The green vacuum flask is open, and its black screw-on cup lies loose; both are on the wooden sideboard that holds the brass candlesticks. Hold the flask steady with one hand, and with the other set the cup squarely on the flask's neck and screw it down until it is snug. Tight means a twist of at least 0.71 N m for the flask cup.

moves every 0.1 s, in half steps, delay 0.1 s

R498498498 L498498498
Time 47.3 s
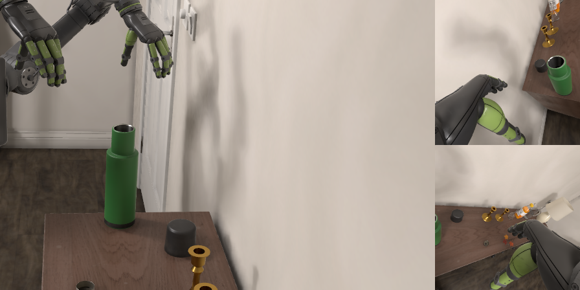C524 R424621594500600501583500444096t515488623i521606624m504606625r487607622l472604602e344602566 L467643682499600500417499556096t515512623i521394624m504394625r487393622l472396602e423625761

R502506500504498498500 L499512504
R506520503510498497500 L500534512498502502500
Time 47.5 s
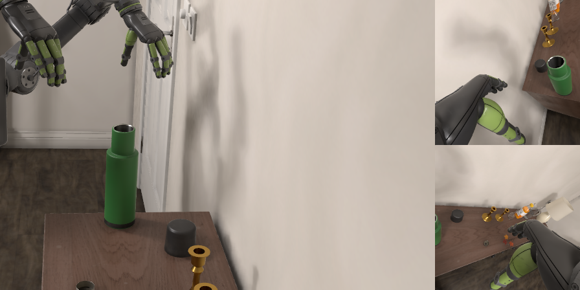C524 R424621594501600502583500444096t515488623i521606624m504606625r487607622l472604602e344603566 L467644682499600500417499556096t515512623i521394624m504394625r487393622l472396602e423626762

R515536506519496494500 L503560524496506502500
R522550511527492489500 L504586534497508504500
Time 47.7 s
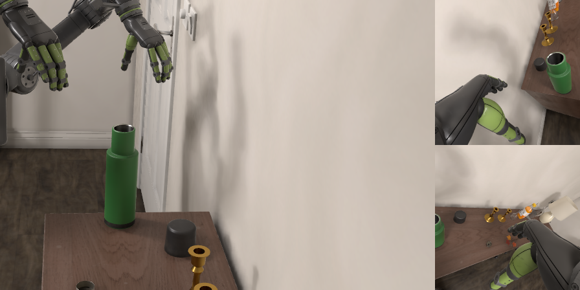C524 R426625595503600508584502445096t515488623i521606624m504606625r487607622l472604602e345605563 L467650685498600499418499558096t515512623i521394624m504394625r487393622l472396602e425633765

R526558511529492488500 L503598536497508504500
R526562511531492488500 L503602536497508504500
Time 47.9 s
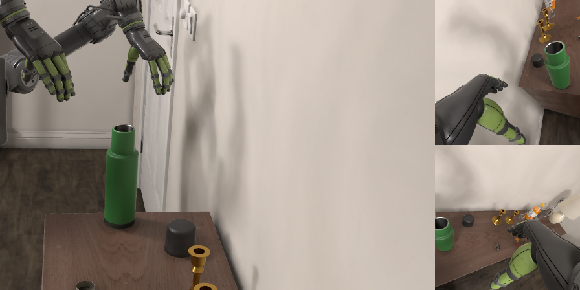C524 R429631597507598519585504448096t515488623i521606624m504606625r487607622l472604602e345610558 L468661689496600497420499560096t515512623i521394624m504394625r487393622l472396602e428649768

R526562511531492488500 L502602534497508504500e529698478
R526560511531492488500 L502602534497508504500e507686463
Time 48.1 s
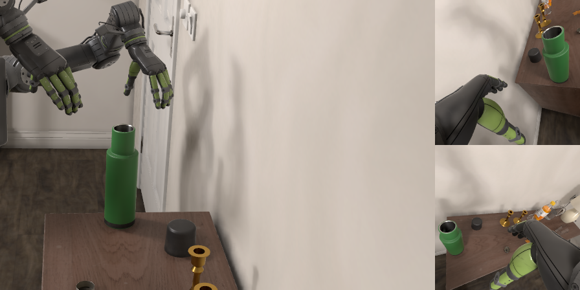C524 R432638599511595530587506451096t515488623i521606624m504606625r487607622l472604602e345616553 L469672693495600495422499563096t515512623i521394624m504394625r487393622l472396602e432671765

R524558513531492488500 L511588511497506504500
R524562513530490486500 L527570472497508504500
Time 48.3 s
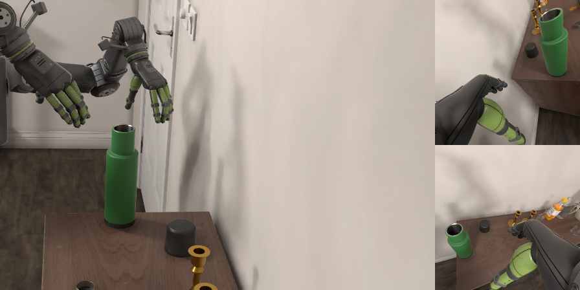C524 R435645601514590541589507455096t515488623i521606624m504606625r487607622l472604602e345622549 L470682694493599493424499565096t515512623i521394624m504394625r487393622l472396602e431686762

R519552510527492489500 L532540450499508504500
R515538506519496492500 L526514448498506502500e512440513
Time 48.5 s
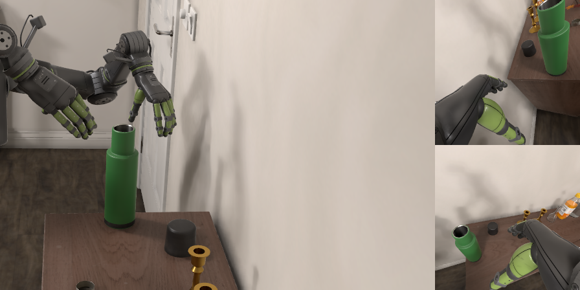C524 R438651602516585550591507459096t515488623i521606624m504606625r487607622l472604602e346628546 L473688689491599493426498567096t515512623i521394624m504394625r487393622l472396602e432685762

R511528507515496494500 L522500451496504501500e514430512
R509528509513496494500e501524490 L521498457496502501500e522452495
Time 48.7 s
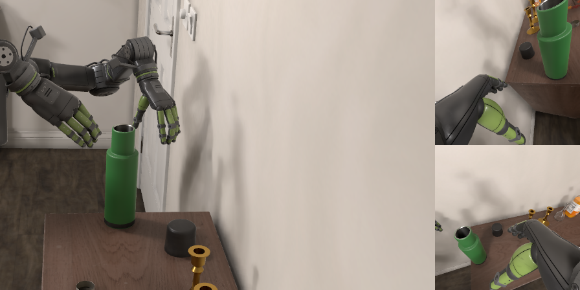C524 R440654603517582555591508460096t515488623i521606624m504606625r487607622l472604602e346632544 L476688683490599492427498569096t515512623i521394624m504394625r487393622l472396602e433677763

R511532507515496494500e501526490 L524498453496502502500e538500465
R517538508519494492500 L530496438496502502500e558540430
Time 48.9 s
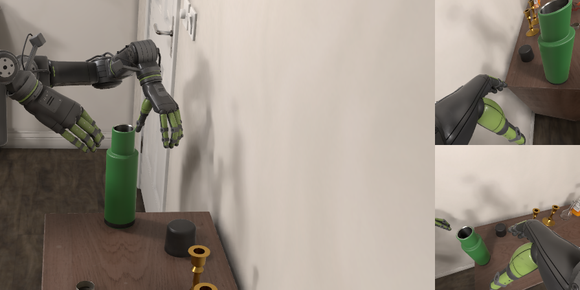C524 R441657604518578560592507462096t515488623i521606624m504606625r487607622l472604602e346634543 L478688679489599491428498569096t515512623i521394624m504394625r487393622l472396602e437676760

R521546507523494491500 L533500423496504502500
R521552509527494491500 L538500415496506502500
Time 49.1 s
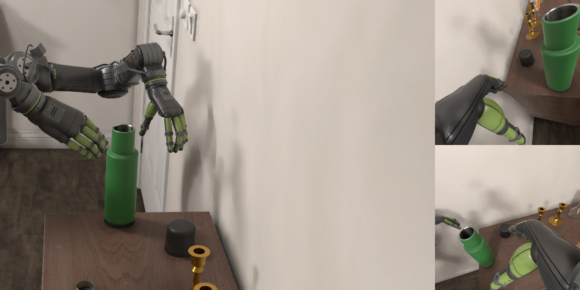C524 R444662606519572567593507465096t515488623i521606624m504606625r487607622l472604602e347640541 L482689671487599490429498570096t515512623i521394624m504394625r487393622l472396602e444682750

R524556513529492488500 L541500408496506502500
R524560515529492488500 L542500402494506503500
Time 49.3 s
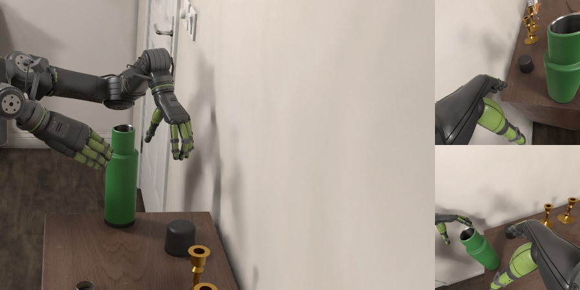C524 R447668607520564575595507469096t515488623i521606624m504606625r487607622l472604602e348647540 L486689660485598489431498572096t515512623i521394624m504394625r487393622l472396602e450685739

R526562515531492488500 L542500402494506503500
R526562515530492486500 L542500404494506503500
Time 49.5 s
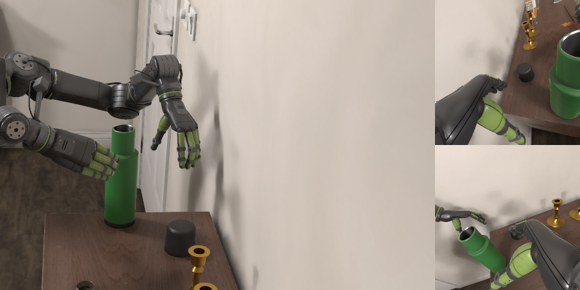C524 R450675609520554582596506472096t515488623i521606624m504606625r487607622l472604602e349656539 L491689650484598487433498574096t515512623i521394624m504394625r487393622l472396602e454686728

R526564517531492488500 L544500402496508502500
R526562517531490488500 L542508402496508502500
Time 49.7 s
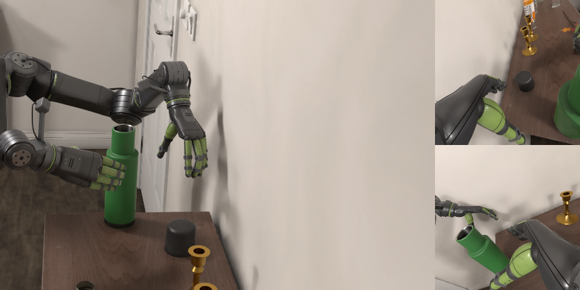C524 R453682611520544588597505476096t515488623i521606624m504606625r487607622l472604602e351666540 L496689639482597487435498576096t515512623i521394624m504394625r487393622l472396602e457685717

R526562517531490488500 L538518404494506503500
R526562517529492488500 L531532409492506503500
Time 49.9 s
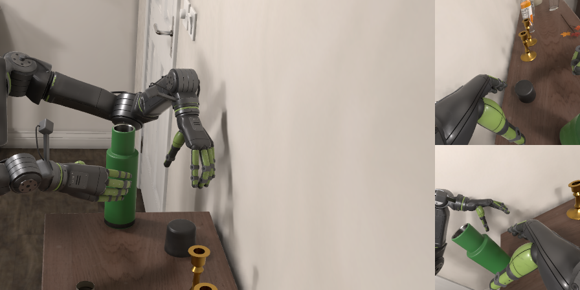C524 R456688613518532593598503480096t515488623i521606624m504606625r487607622l472604602e353679543 L500691628480597486438498578096t515512623i521394624m504394625r487393622l472396602e458684706

R524558515529494488500 L524544416492506503500
R518546512523494489500 L514542436494504503500
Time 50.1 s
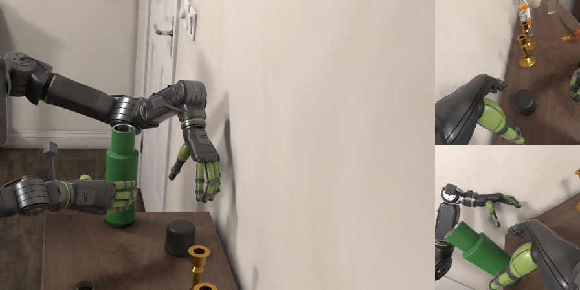C524 R459694615517522596599501483096t515488623i521606624m504606625r487607622l472604602e355692549 L502696618478596485440499580096t515512623i521394624m504394625r487393622l472396602e458684698

R511532509515496492500 L509528457496502501500
R505514505507498495500 L505514479
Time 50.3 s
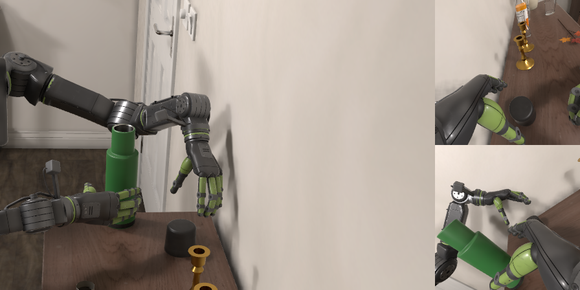C524 R461698616515515598599499485096t515488623i521606624m504606625r487607622l472604602e356700553 L504699613477596484441499581096t515512623i521394624m504394625r487393622l472396602e458684694

R500504502
hold
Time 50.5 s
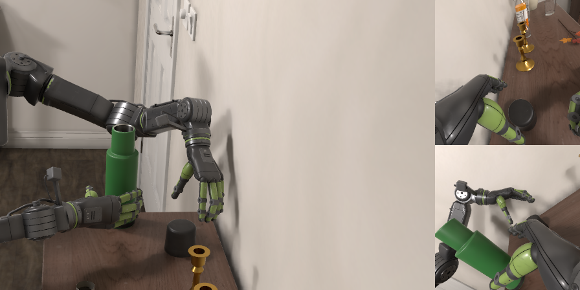C524 R461699616515514598599498485096t515488623i521606624m504606625r487607622l472604602e356702555 L504700612477596483441500581096t515512623i521394624m504394625r487393622l472396602e458684693

hold
hold
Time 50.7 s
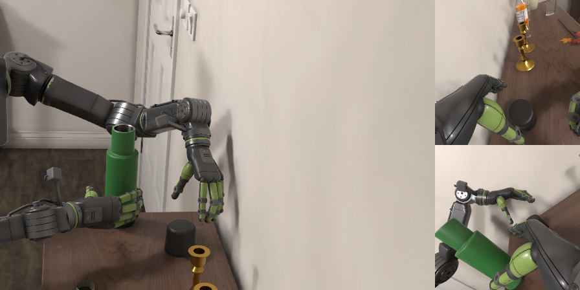C524 R461699616515514598599498485096t515488623i521606624m504606625r487607622l472604602e356702555 L504700612477596483441500580096t515512623i521394624m504394625r487393622l472396602e458685693

hold
L496496501
R496496501 L496494501
hold
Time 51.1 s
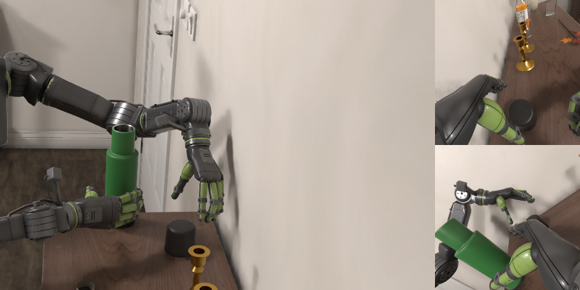C524 R461699616515514598599498485096t515488623i521606624m504606625r487607622l472604602e356702554 L504700612477596483440500580096t515512623i521394624m504394625r487393622l472396602e458685693

R496496501
hold
hold
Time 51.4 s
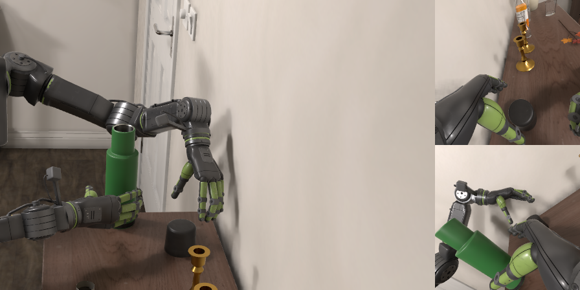C524 R461699616515514598599498485096t515488623i521606624m504606625r487607622l472604602e356702554 L504700612477596483440500580096t515512623i521394624m504394625r487393622l472396602e458685693

R499500508 L494504499t500499500i500501500r500503500l500502501
R503502520 L492512497t500492502i500504501m500502500
R505502538 L492528497500502500500t500498501i500502501m500503500
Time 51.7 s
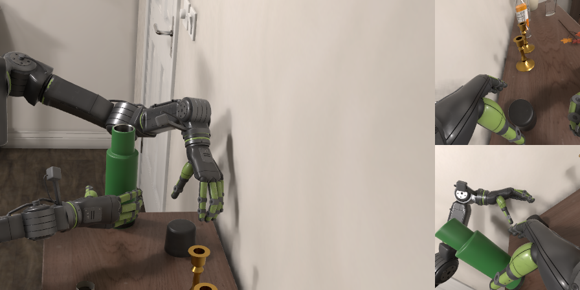C524 R461699617515514598599498485096t515488623i521606624m504606625r487607622l472604602e356702555 L503701612477596483440500580096t515511623i521395624m504394625r488395622l472397603e457686694

R507502554500502500500 L489540495
R506500564 L489548495
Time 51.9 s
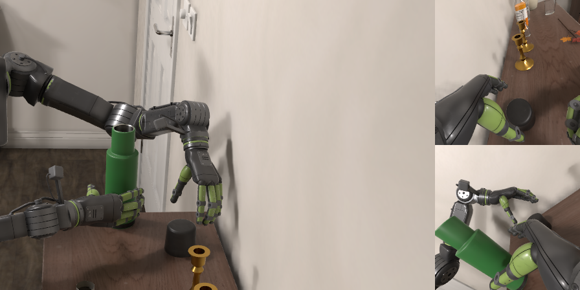C524 R462700622516514598599498485096t515488623i521606624m504606625r487607622l472604602e359702556 L503704611477596483441500581096t515508624i521397625m504396625r488396622l472398603e456688694

R506498566 L491548495
R506498562e534482512 L491548495
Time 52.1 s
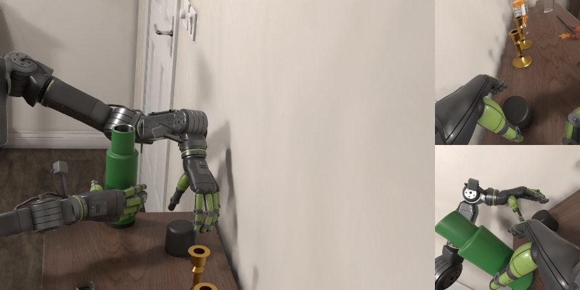C524 R463700629516514598599498484096t515488623i521606624m504606625r487607622l472604602e362701557 L502710611477596483441500581096t515510624i521397625m504397625r488396622l472398603e455691695

R505498554 L491542495
R503496540 L494528497
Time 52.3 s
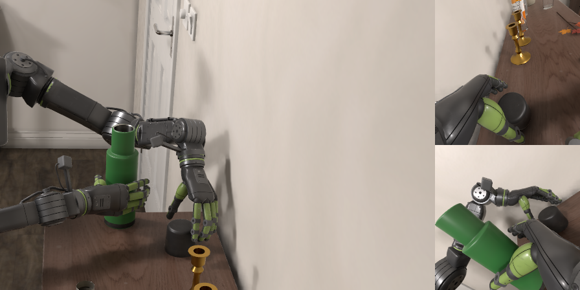C524 R464700635516514598599498484096t515488623i521606624m504606625r487607622l472604602e365698558 L501715610477596483441500581096t515510624i521397625m504397625r488396622l472398603e454694695

R501498524 L496516499
R499498510
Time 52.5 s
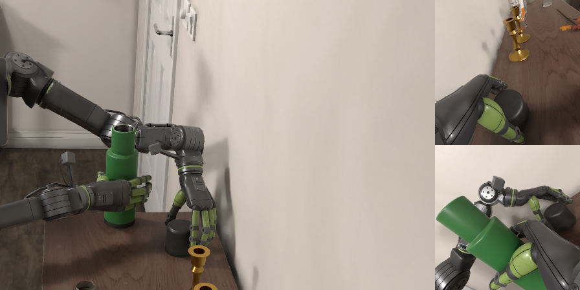C524 R464700639516514598599498484096t515488623i521606624m504606625r487607622l472604602e367697559 L501718610477596483441500581096t515510624i521397625m504397625r488396622l472398603e454695695

hold
hold
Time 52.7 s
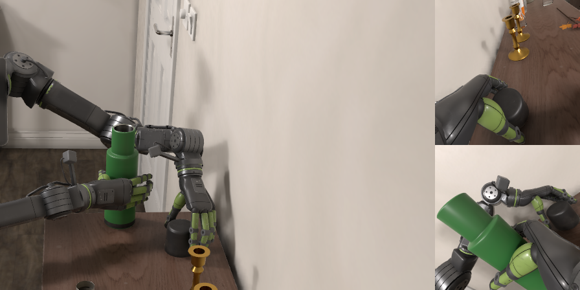C524 R465700640516514598599498484096t515488623i521606624m504606625r487607622l472604602e367697559 L501719610477596483441500581096t515510624i521397625m504397625r488396622l472398603e454695695

hold
Rt500505501i500495501m500495500r500495500l500497502 L498498500t500486501i500512500m500512500r500512500l500506503
hold
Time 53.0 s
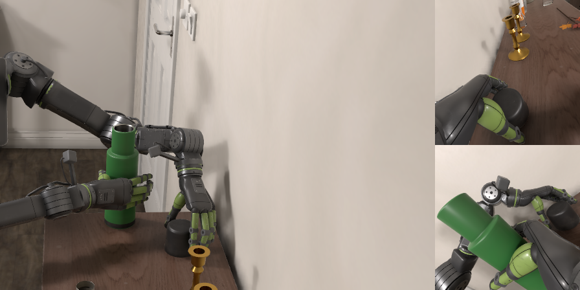C524 R465700640516514598599498484096t515489623i521604625m504605625r488606622l472604603e367697559 L501719610477596483441500581092t515507624i521400626m504399625r488399622l472399604e454695695

Rt500505501i500493501m500495500r500495500l500497502 Lt500488500i500511500m500512500r500512500
Rt500507500i500494500m500495500r500495500l500496502 Lt500493499m500505500r500505500l501506503
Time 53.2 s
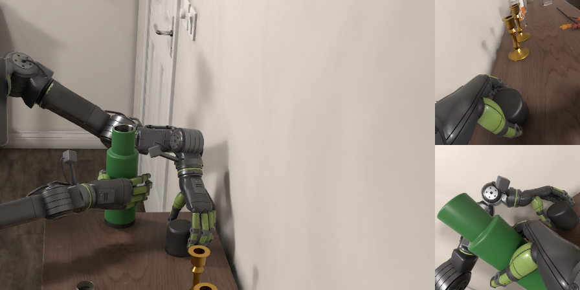C524 R465700640516514598599498484093t515493624i521600625m504602625r488602622l472601604e367697559 L501719610477596483441500581073t515496625i521409625m504408625r488408622l472403606e454695695

Ri500495500m500495500r500495500 Lt500496500i500505500m500505500r500505500l501509503
Rt500506500i500496500m500495500r500495500l500497501 Lt500498500i500499500m500501500r500505500
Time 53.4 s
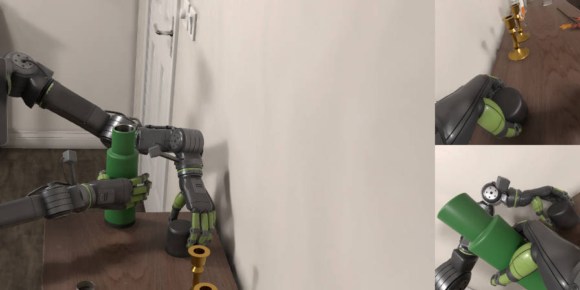C524 R465700640516514598599498484085t515497624i521595625m504598625r488598622l472599605e367697559 L501719610477596483441500581069t515495624i521410626m504410625r488411622l472408608e454695695

Rt500506500i500495500m500495500r500495500l500499501 Lt501483499i500507500m500504499l500505501
Rt500507500i500495500m500495500r500495500 Lt502467496i500514500m500507499
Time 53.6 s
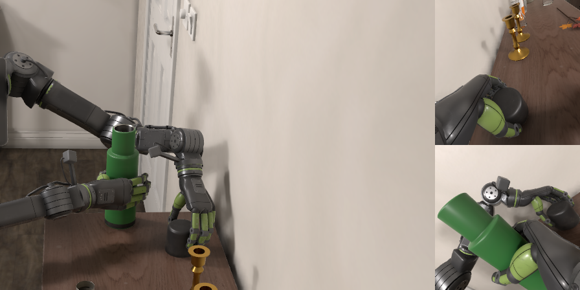C524 R465700640516514598599498484080t515500624i521593626m504595625r488595622l472598606e367697559 L501719610477596483441500581068t515494624i521410626m504410625r488414622l473412609e454695695

Rt500502500i500496500m500495500r500495500l501491504 Lt502459492i499521499m500511499
Ri500495500m500495500r500495500l500499501 Lt502466494i499520499
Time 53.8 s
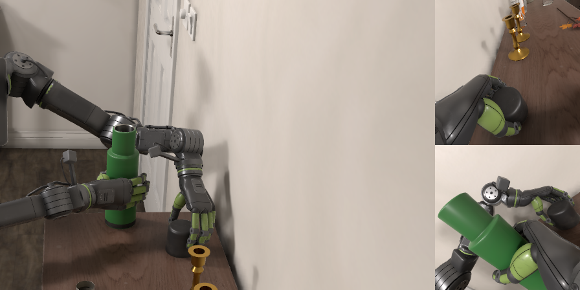C524 R465700640516514598599498484073t515503624i521590625m504592625r488592622l472596607e367697559 L501719610477596483441500581066t515491624i521410625m504410625r488415622l473413609e454695695

Ri500495500m500495500r500495500l500498501 Lt502470495i499519499m500512499r500502500l500502500
Ri500495500m500495500r500495500l500495501 Lt502475496i499516499m501511499
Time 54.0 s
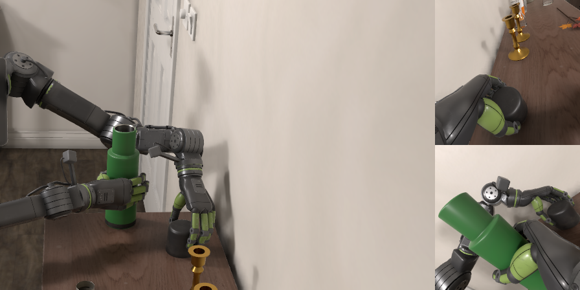C524 R465700640516514598599498484071t515502624i521587625m504589625r488589622l472594608e367697559 L501719610477596483441500581065t515491625i521410625m504410625r488415622l473413609e454695695

Ri500495500m500495500r500495500l500495502 Lt501479498i499513500m501508500
Ri500495500m500495500r500495500 Lt501484499i500510500m501507500
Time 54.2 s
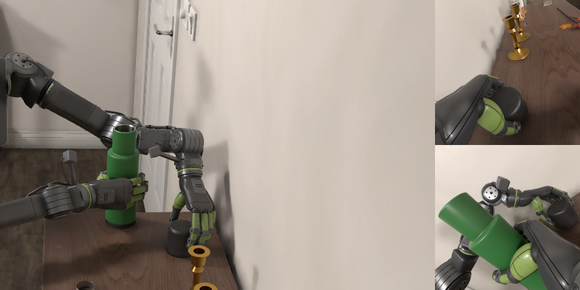C524 R465700640516514598599498484068t515502624i521584625m504586625r488586622l472589609e367697559 L501719610477596483441500581066t515491624i521410625m504410625r488416622l473415609e454695695

Ri500495500m500495500r500495500l500494500 Lt501488499i500508500m500505500
Ri500495500m500495500r500495500l501496500 Lt501490499i499507500
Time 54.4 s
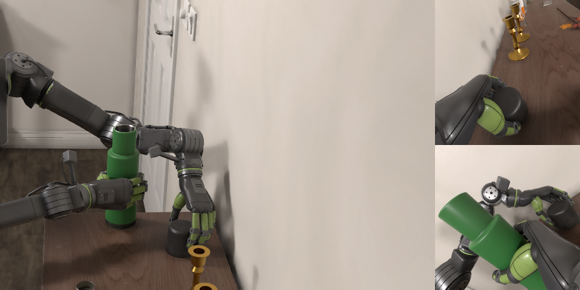C524 R465700640516514598599498484065t515502624i521581625m504583625r488583622l472588610e367697559 L501719610477596483441500581067t515492625i522410625m504410625r488416622l473415609e454695695

Ri500495500m500495500r500499500l500497500 Lt501487499i499509500m500506499
Ri500501500m500495500r500501500l500502500 Lt501484499i499510500m500507499
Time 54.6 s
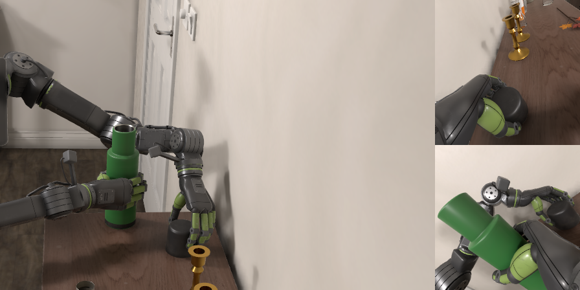C524 R465700640516514598599498484064t515501624i521579626m504580625r488582622l473585609e367697559 L501719610477596483441500581067t515493624i521410625m504410625r488416622l473415609e454695695

Rm500495500
Rt500511501i500496500m500499500r500499500l500501500
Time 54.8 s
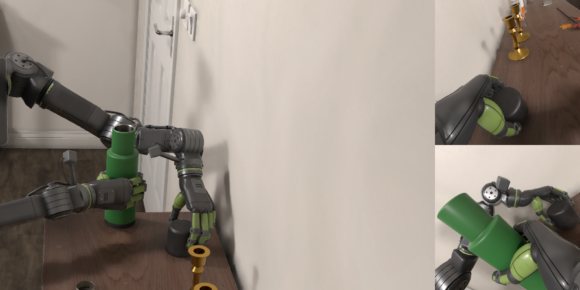C524 R465700640516514598599498484064t515500624i521580625m504579626r488583622l472586609e367697559 L501719610477596483441500581067t515492624i521411625m504411625r488416622l473415609e454695695

Rt501529499i500486498m500494499r500497500 Lt500485499i500509500
Rt502544493i500478495m500490497r500495499l500499500
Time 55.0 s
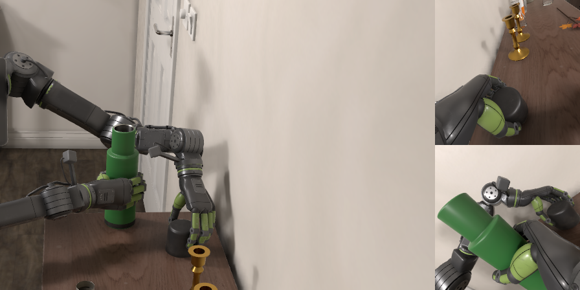C524 R465700640516514598599498484059t516505624i521579626m504579626r488582622l472586609e367697559 L501719610477596483441500581067t515492624i521411625m504411625r488416622l473415609e454695695

Rt503545491i499475494m500486496r500493499l500498500
Rt502542491m500485495
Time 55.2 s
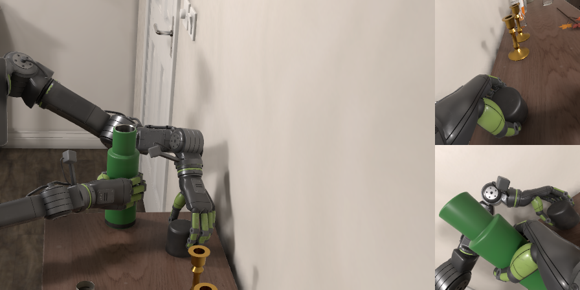C524 R465700640516514598599498484055t516509624i521579625m504579626r488582621l472586609e367697559 L501719610477596483441500581067t515493624i521411625m504411625r488416622l473415609e454695695

Rt502540492r500492499l500497500 Lt501486500i499508501m501505500
Rt501539492i500474494
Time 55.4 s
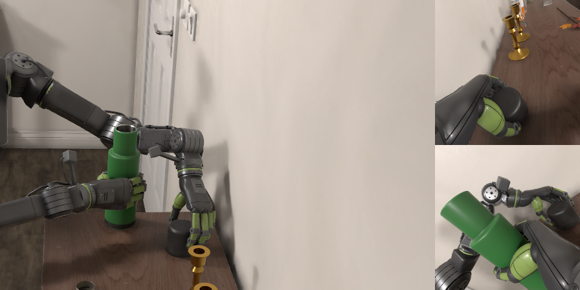C524 R465700640516514598599498484054t516509624i520579625m504579625r487582621l472585609e367697559 L501719610477596483441500581067t515493624i521411625m504411625r488416622l473415609e454695695

hold
Rl501497500 Lt501482499i499511500m500507500
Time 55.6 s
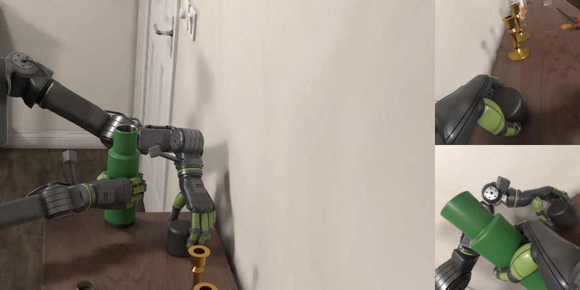C524 R465700640516514598599498484055t516509624i521578625m504579625r487582621l472585609e367697559 L501719610477596483441500581067t515492625i521410626m504410625r488416622l473415609e454695695

L496494499500498500500t501473496i499515499m500509499
L496472501500494500500t501471496i499516499m500510499
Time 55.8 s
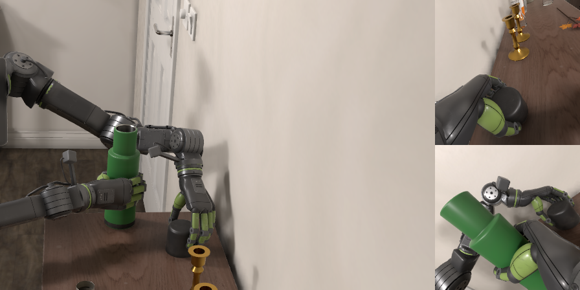C524 R465700640516514598599498484055t517509624i521578625m504579625r487582621l473584609e367697559 L501719610477596483441500581066t515492625i521411626m504411625r488416622l473415609e454695695

Rt500540492l500496501 L498446500500490500500t501472496
L498416500500482498500t501476497i500514500m501509499
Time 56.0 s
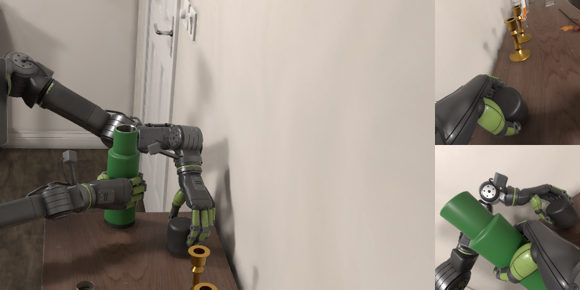C524 R465700640516514598599498484055t516509624i521578625m504579625r487581621l472584609e367697559 L501713610477596482438500578066t515492625i521411625m504411625r488416622l473415609e455693695

R496500501 L496396501500478500500t501478498i500512500m501508499
R496502501 L491386505500474500500t501480498i500511500
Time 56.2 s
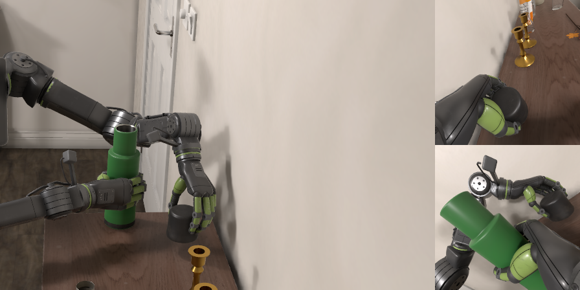C524 R465700640516514598599498484055t516509624i521578625m504579625r487581621l472584609e367697559 L501703610479596480432500573066t515492625i521411625m504410625r488416622l473415609e456689695

Rr501492499l500498500 L483386508500470500500t501482498i499511500
R498504500500500502500 L470394516500466500500m500507499e514454502
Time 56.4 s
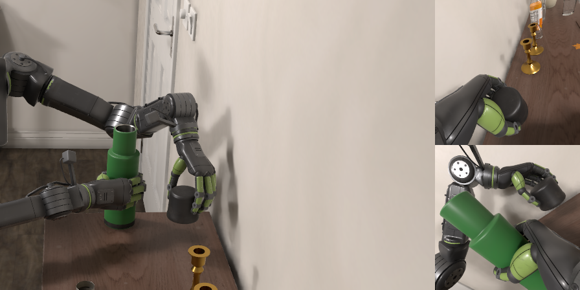C524 R464700640516514598599498484055t517509624i521578625m504579625r487581621l472584609e367697559 L499691611482596478424500565066t515492624i521411625m504410625r488416622l473415609e458684694

L461396523500464500500t501483499
Rt499540492l500496501 L457398528500462500500i499510500
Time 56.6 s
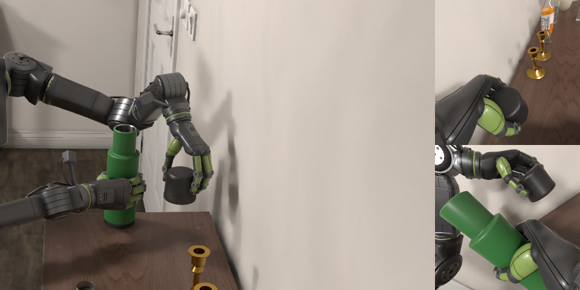C524 R464700640516514598599498484055t517509624i521578625m504579625r488581621l472584609e367697559 L495680613485596476416500554066t515492624i521411625m504411625r488416622l473415609e459680695

L455398526500462500500t501483499
L455400524500462502500e509434489
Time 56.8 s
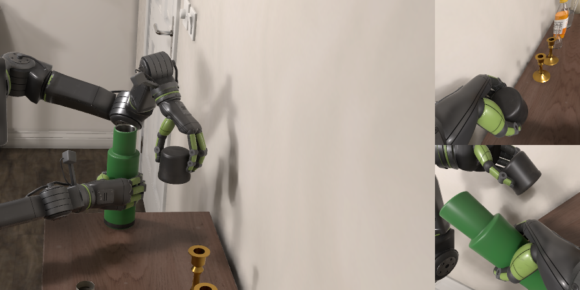C524 R464700640516514598599498484055t517509624i521578625m504579625r488581621l472584609e367697559 L491669617489596473409501541066t515492624i521411625m504411625r488416622l473415609e460675694

Rl500498500 L455402524500462502500t501482499m501507500e508416501
Re498504502 L457418526502462500500e505412507
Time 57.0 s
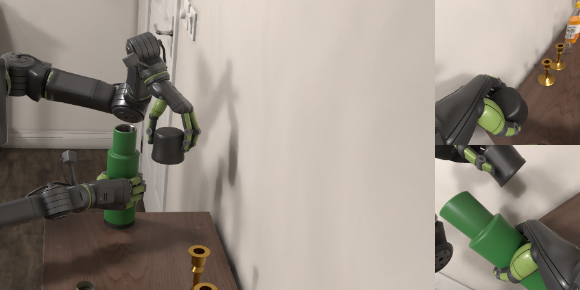C524 R465700640516514598599498484055t517509624i521578625m504579625r488581621l472584609e367697559 L487659619492596472404500527066t515492624i521411625m504411625r488416622l473415609e461666694

L459438523502462500500e501422508
Rt498540492i499475495l500497501 L463464523500462502500e498438512
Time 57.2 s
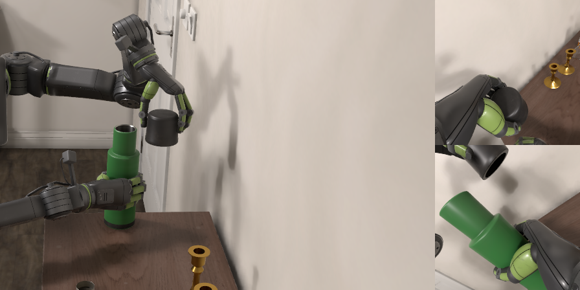C524 R464700640516514598599498484055t516509624i521578625m504579625r488581621l473584609e367697560 L482652622497596472401500513066t515492624i521411625m504410625r488416622l473415609e461658695

L466478518498462500500e495436523
L466490518500462500500e491432525
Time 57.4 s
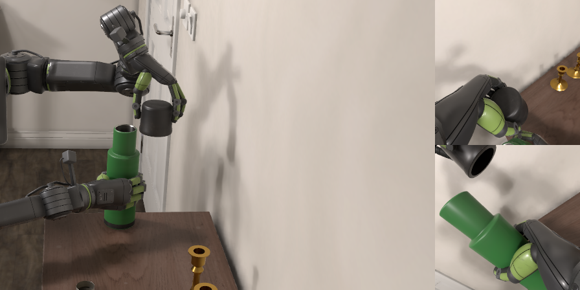C524 R464700640516514598599498484055t516509624i521578625m504579625r488581621l473585609e367698559 L479651624501596471400500499066t515492624i521411625m504410625r488416622l473415609e461651698

L466484520500462500500e484414530
Rm501486496l500498500 L464490521500462502500e479416525
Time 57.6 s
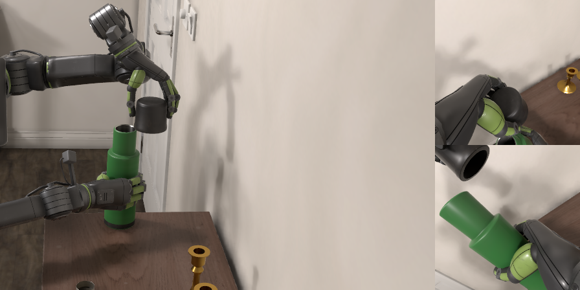C524 R465700640516514598599498484055t516509624i521578625m504579625r488581621l472584609e367697559 L476649626505596472401501485066t515492624i521411625m504410625r488416622l473415609e459642701

L464492521500462502500e472418520
L464496519500462500500e469422512
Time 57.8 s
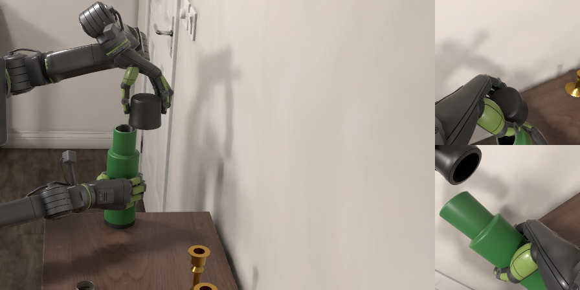C524 R464700640516514598599498484055t516509624i521578625m505579625r488581621l473585609e367697559 L472649629509596473404500470066t515492624i521411625m504410625r488416622l473415609e456633703

L464498519500462500500e467426506
L464500521500462500500e464432503
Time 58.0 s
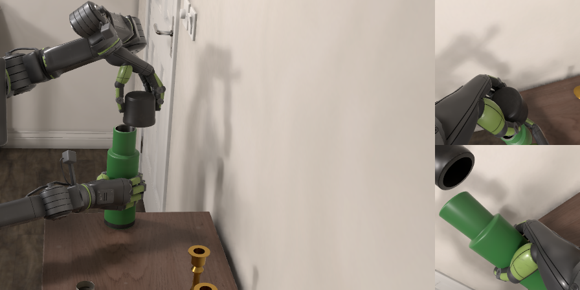C524 R464700640516514598599498484055t516509624i521578625m505579625r488581621l473585609e367697559 L469649631513596474410500457066t515492624i521411625m504410625r488416622l473415609e453625704

L466502520500464500500e464440499
R498502502 L472506516500468500500e471454494
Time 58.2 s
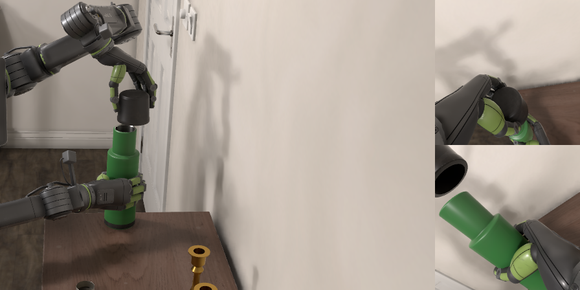C524 R464700640516514598599498484055t516509624i521578625m505579625r488581621l473585609e367697559 L465649633516596476417501445066t515492624i521411625m504410625r488416622l473415609e449618704

L479512511500472502500e478470489
L487516506500480502500e487482490
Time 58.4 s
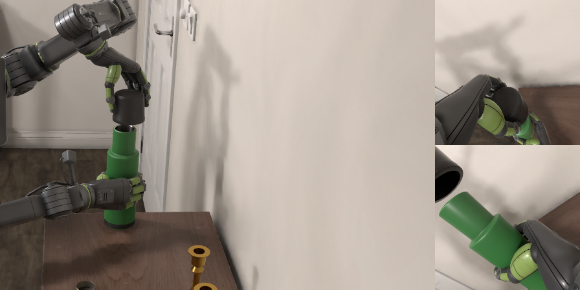C524 R464700640516514598599498484055t516509624i521578625m505579625r488581621l473585609e367697559 L463651635519596478423500436066t515492624i521411625m504410625r488416622l473415609e446615703

L494512503500488500500e491490493
L496506501e496494497
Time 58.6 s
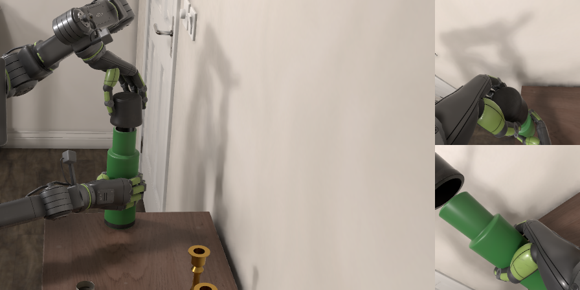C524 R465700640516514598599498484055t516509624i521578625m505579625r488581621l473585609e367697559 L463653635520596479427500432066t515492624i521411625m504410625r488416622l473415609e445613702

hold
hold
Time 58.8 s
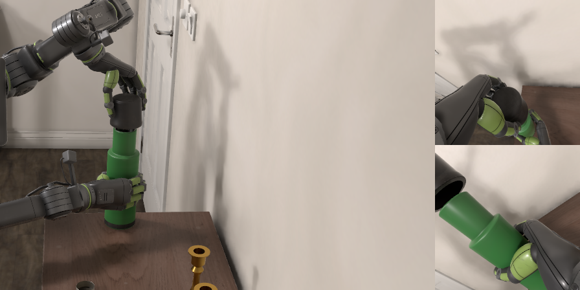C524 R465700640516514598599498484055t516509624i521578625m505579625r488581621l473585609e367697559 L463653635520596479427500432066t515492624i521411625m504410625r488416622l473415609e445613702

hold
L498500502
L498504502502500502500
L496508502502500504500e496494499
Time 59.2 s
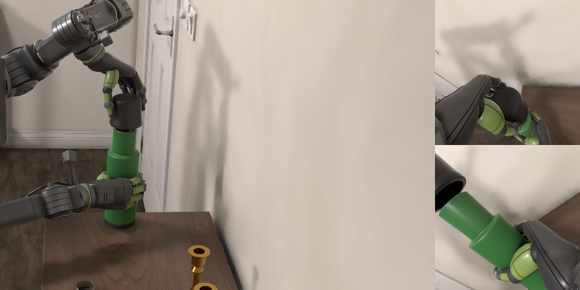C524 R464700640516514598599498484055t516509624i521578625m505579625r488581621l473585609e367697559 L463653635520596479427500432066t515492624i521411625m504410625r488416622l473415609e445613702

L496508502502500504500e494490499
L496508501e494490501
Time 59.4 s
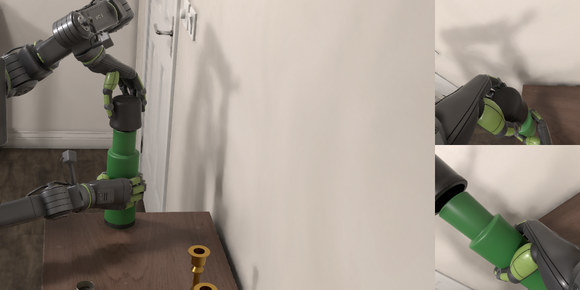C524 R465700640516514598599498484055t516509624i521578625m505579625r488581621l473585609e367697559 L462655636518596481427500432066t515492624i521411625m504410625r488416622l473415609e444612702

L498510500e494492501
L498510500e492492501
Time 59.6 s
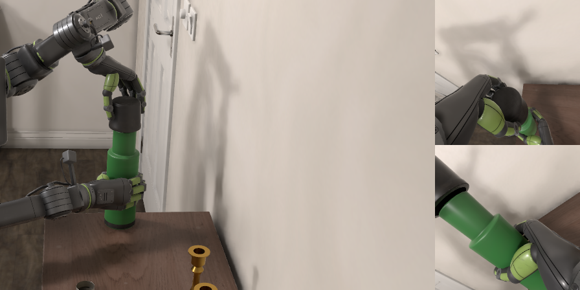C524 R464700640516514598599498484055t516509624i521578625m505579625r488581621l473585609e367697559 L462656636518597481427500432066t515492624i521411625m504410625r488416622l473415609e444611702

Rt498540492l500496501 Le494494501
L498500500
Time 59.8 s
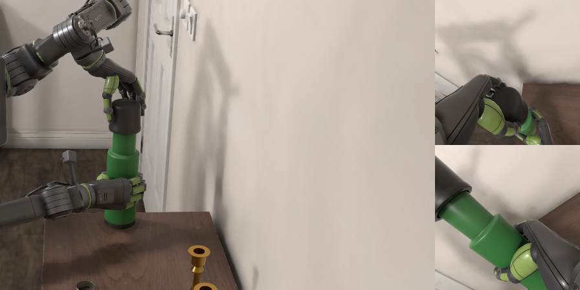C524 R465700640516514598599498484055t516509624i521578625m505579625r488581621l473585609e367697559 L462657636518597481427500432066t515492624i521411625m504410625r488416622l473415609e443611702

hold
Rl500498500
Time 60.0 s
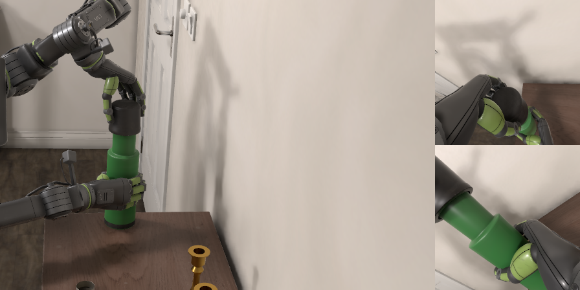C524 R464700640516514598599498484055t515508624i521578625m505579625r488581621l473585609e367697559 L462657636518597481427500432066t515492624i521411625m504410625r488416622l473415609e443611702

hold
L498506500t502468495i499518500m500511499e496496501
Rl500496501 L498518500t503456489i499525498m500515498e492490499
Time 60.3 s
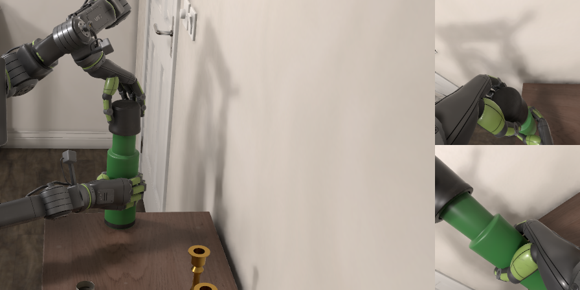C524 R465700640516514598599498484055t515509624i521578625m505579625r488581621l473585609e367697559 L462657636517597481427500432066t515492624i521411625m504410625r488416622l473415609e443610702

L498528500t503455489i499526498e490488499
L498536500t503455488i499527497m501516498r500501500e490488497
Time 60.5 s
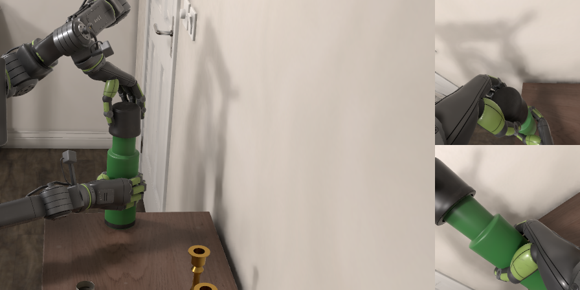C524 R465700640516514598599498484055t515508624i521578625m505579625r488581621l473585609e367697559 L462660636518597481427500432065t515491624i521411625m504410625r488416622l473415609e442609702

L498538500t503456488r500506499e493494495
Rl500498500 L498532500
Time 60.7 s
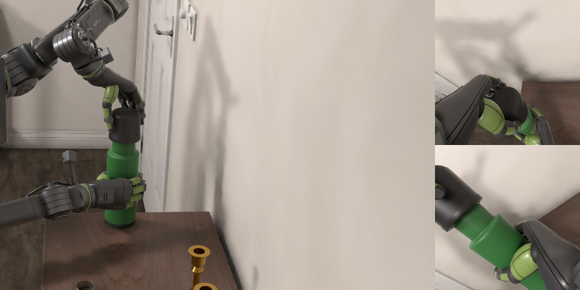C524 R464700640516514598599498484055t515508624i521578625m505579625r488581621l472585609e367697559 L462664636517597481427500432065t515490625i521411625m504410625r488416622l473415609e441608702

L498522502
L500514502
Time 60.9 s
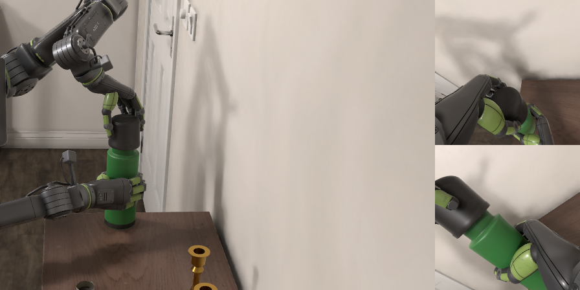C524 R464700640516514598599498484055t515508624i521578625m505579625r488581621l473585609e367697559 L462668635517597481427500432065t515491625i521411625m504410625r487418621l473415609e441609701

Rl500496501 L500506502500514500500
L498500502500536498500r501503500
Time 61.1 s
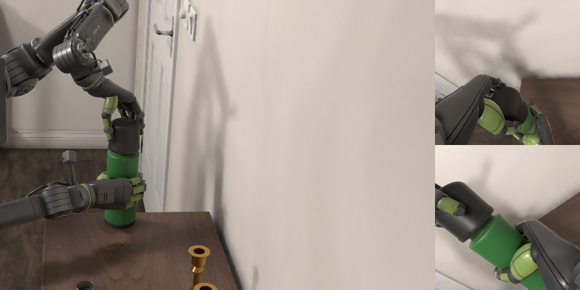C524 R465700640516514598599498484055t515509624i521578625m505579625r488581621l473585609e367697559 L462669635517597480426500433065t516491625i521411625m504411625r487418621l473415609e442609703

L501500504500564500500t502455488r501501500
Rl500497500 L503500506502590500500
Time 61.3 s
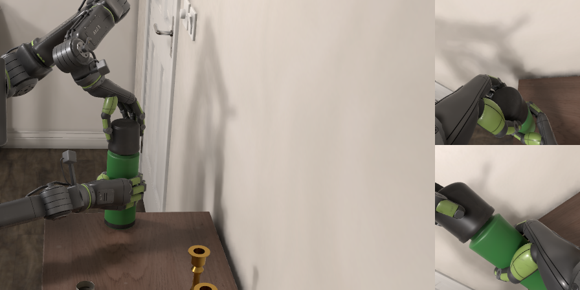C524 R464700640516514598599498484055t515508624i521578625m505579625r488581621l472585609e367697559 L462669635514596478416500446065t516491625i521411625m504411625r487418621l473415609e444612709

L505500505502604500500t501455488r500503500
L505500505500608498500
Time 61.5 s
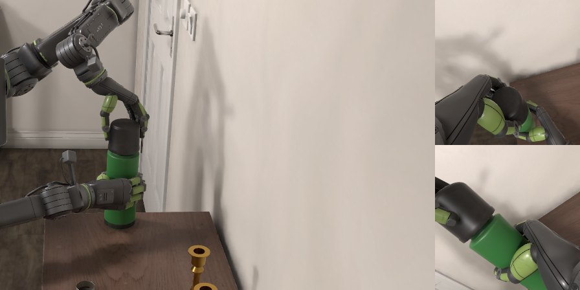C524 R465700640516514598599498484055t515509624i521578625m505579625r488581621l472585609e367697559 L462669636505597475402499479065t516491625i521411625m504411625r488418621l473415609e446618721

L504500503500606498500
Rl500496501 L504502503500600498500e503568574
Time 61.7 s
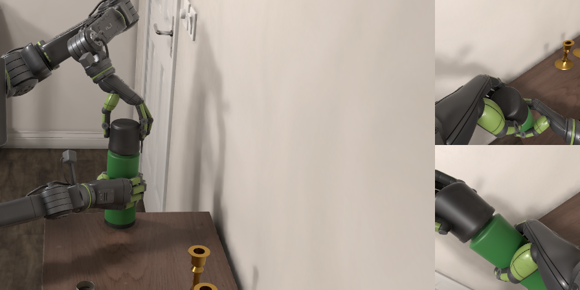C524 R465700640516514598599498484055t515509624i521578625m505579625r488581621l472585609e367697559 L462669636494597475402499519065t516491625i521411625m504411625r487418621l473415609e448626732

L504502501500594498500r501501500
L502502500500590498500
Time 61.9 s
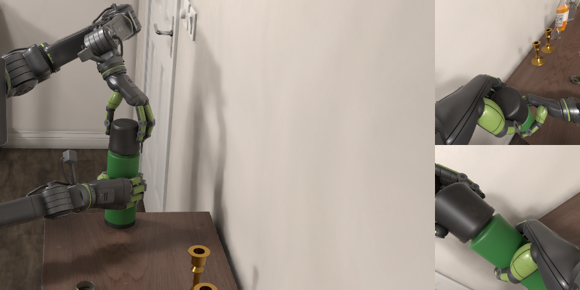C524 R465700640517514598599498484055t515509624i521578625m505579625r488581621l472585609e367697559 L462669636486597478415499552065t517491625i521411625m504411625r487418621l473415609e448632737

L504502498500588500500
L504502498500590500500t500455487r500503500e532562480
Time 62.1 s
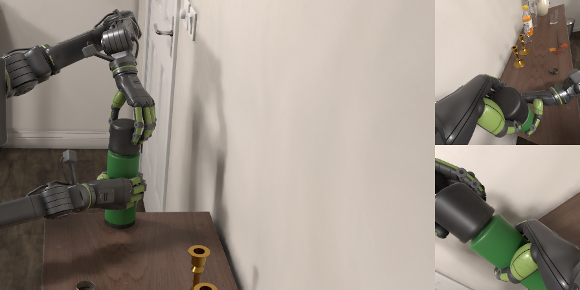C524 R465700640516514598599498484055t515509624i521578625m505579625r488581621l472585609e367697559 L462669637480597484436500577065t517491625i521411625m504411625r488418621l473415609e449637738

L502504498500596500500e541568457
L502504498500602500500
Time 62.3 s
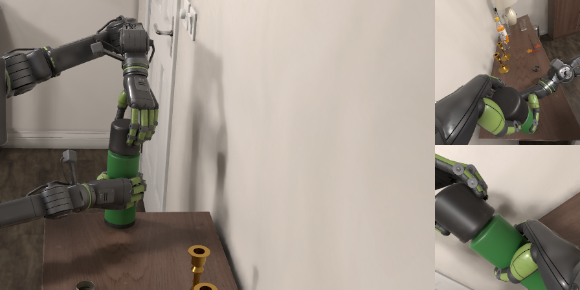C524 R465700640516514598599498484055t515509624i521578625m505579625r488581621l472584609e367697559 L462669637476597491465500594065t517491625i521411625m504411625r487418622l473415609e454644734

L499504496502606500500
L497504494502610500500t499456488
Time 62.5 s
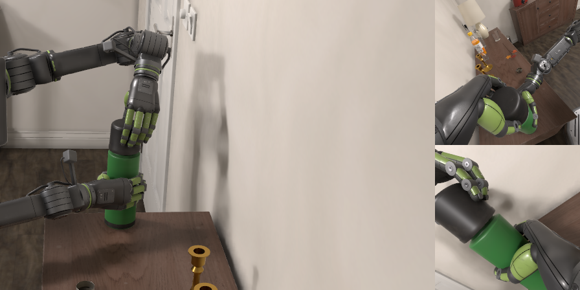C524 R465700640517514598599498484055t516509624i521578625m505579625r488581621l472584609e367697559 L463669637474597500503500600065t517490625i521410625m504410625r487418622l473415609e457647725

L497506494502608502500
Rl501497500 L498506496502608502500e513494379
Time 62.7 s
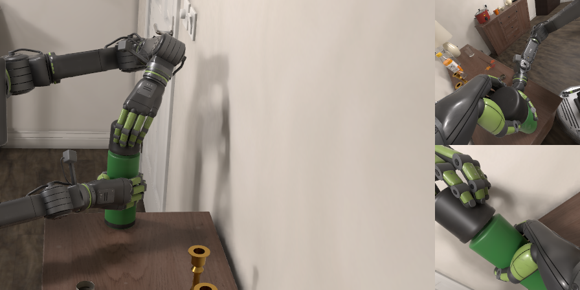C524 R465700640517514598599498484055t515508624i521578625m505579625r488581621l472584609e367697559 L463669637477597510541500591065t516490625i521410625m504410625r487418622l473415609e460648714

L496506497502610500500
L494504497504594499500e491478396
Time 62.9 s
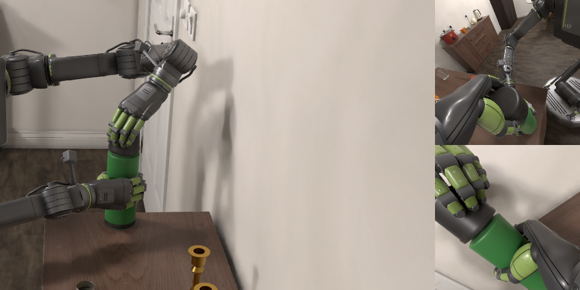C524 R465700640517514598599498484055t515509624i521578625m505579625r488581621l473584609e367697559 L463669636482597518573501568065t516490625i521410625m504410625r487418622l473415609e460646701

L494504497504568499500e483452428
L496504501502546500500e477436459
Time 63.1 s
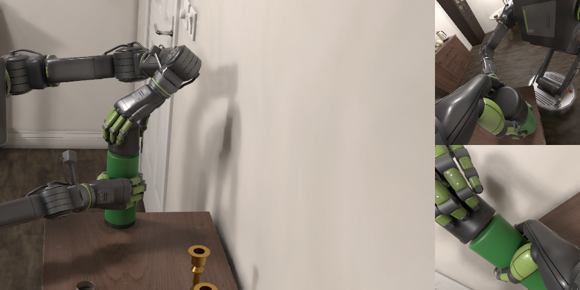C524 R464700640516514598599498484055t515508624i521578625m505578625r488581621l473585609e367697559 L463669636489597523591501542065t515490624i521411625m504410625r487418622l473415609e458641693

L498502502502526500500
hold
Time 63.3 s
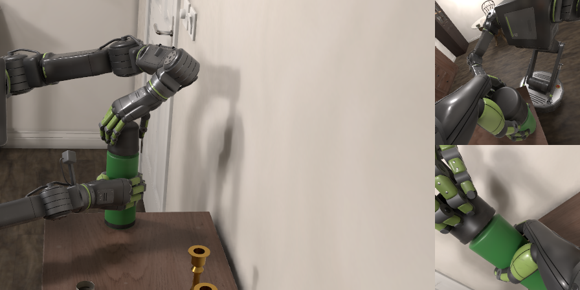C524 R464700640516514598599498484055t515508624i521578625m505579625r488581621l473585609e367697559 L463669636492597524596500528065t515490624i521411625m504410625r487417622l473415609e456636691

Ri500476495l500496501 Lm501517497r501505500
hold
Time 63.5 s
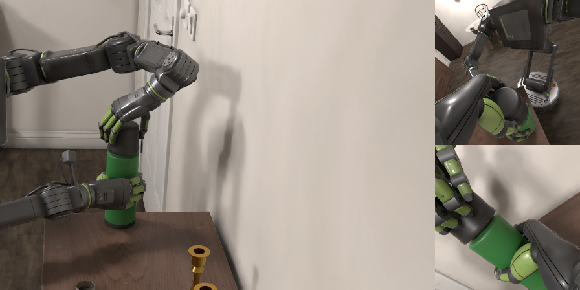C524 R465700640516514598599498484055t515508624i521578625m505579625r488581621l473585609e367697559 L463669636493597525596500527065t515490624i521411625m504410625r487417622l473415609e456636690

L498498500500500500500
hold
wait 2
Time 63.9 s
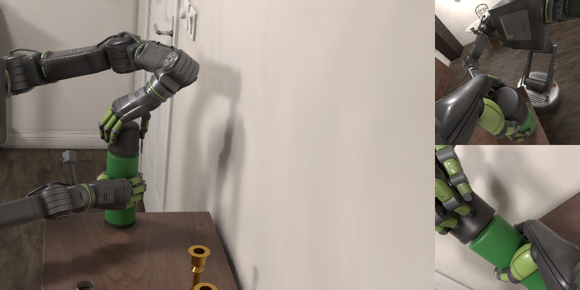C524 R465700640516514598599498484055t515508624i522578625m505579625r488581621l473585609e367697559 L463669636492597525596501527065t515490624i521411625m504410625r487418622l473415609e456636690

L498498500
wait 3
Rt500541492l499497501 L498500500t500460491i499525498m501515498r501504499
L498504500t500481498i500511500m501507499r500502500
Lt500501500i500499500m500499500r500499500
L498504502500496498500t500502500i500497500m500497500r500497500l500498500
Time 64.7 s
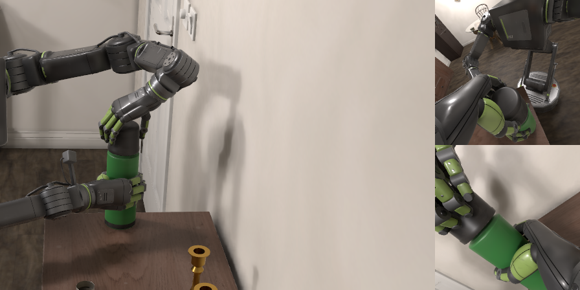C524 R465700640516514598599498484055t515508624i522578625m505579625r488582621l472585609e367697559 L463669636492597525596501527067t515492625i521410625m504409625r487417622l473415609e456636690

L500502502498478498500t500504499i500496500m500496500r500495500l501497500e502496528
L501500504496454497500t500516499i499488500m500488500r500488500l500490497
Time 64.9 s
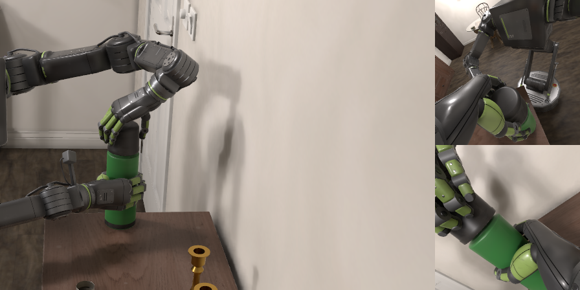C524 R465700640516514598599498484055t515508624i522578625m505579625r488582621l472585609e367697559 L463670636492597524594500533071t515493624i521407625m504407625r487415622l473413609e457636693

L499498506491426493500t500519499i499488499m500486500r500483500l500487496
Rm499486496l500498500 L497496506489402489500t500512500m500491500r500487500e494490630
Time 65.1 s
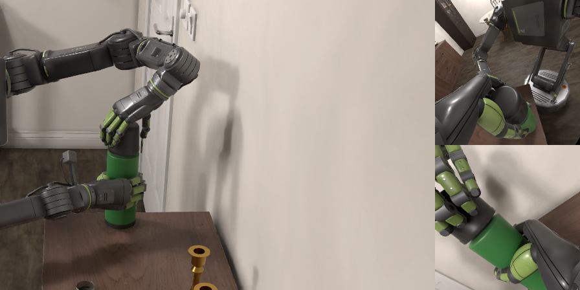C524 R465700640516514598599498484055t515508624i522578625m505579625r488582621l472585609e367697559 L463670636488598519582499557093t515506624i521397625m504398625r487405622l473405607e457636703

L497496506488392487500i500498499m500501500
L497496504490390487500t500498501l500498499e467482625
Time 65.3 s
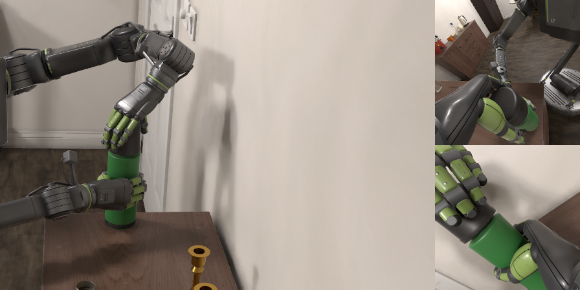C524 R465700640516514598599498484055t516509624i522578625m504579625r488581621l473585609e367697559 L463670637488599510553498584096t515510624i521397625m504396625r487399622l472400605e456634718

L496496501492398487500i500497499
Rl500496501 L496496499496404486500t500498500i500496499
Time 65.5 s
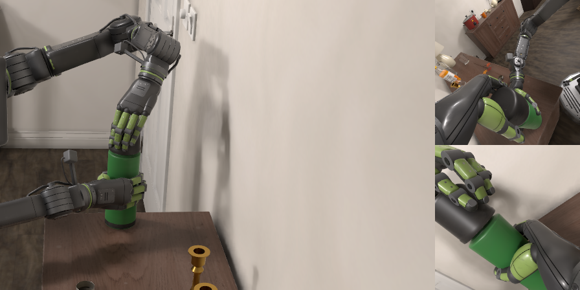C524 R465700640516514598599498484055t516509624i522578625m504579625r488581621l473585609e367697559 L463670637490599503518499598095t515509624i521397625m504399625r487399622l472400604e452632729

L496496499498410486500t500499500e459456543
L494496497500412488500i500498499
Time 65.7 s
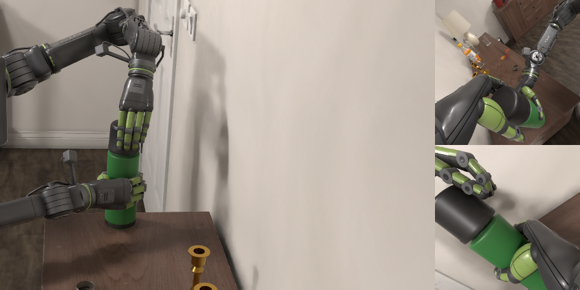C524 R465700640516514598599498484055t515508624i522578625m504579625r488581621l473585609e367697559 L463670637494600500484499599095t515507624i521394624m504399625r487399622l472399604e448627734

Rl500497500 L494496497503412490500i500503501
L496496497503412494500i500505501
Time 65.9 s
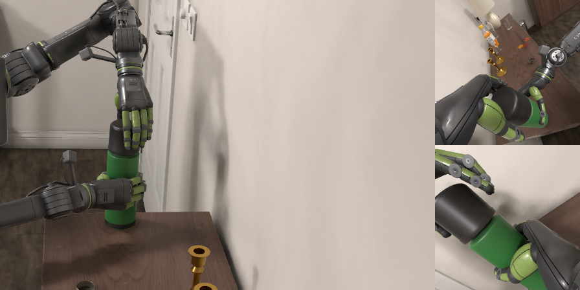C524 R465700640516514598599498484055t515508624i522578625m504579625r488582621l473585609e367698559 L462670636498600500454499589095t515507624i521395624m504399625r487399622l472399604e443621734

L496496499500408498500e479446458
L496498499500402500500e501472443
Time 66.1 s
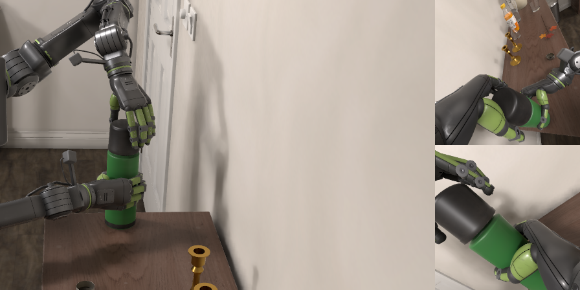C524 R465700640516514598599498484055t515509624i522578625m504579625r488582621l473585609e367698559 L462670636499600501427499568093t515508624i521399625m504399625r487399622l472399604e441614730

Rl500496501 L498498496498396500500e506472423
L498498496498392500500
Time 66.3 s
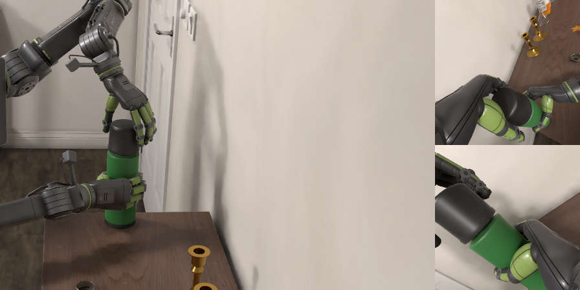C524 R465700640516514598599498484055t515508624i522578625m504579625r488581621l473585609e367698559 L462670636499600500407499536093t515508624i521399625m504399625r487399622l472399604e441612722

L496496497500388500500
L494498497500402502500e477464400
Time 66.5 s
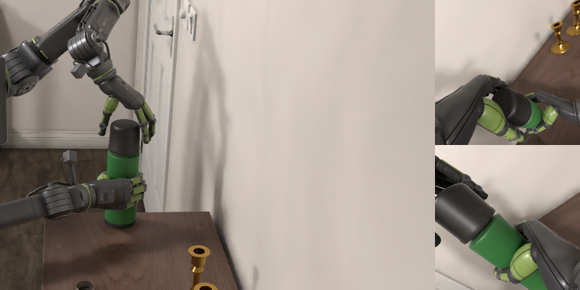C524 R465700640516514598599498484055t515508624i522578625m504579625r488581621l473585609e367698560 L462670636500600499400500496093t515508624i521399625m504399625r487399622l472399604e439607711

L496498497500426502500
L498498500500456500500
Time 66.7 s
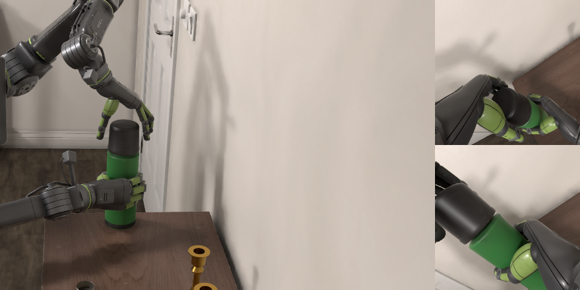C524 R464700640516514598599498484055t515508624i522578625m504579625r488582621l473585609e367698560 L462670636500600499405499467093t515508624i521399625m504399625r487399622l472399604e437604703

L498500502500482500500
hold
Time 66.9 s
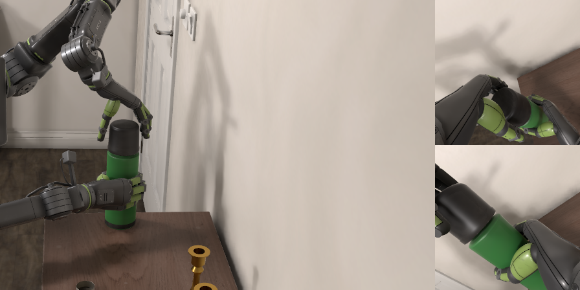C524 R465700640516514598599498484055t515508624i522578625m504579625r488581621l473585609e367698560 L462670636500600499408500460093t515508624i521399625m504399625r487399622l472399604e437604701

hold
hold
Rt500540492i499476495m501485496l499497501 L498498498
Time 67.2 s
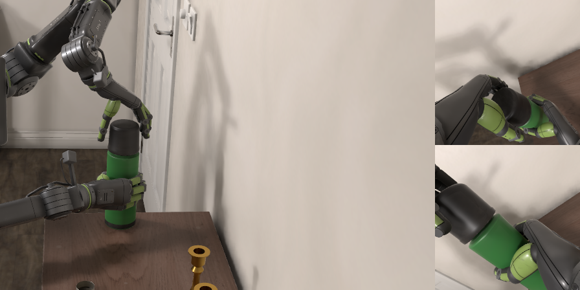C524 R465700640516514598599498484055t515508624i522578625m504579625r488581621l473585609e367698559 L462670636500600499408499460093t515508624i521399625m504399625r487399622l472399604e437604701

Lt500494500i500506500m500505500r500504500
hold
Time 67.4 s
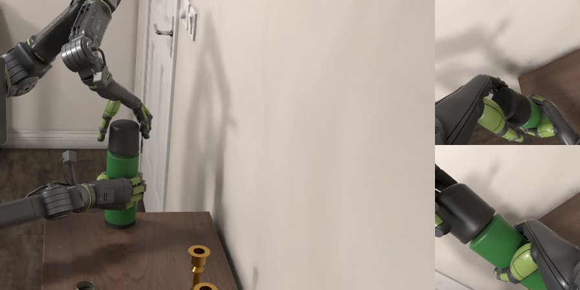C524 R465700640516514598599498484055t515508624i522578625m505578625r488581621l472585609e367698559 L462670636500600499408499460091t515506624i521401625m504400625r487399622l472399604e437604701

Lt500495500i500506500m500505500r500504500
Rl500498500 L498498500500502500500t500495500i500506500m500505500r500504500
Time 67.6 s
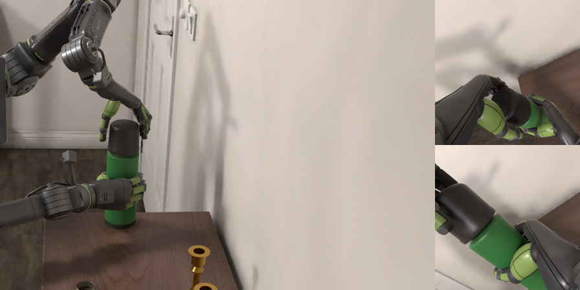C524 R465700640516514598599498484055t515508624i522578625m505578625r488581621l472585609e367698559 L462670636500600499408499460082t515502624i521405625m504404625r487402622l472399604e437604701

Lt500494500i500506500m500505500r500504500
Li500506500m500505500r500504500
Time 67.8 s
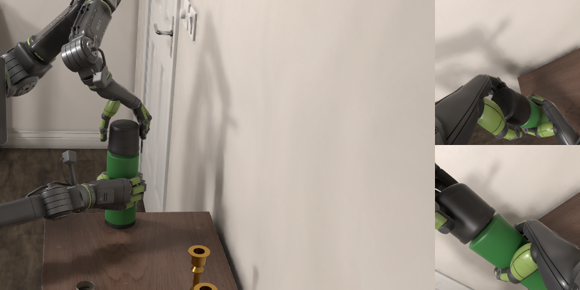C524 R465700640516514598599498484055t515508624i522578625m505578625r488582621l473585609e367697559 L462670636500600499408499461076t515499624i521409625m504407625r487405622l472399604e437604701

Lt500495500i500501500m500505500r500504500l500497498
Lt500495500m500505500r500504500
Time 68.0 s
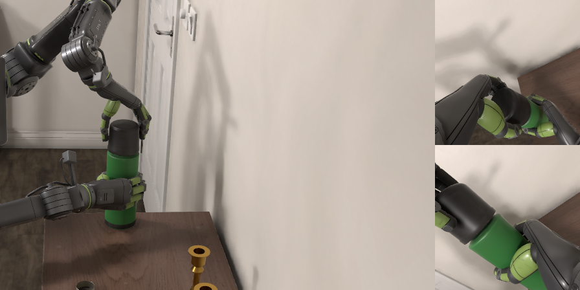C524 R464700640516514598599498484055t515508624i522578625m505578625r488582621l473585609e367697559 L462670636500600499408499461071t515496624i521410625m504410625r487407622l472399604e437604701

Rt501540492l500497501 L498498502500506500500t500495500m500505500r500504500l500497498
L498498502500526500500t500498500i500502500m500501500r500508500
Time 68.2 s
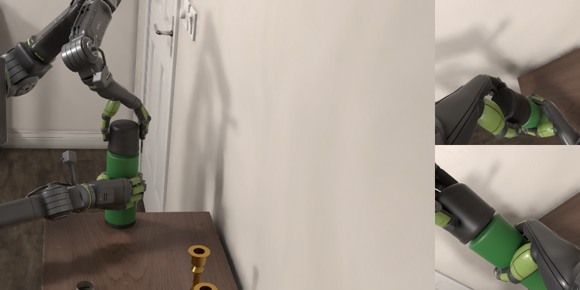C524 R464700640516514598599498484055t515508624i522578625m505579625r488582621l473585609e367698559 L462670636499600499407499462069t515495624i521410625m504411625r487410622l472397602e437604701

L498498502500548500500t500481499i500512500m500505499
L498498502500570500500t501464495i499521499m500509499l500501501e513520567
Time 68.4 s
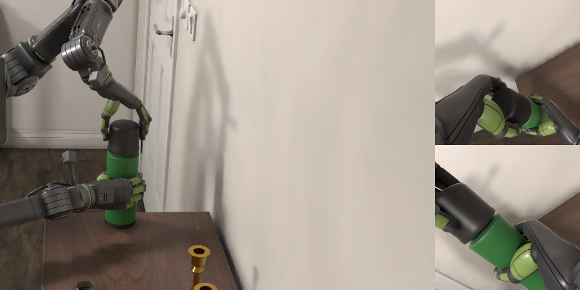C524 R465700640516514598599498484055t516508624i522578625m505579625r488582621l473585609e367697559 L462670636499600500402499479068t516494624i521411625m504411625r487415622l472396602e438605706

L498498502500586498500t502455490i499525498m501513498r500501500
L498498502500594498500t501456490i499525498
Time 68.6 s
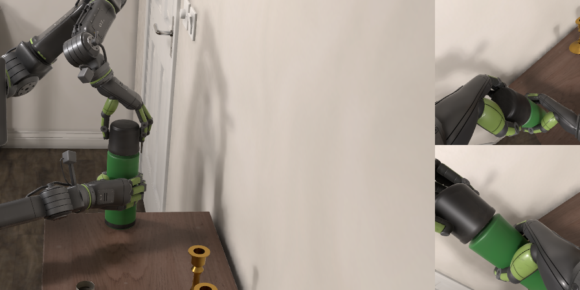C524 R465700640516514598599498484055t516509624i522578625m505579625r488582621l473585609e367697559 L462670636499600500401499510065t517491625i521411625m503411625r487416622l472396603e440609715

L500498502500594500500t501456488i499527497m501515498r500502500l500501501e525556586
L502498502500594500500i499528497
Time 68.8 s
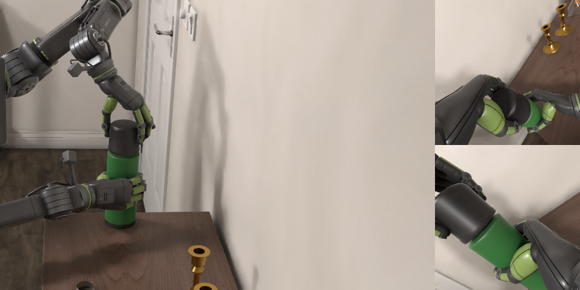C524 R465700640517514598599498484055t516509624i522578625m505579625r488581621l473585609e367697559 L462670636498600500410499544065t517491625i521411625m504411625r487416622l472397603e443614724

L502500502500596498500m501516498
L500500502500594498500l500502501e518562548
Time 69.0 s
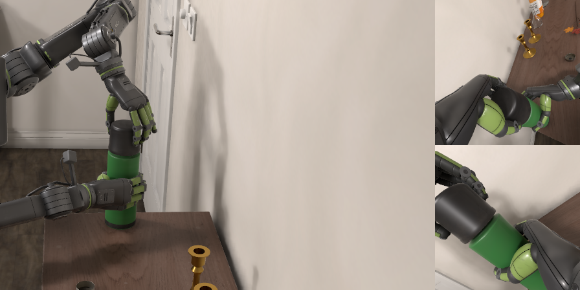C524 R465700640517514598599498484054t516509624i522578625m505579625r488582621l473585609e367697559 L462670636499600501431499572065t517491624i521411625m503411625r487417622l472398604e446622731

R496502501 L500500502500594498500
L502500500500596500500t500457489l500503501
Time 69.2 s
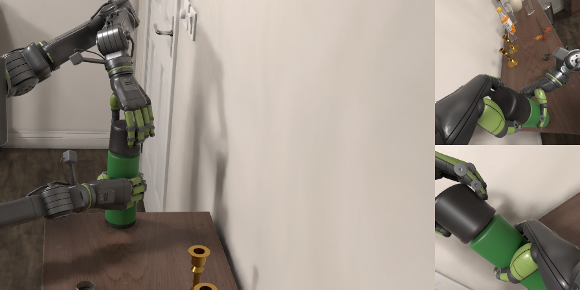C524 R465700640517514598599498484054t516509624i522578625m505579625r488582621l473585609e367697559 L462670636500600501460499592064t517490624i521411625m503411625r487417622l472400605e447627734

L502500500500592500500l500503502
L500500498500586500500l500503502e523532477
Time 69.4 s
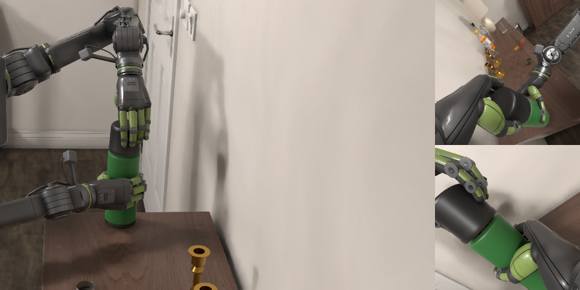C524 R465700640517514598599498484054t516509624i522578625m505579625r488581621l473585610e367697559 L462670636500600501493499600065t517491625i521411625m504411625r487417622l473403606e450633733

L500500498500578500500t499457489l500503501
L498502498500566502500
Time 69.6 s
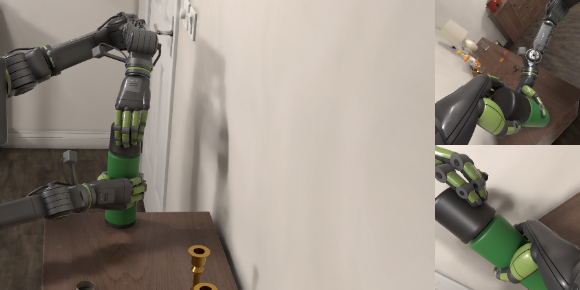C524 R465700640517514598599498484054t516509624i522578625m505579625r488581621l473585610e367697559 L463670636501600500522500598065t517491625i521411625m504411625r487417622l473406607e452635730

L498502498500554502500l500503501
L498500498502546500500l499503501e514504464
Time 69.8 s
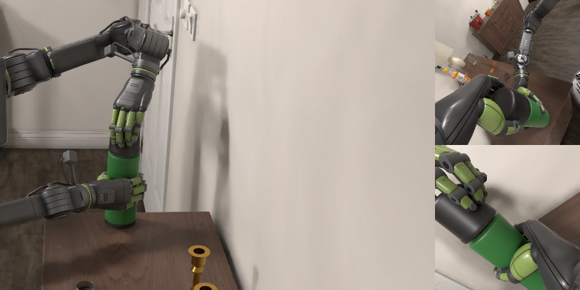C524 R465700640517514598599498483055t516509624i522578625m505579625r488581621l473585610e367697559 L463670636500600500541500591064t518491625i520411625m503411625r487418622l473410609e454637727

Rt499540492r501493500l500498500 L498502498502542500500
L496502499502536502500t494457489
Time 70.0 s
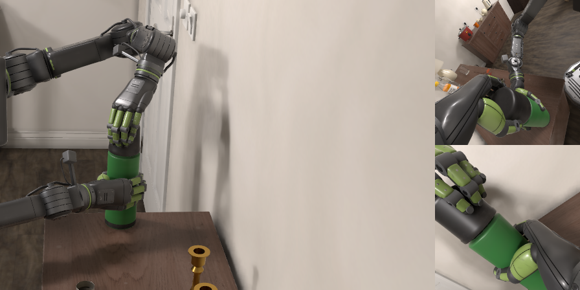C524 R465700640517514597598498483055t516508624i522578625m505579625r488582621l473585609e367697559 L463670636501600500554500584064t521491625i520411625m502412625r487418622l473413610e455637723

L496502501500532502500
L496502501500524500500t490457488i502529497m503514498
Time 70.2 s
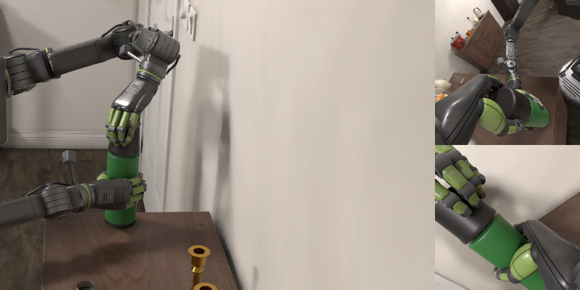C524 R465700640518514597598498482055t516508624i522578625m505579625r489581622l473585609e367697559 L463670636500600500562500578064t522490625i519410625m502412625r487418622l473414610e456638721

L496500499502518500500
R498498500500500500500 L498498498500500500500t488457488
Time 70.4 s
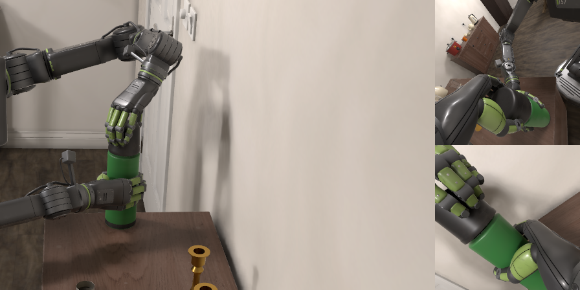C524 R465700640518514597598498482055t516508624i522578625m505579625r489581622l473585609e367696559 L463670636501600500566500575064t523490625i519410625m502412625r487418622l473414610e456638720

Lt487457488
hold
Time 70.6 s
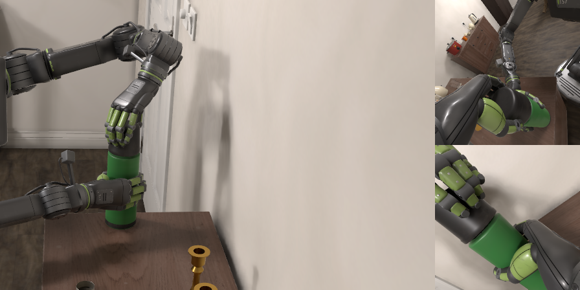C524 R465700640520514597598497480055t517508624i521578625m505579625r489581622l473585609e367694558 L463670636501600500562500578064t520490625i521411625m503412626r487418622l473414610e456638721

R496498501
Lt489457488m503516497
R498498498500500500500
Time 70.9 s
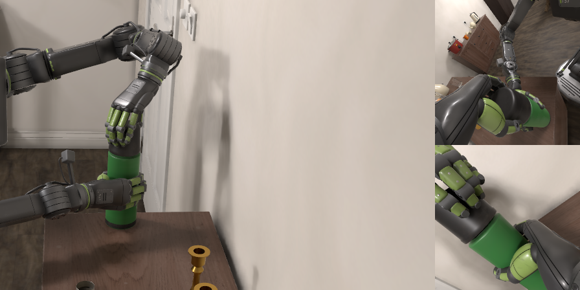C524 R465700640520514597598497480055t517508624i521578625m505579625r489581622l473585609e367694558 L463670636501600500562500578064t519490625i521410625m503412626r487418622l473414610e456638721

Lt488457488
Lr501506499
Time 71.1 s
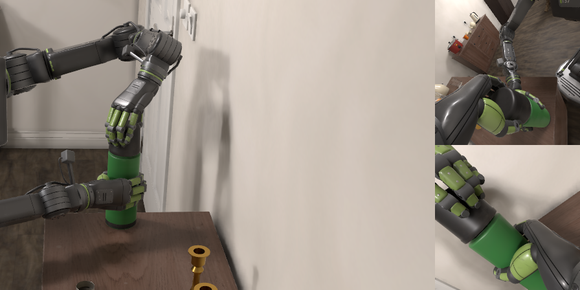C524 R465700640522513597597497478055t517508624i521578625m505579625r489581622l473585609e368692557 L463670636501600500562500578064t518490625i521410625m503411626r487418622l473414610e456638721

L496498501
Rt497541492r500493499l501497500
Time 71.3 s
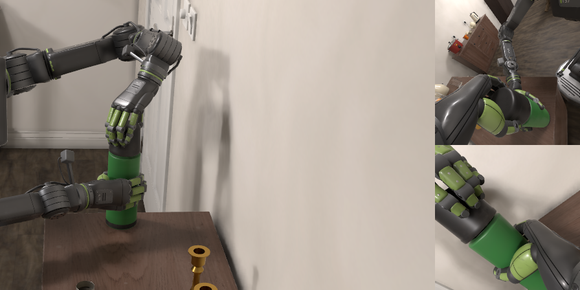C524 R466700640523513596597497478055t517508624i521578625m505579625r489581622l473585609e368692557 L463670636500600500562500578064t517490625i521411625m503411626r487419622l473414610e456638721

Rt498523498i499486498m500492498r500496500l501499500 Lt495476497i501516500m502509499r500503500l500499500
R494498503500490500500t500502500i500499500m500499500r500499500l499500500 Lt499498500i500501500m500501500r500499500l500499500
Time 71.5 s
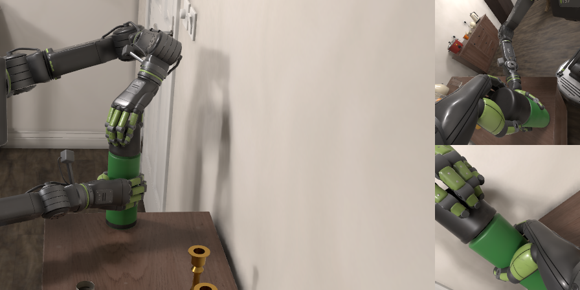C524 R466700640523514596597497478055t517508624i521578625m505579625r488581622l473584609e368692557 L463670636500600500562500578065t517491625i521411625m503411626r488419621l473414610e456638721

Rt500498500i500502500m500502500r500502500l500500501 Lt500502500i500498500m500498500r500497500l500498499
R494498501500492502500t500497500i500504500m500504500r500504500l500505500 Lt499503500i500496500m500496500r500495500l500497499
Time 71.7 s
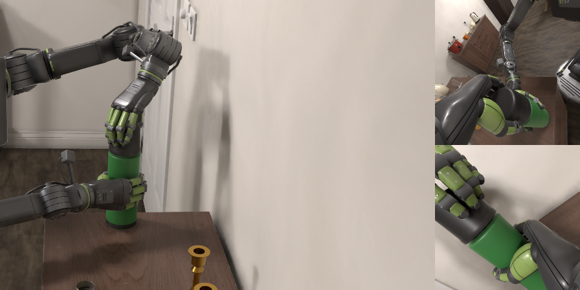C524 R465700640520514597598497480059t517506624i521580625m505580625r488582622l472585609e367695558 L463670636500600500563500578068t519493625i521409625m503410626r487418622l473413610e456638721

Rt499493500i500511500m500511500r500509500l500506499 Lt498511499i500492500m500491500r500489500l500491497
Rt499484499i500524499m500523499r500519500l499513495 Lt497520498i500487499m501483499r500481500l499486495
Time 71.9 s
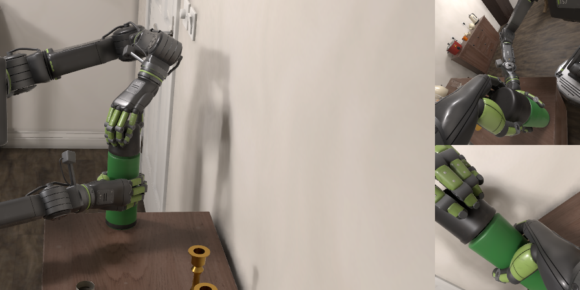C524 R465700640519514597598498482066t517503624i521584625m505584625r488586622l473589609e367696559 L463670636500600500564500577075t518496625i521405625m503407626r487413622l473412609e456638721

Rt499481498i500524498m500523500r500521500l500513494 L496488501500498500500t498515499i500491500m501486500
Rt499489499i500514499r499515499l500512495 L496466499500490500500t498507500m501495500l499492496
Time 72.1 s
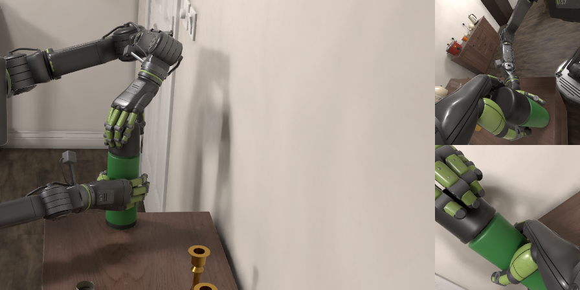C524 R465700640518514597598498482096t516491623i522602625m505601625r488600622l472598605e367697559 L463669636500600500564500577096t516510624i521396624m503395625r487400622l473403606e456638721

Rl500505497 L494440503500482500500t499499501i500502501m500503500
Rm499501500l499503499 L487416510500474500500m500504500
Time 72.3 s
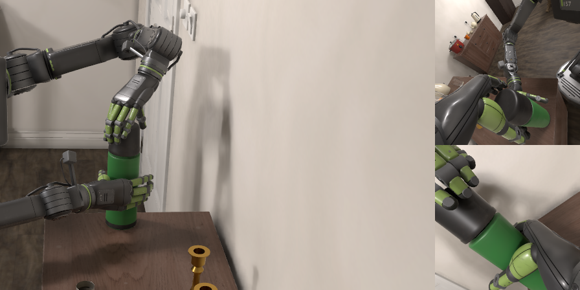C524 R465700640518514597598498482096t516486623i521606624m505606625r488606622l472603603e367697559 L463664636500600500558500581096t515510624i521396625m504395625r487397622l472401605e455636721

R495496495 L473416528500468500500e475464537
R492496483 L452436554500466498500t500499500e466476569
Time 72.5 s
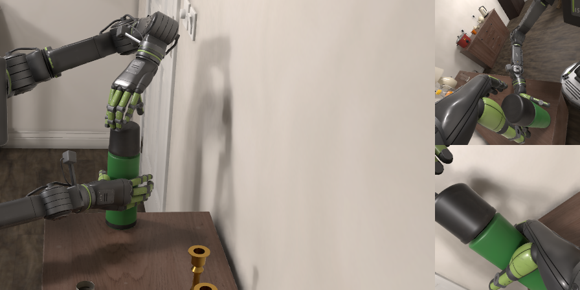C524 R465700639518514597598498482096t516487623i521604625m504606625r487607621l472603603e367697559 L461654639500600500548500587096t515509624i521398625m504397625r487397622l472401605e453632725

R489496463 L436456571500464500500e463494587
R484494439t500501500 L435464573500464500500e462504583
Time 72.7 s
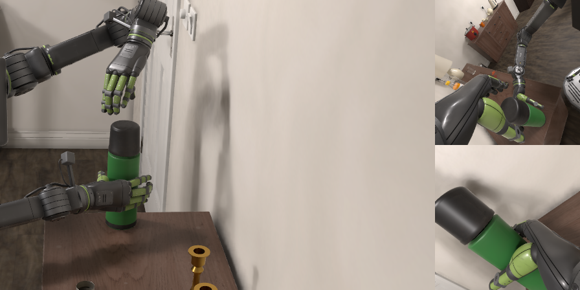C524 R464700636518514597598498482096t516487623i521604625m504606625r487607621l472604602e364698558 L454650647501600500536500593096t515508624i521398625m504397625r487397622l472401605e449631735

R482492418 L445470561500470500500e468506565
R480490408 L459478541500480502500
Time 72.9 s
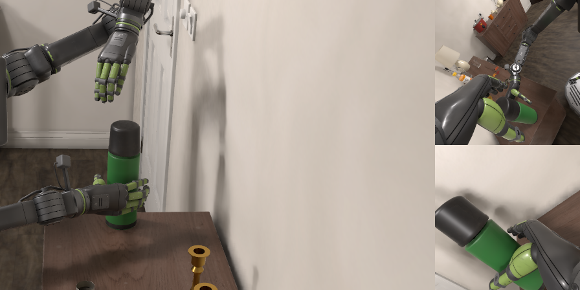C524 R462699628518514597598498482096t516488623i521604625m504606625r487607621l472604602e359700556 L448646654501600500525500597096t515509624i521398625m504397625r487397622l472401605e445631742

R480482408 L475486523500488502500
R481472414
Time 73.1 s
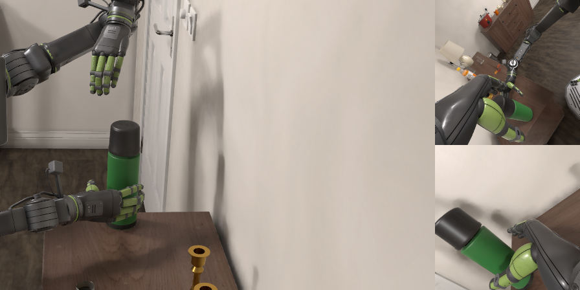C524 R460698617518514597598498482096t515488623i521604625m504606625r487607621l472604602e355701553 L446645657501600499520500598096t515509624i521398625m504397625r487397622l472401605e444632745

R483468430
R488472451
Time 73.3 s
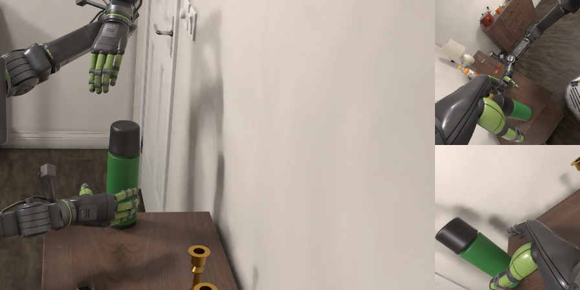C524 R458694609518514597598498482096t515488623i521604625m504606625r487607621l472604602e352700551 L446645657500600500519500598096t515509624i521398625m504397625r487397622l472401605e443632745

R493482473
R495492489
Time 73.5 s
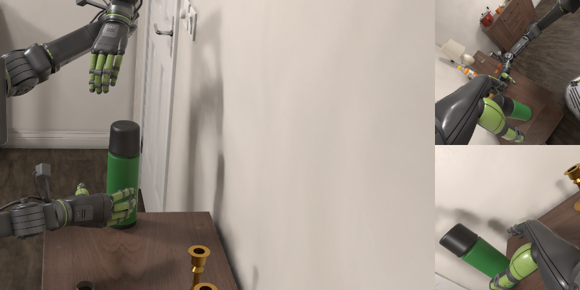C524 R458693606518514597598498482096t515488623i521604625m504606625r487607621l472604602e351699550 L446645657500600500519500598096t515509624i521398625m504397625r487397622l472401605e443632745

hold
hold
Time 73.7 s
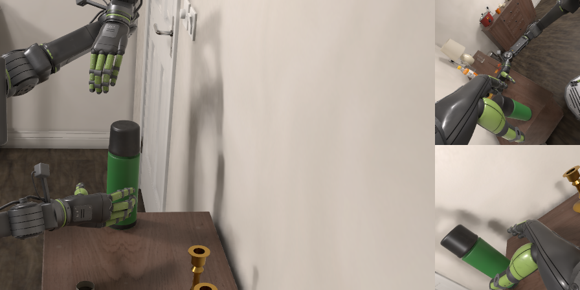C524 R458692606518514597598498482096t515488623i521604625m504606625r487607621l472604602e351699550 L446645657500600500519500598096t515509624i521398625m504397625r487397622l472401605e443632745

hold
hold
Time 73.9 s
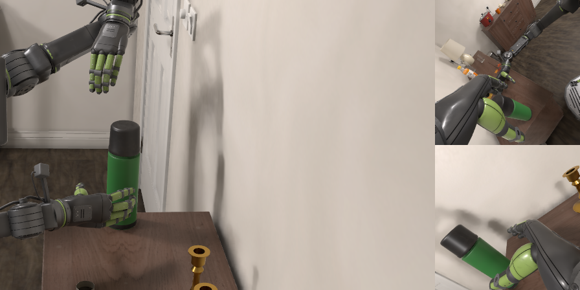C524 R458692606518514597598498482096t515488623i521604625m504606625r487607621l472604602e351699550 L446645657500600500519500598096t515509624i521398625m504397625r487397622l472401605e443632745

R498498500
L496498499
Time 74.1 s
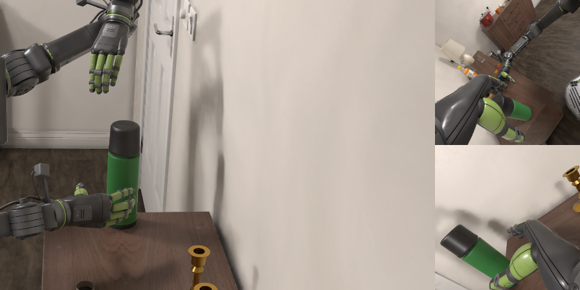C524 R458692606518514597598498482096t515488623i521604625m504606625r487607621l472604602e351699550 L446645657500600500519500598096t515509624i521398625m504397625r487397622l472401605e443632745

R498498500
hold
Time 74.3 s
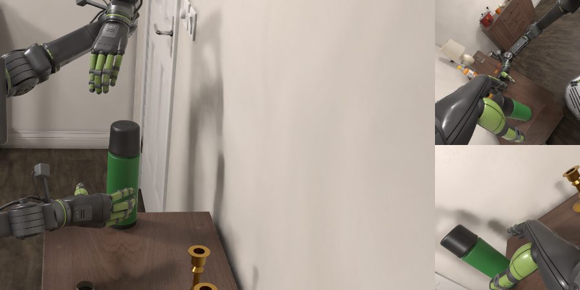C524 R458692606518514597598498482096t515488623i521604625m504606625r487607621l472604602e351699550 L446645657500600500520500598096t515509624i521398625m504397625r487397622l472401605e443632745

hold
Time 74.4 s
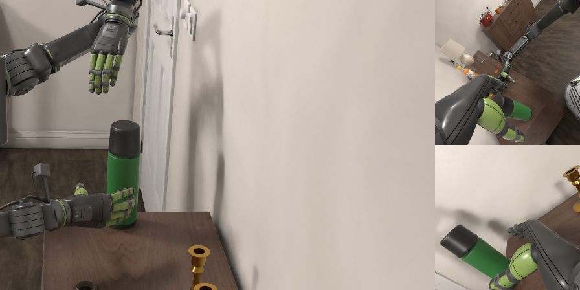C524 R458692606518514597598498482096t515488623i521604625m504606625r487607621l472604602e351699550 L445645657500600500520500598096t515509624i521398625m504397625r487397622l472401605e443632745

hold
hold
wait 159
done
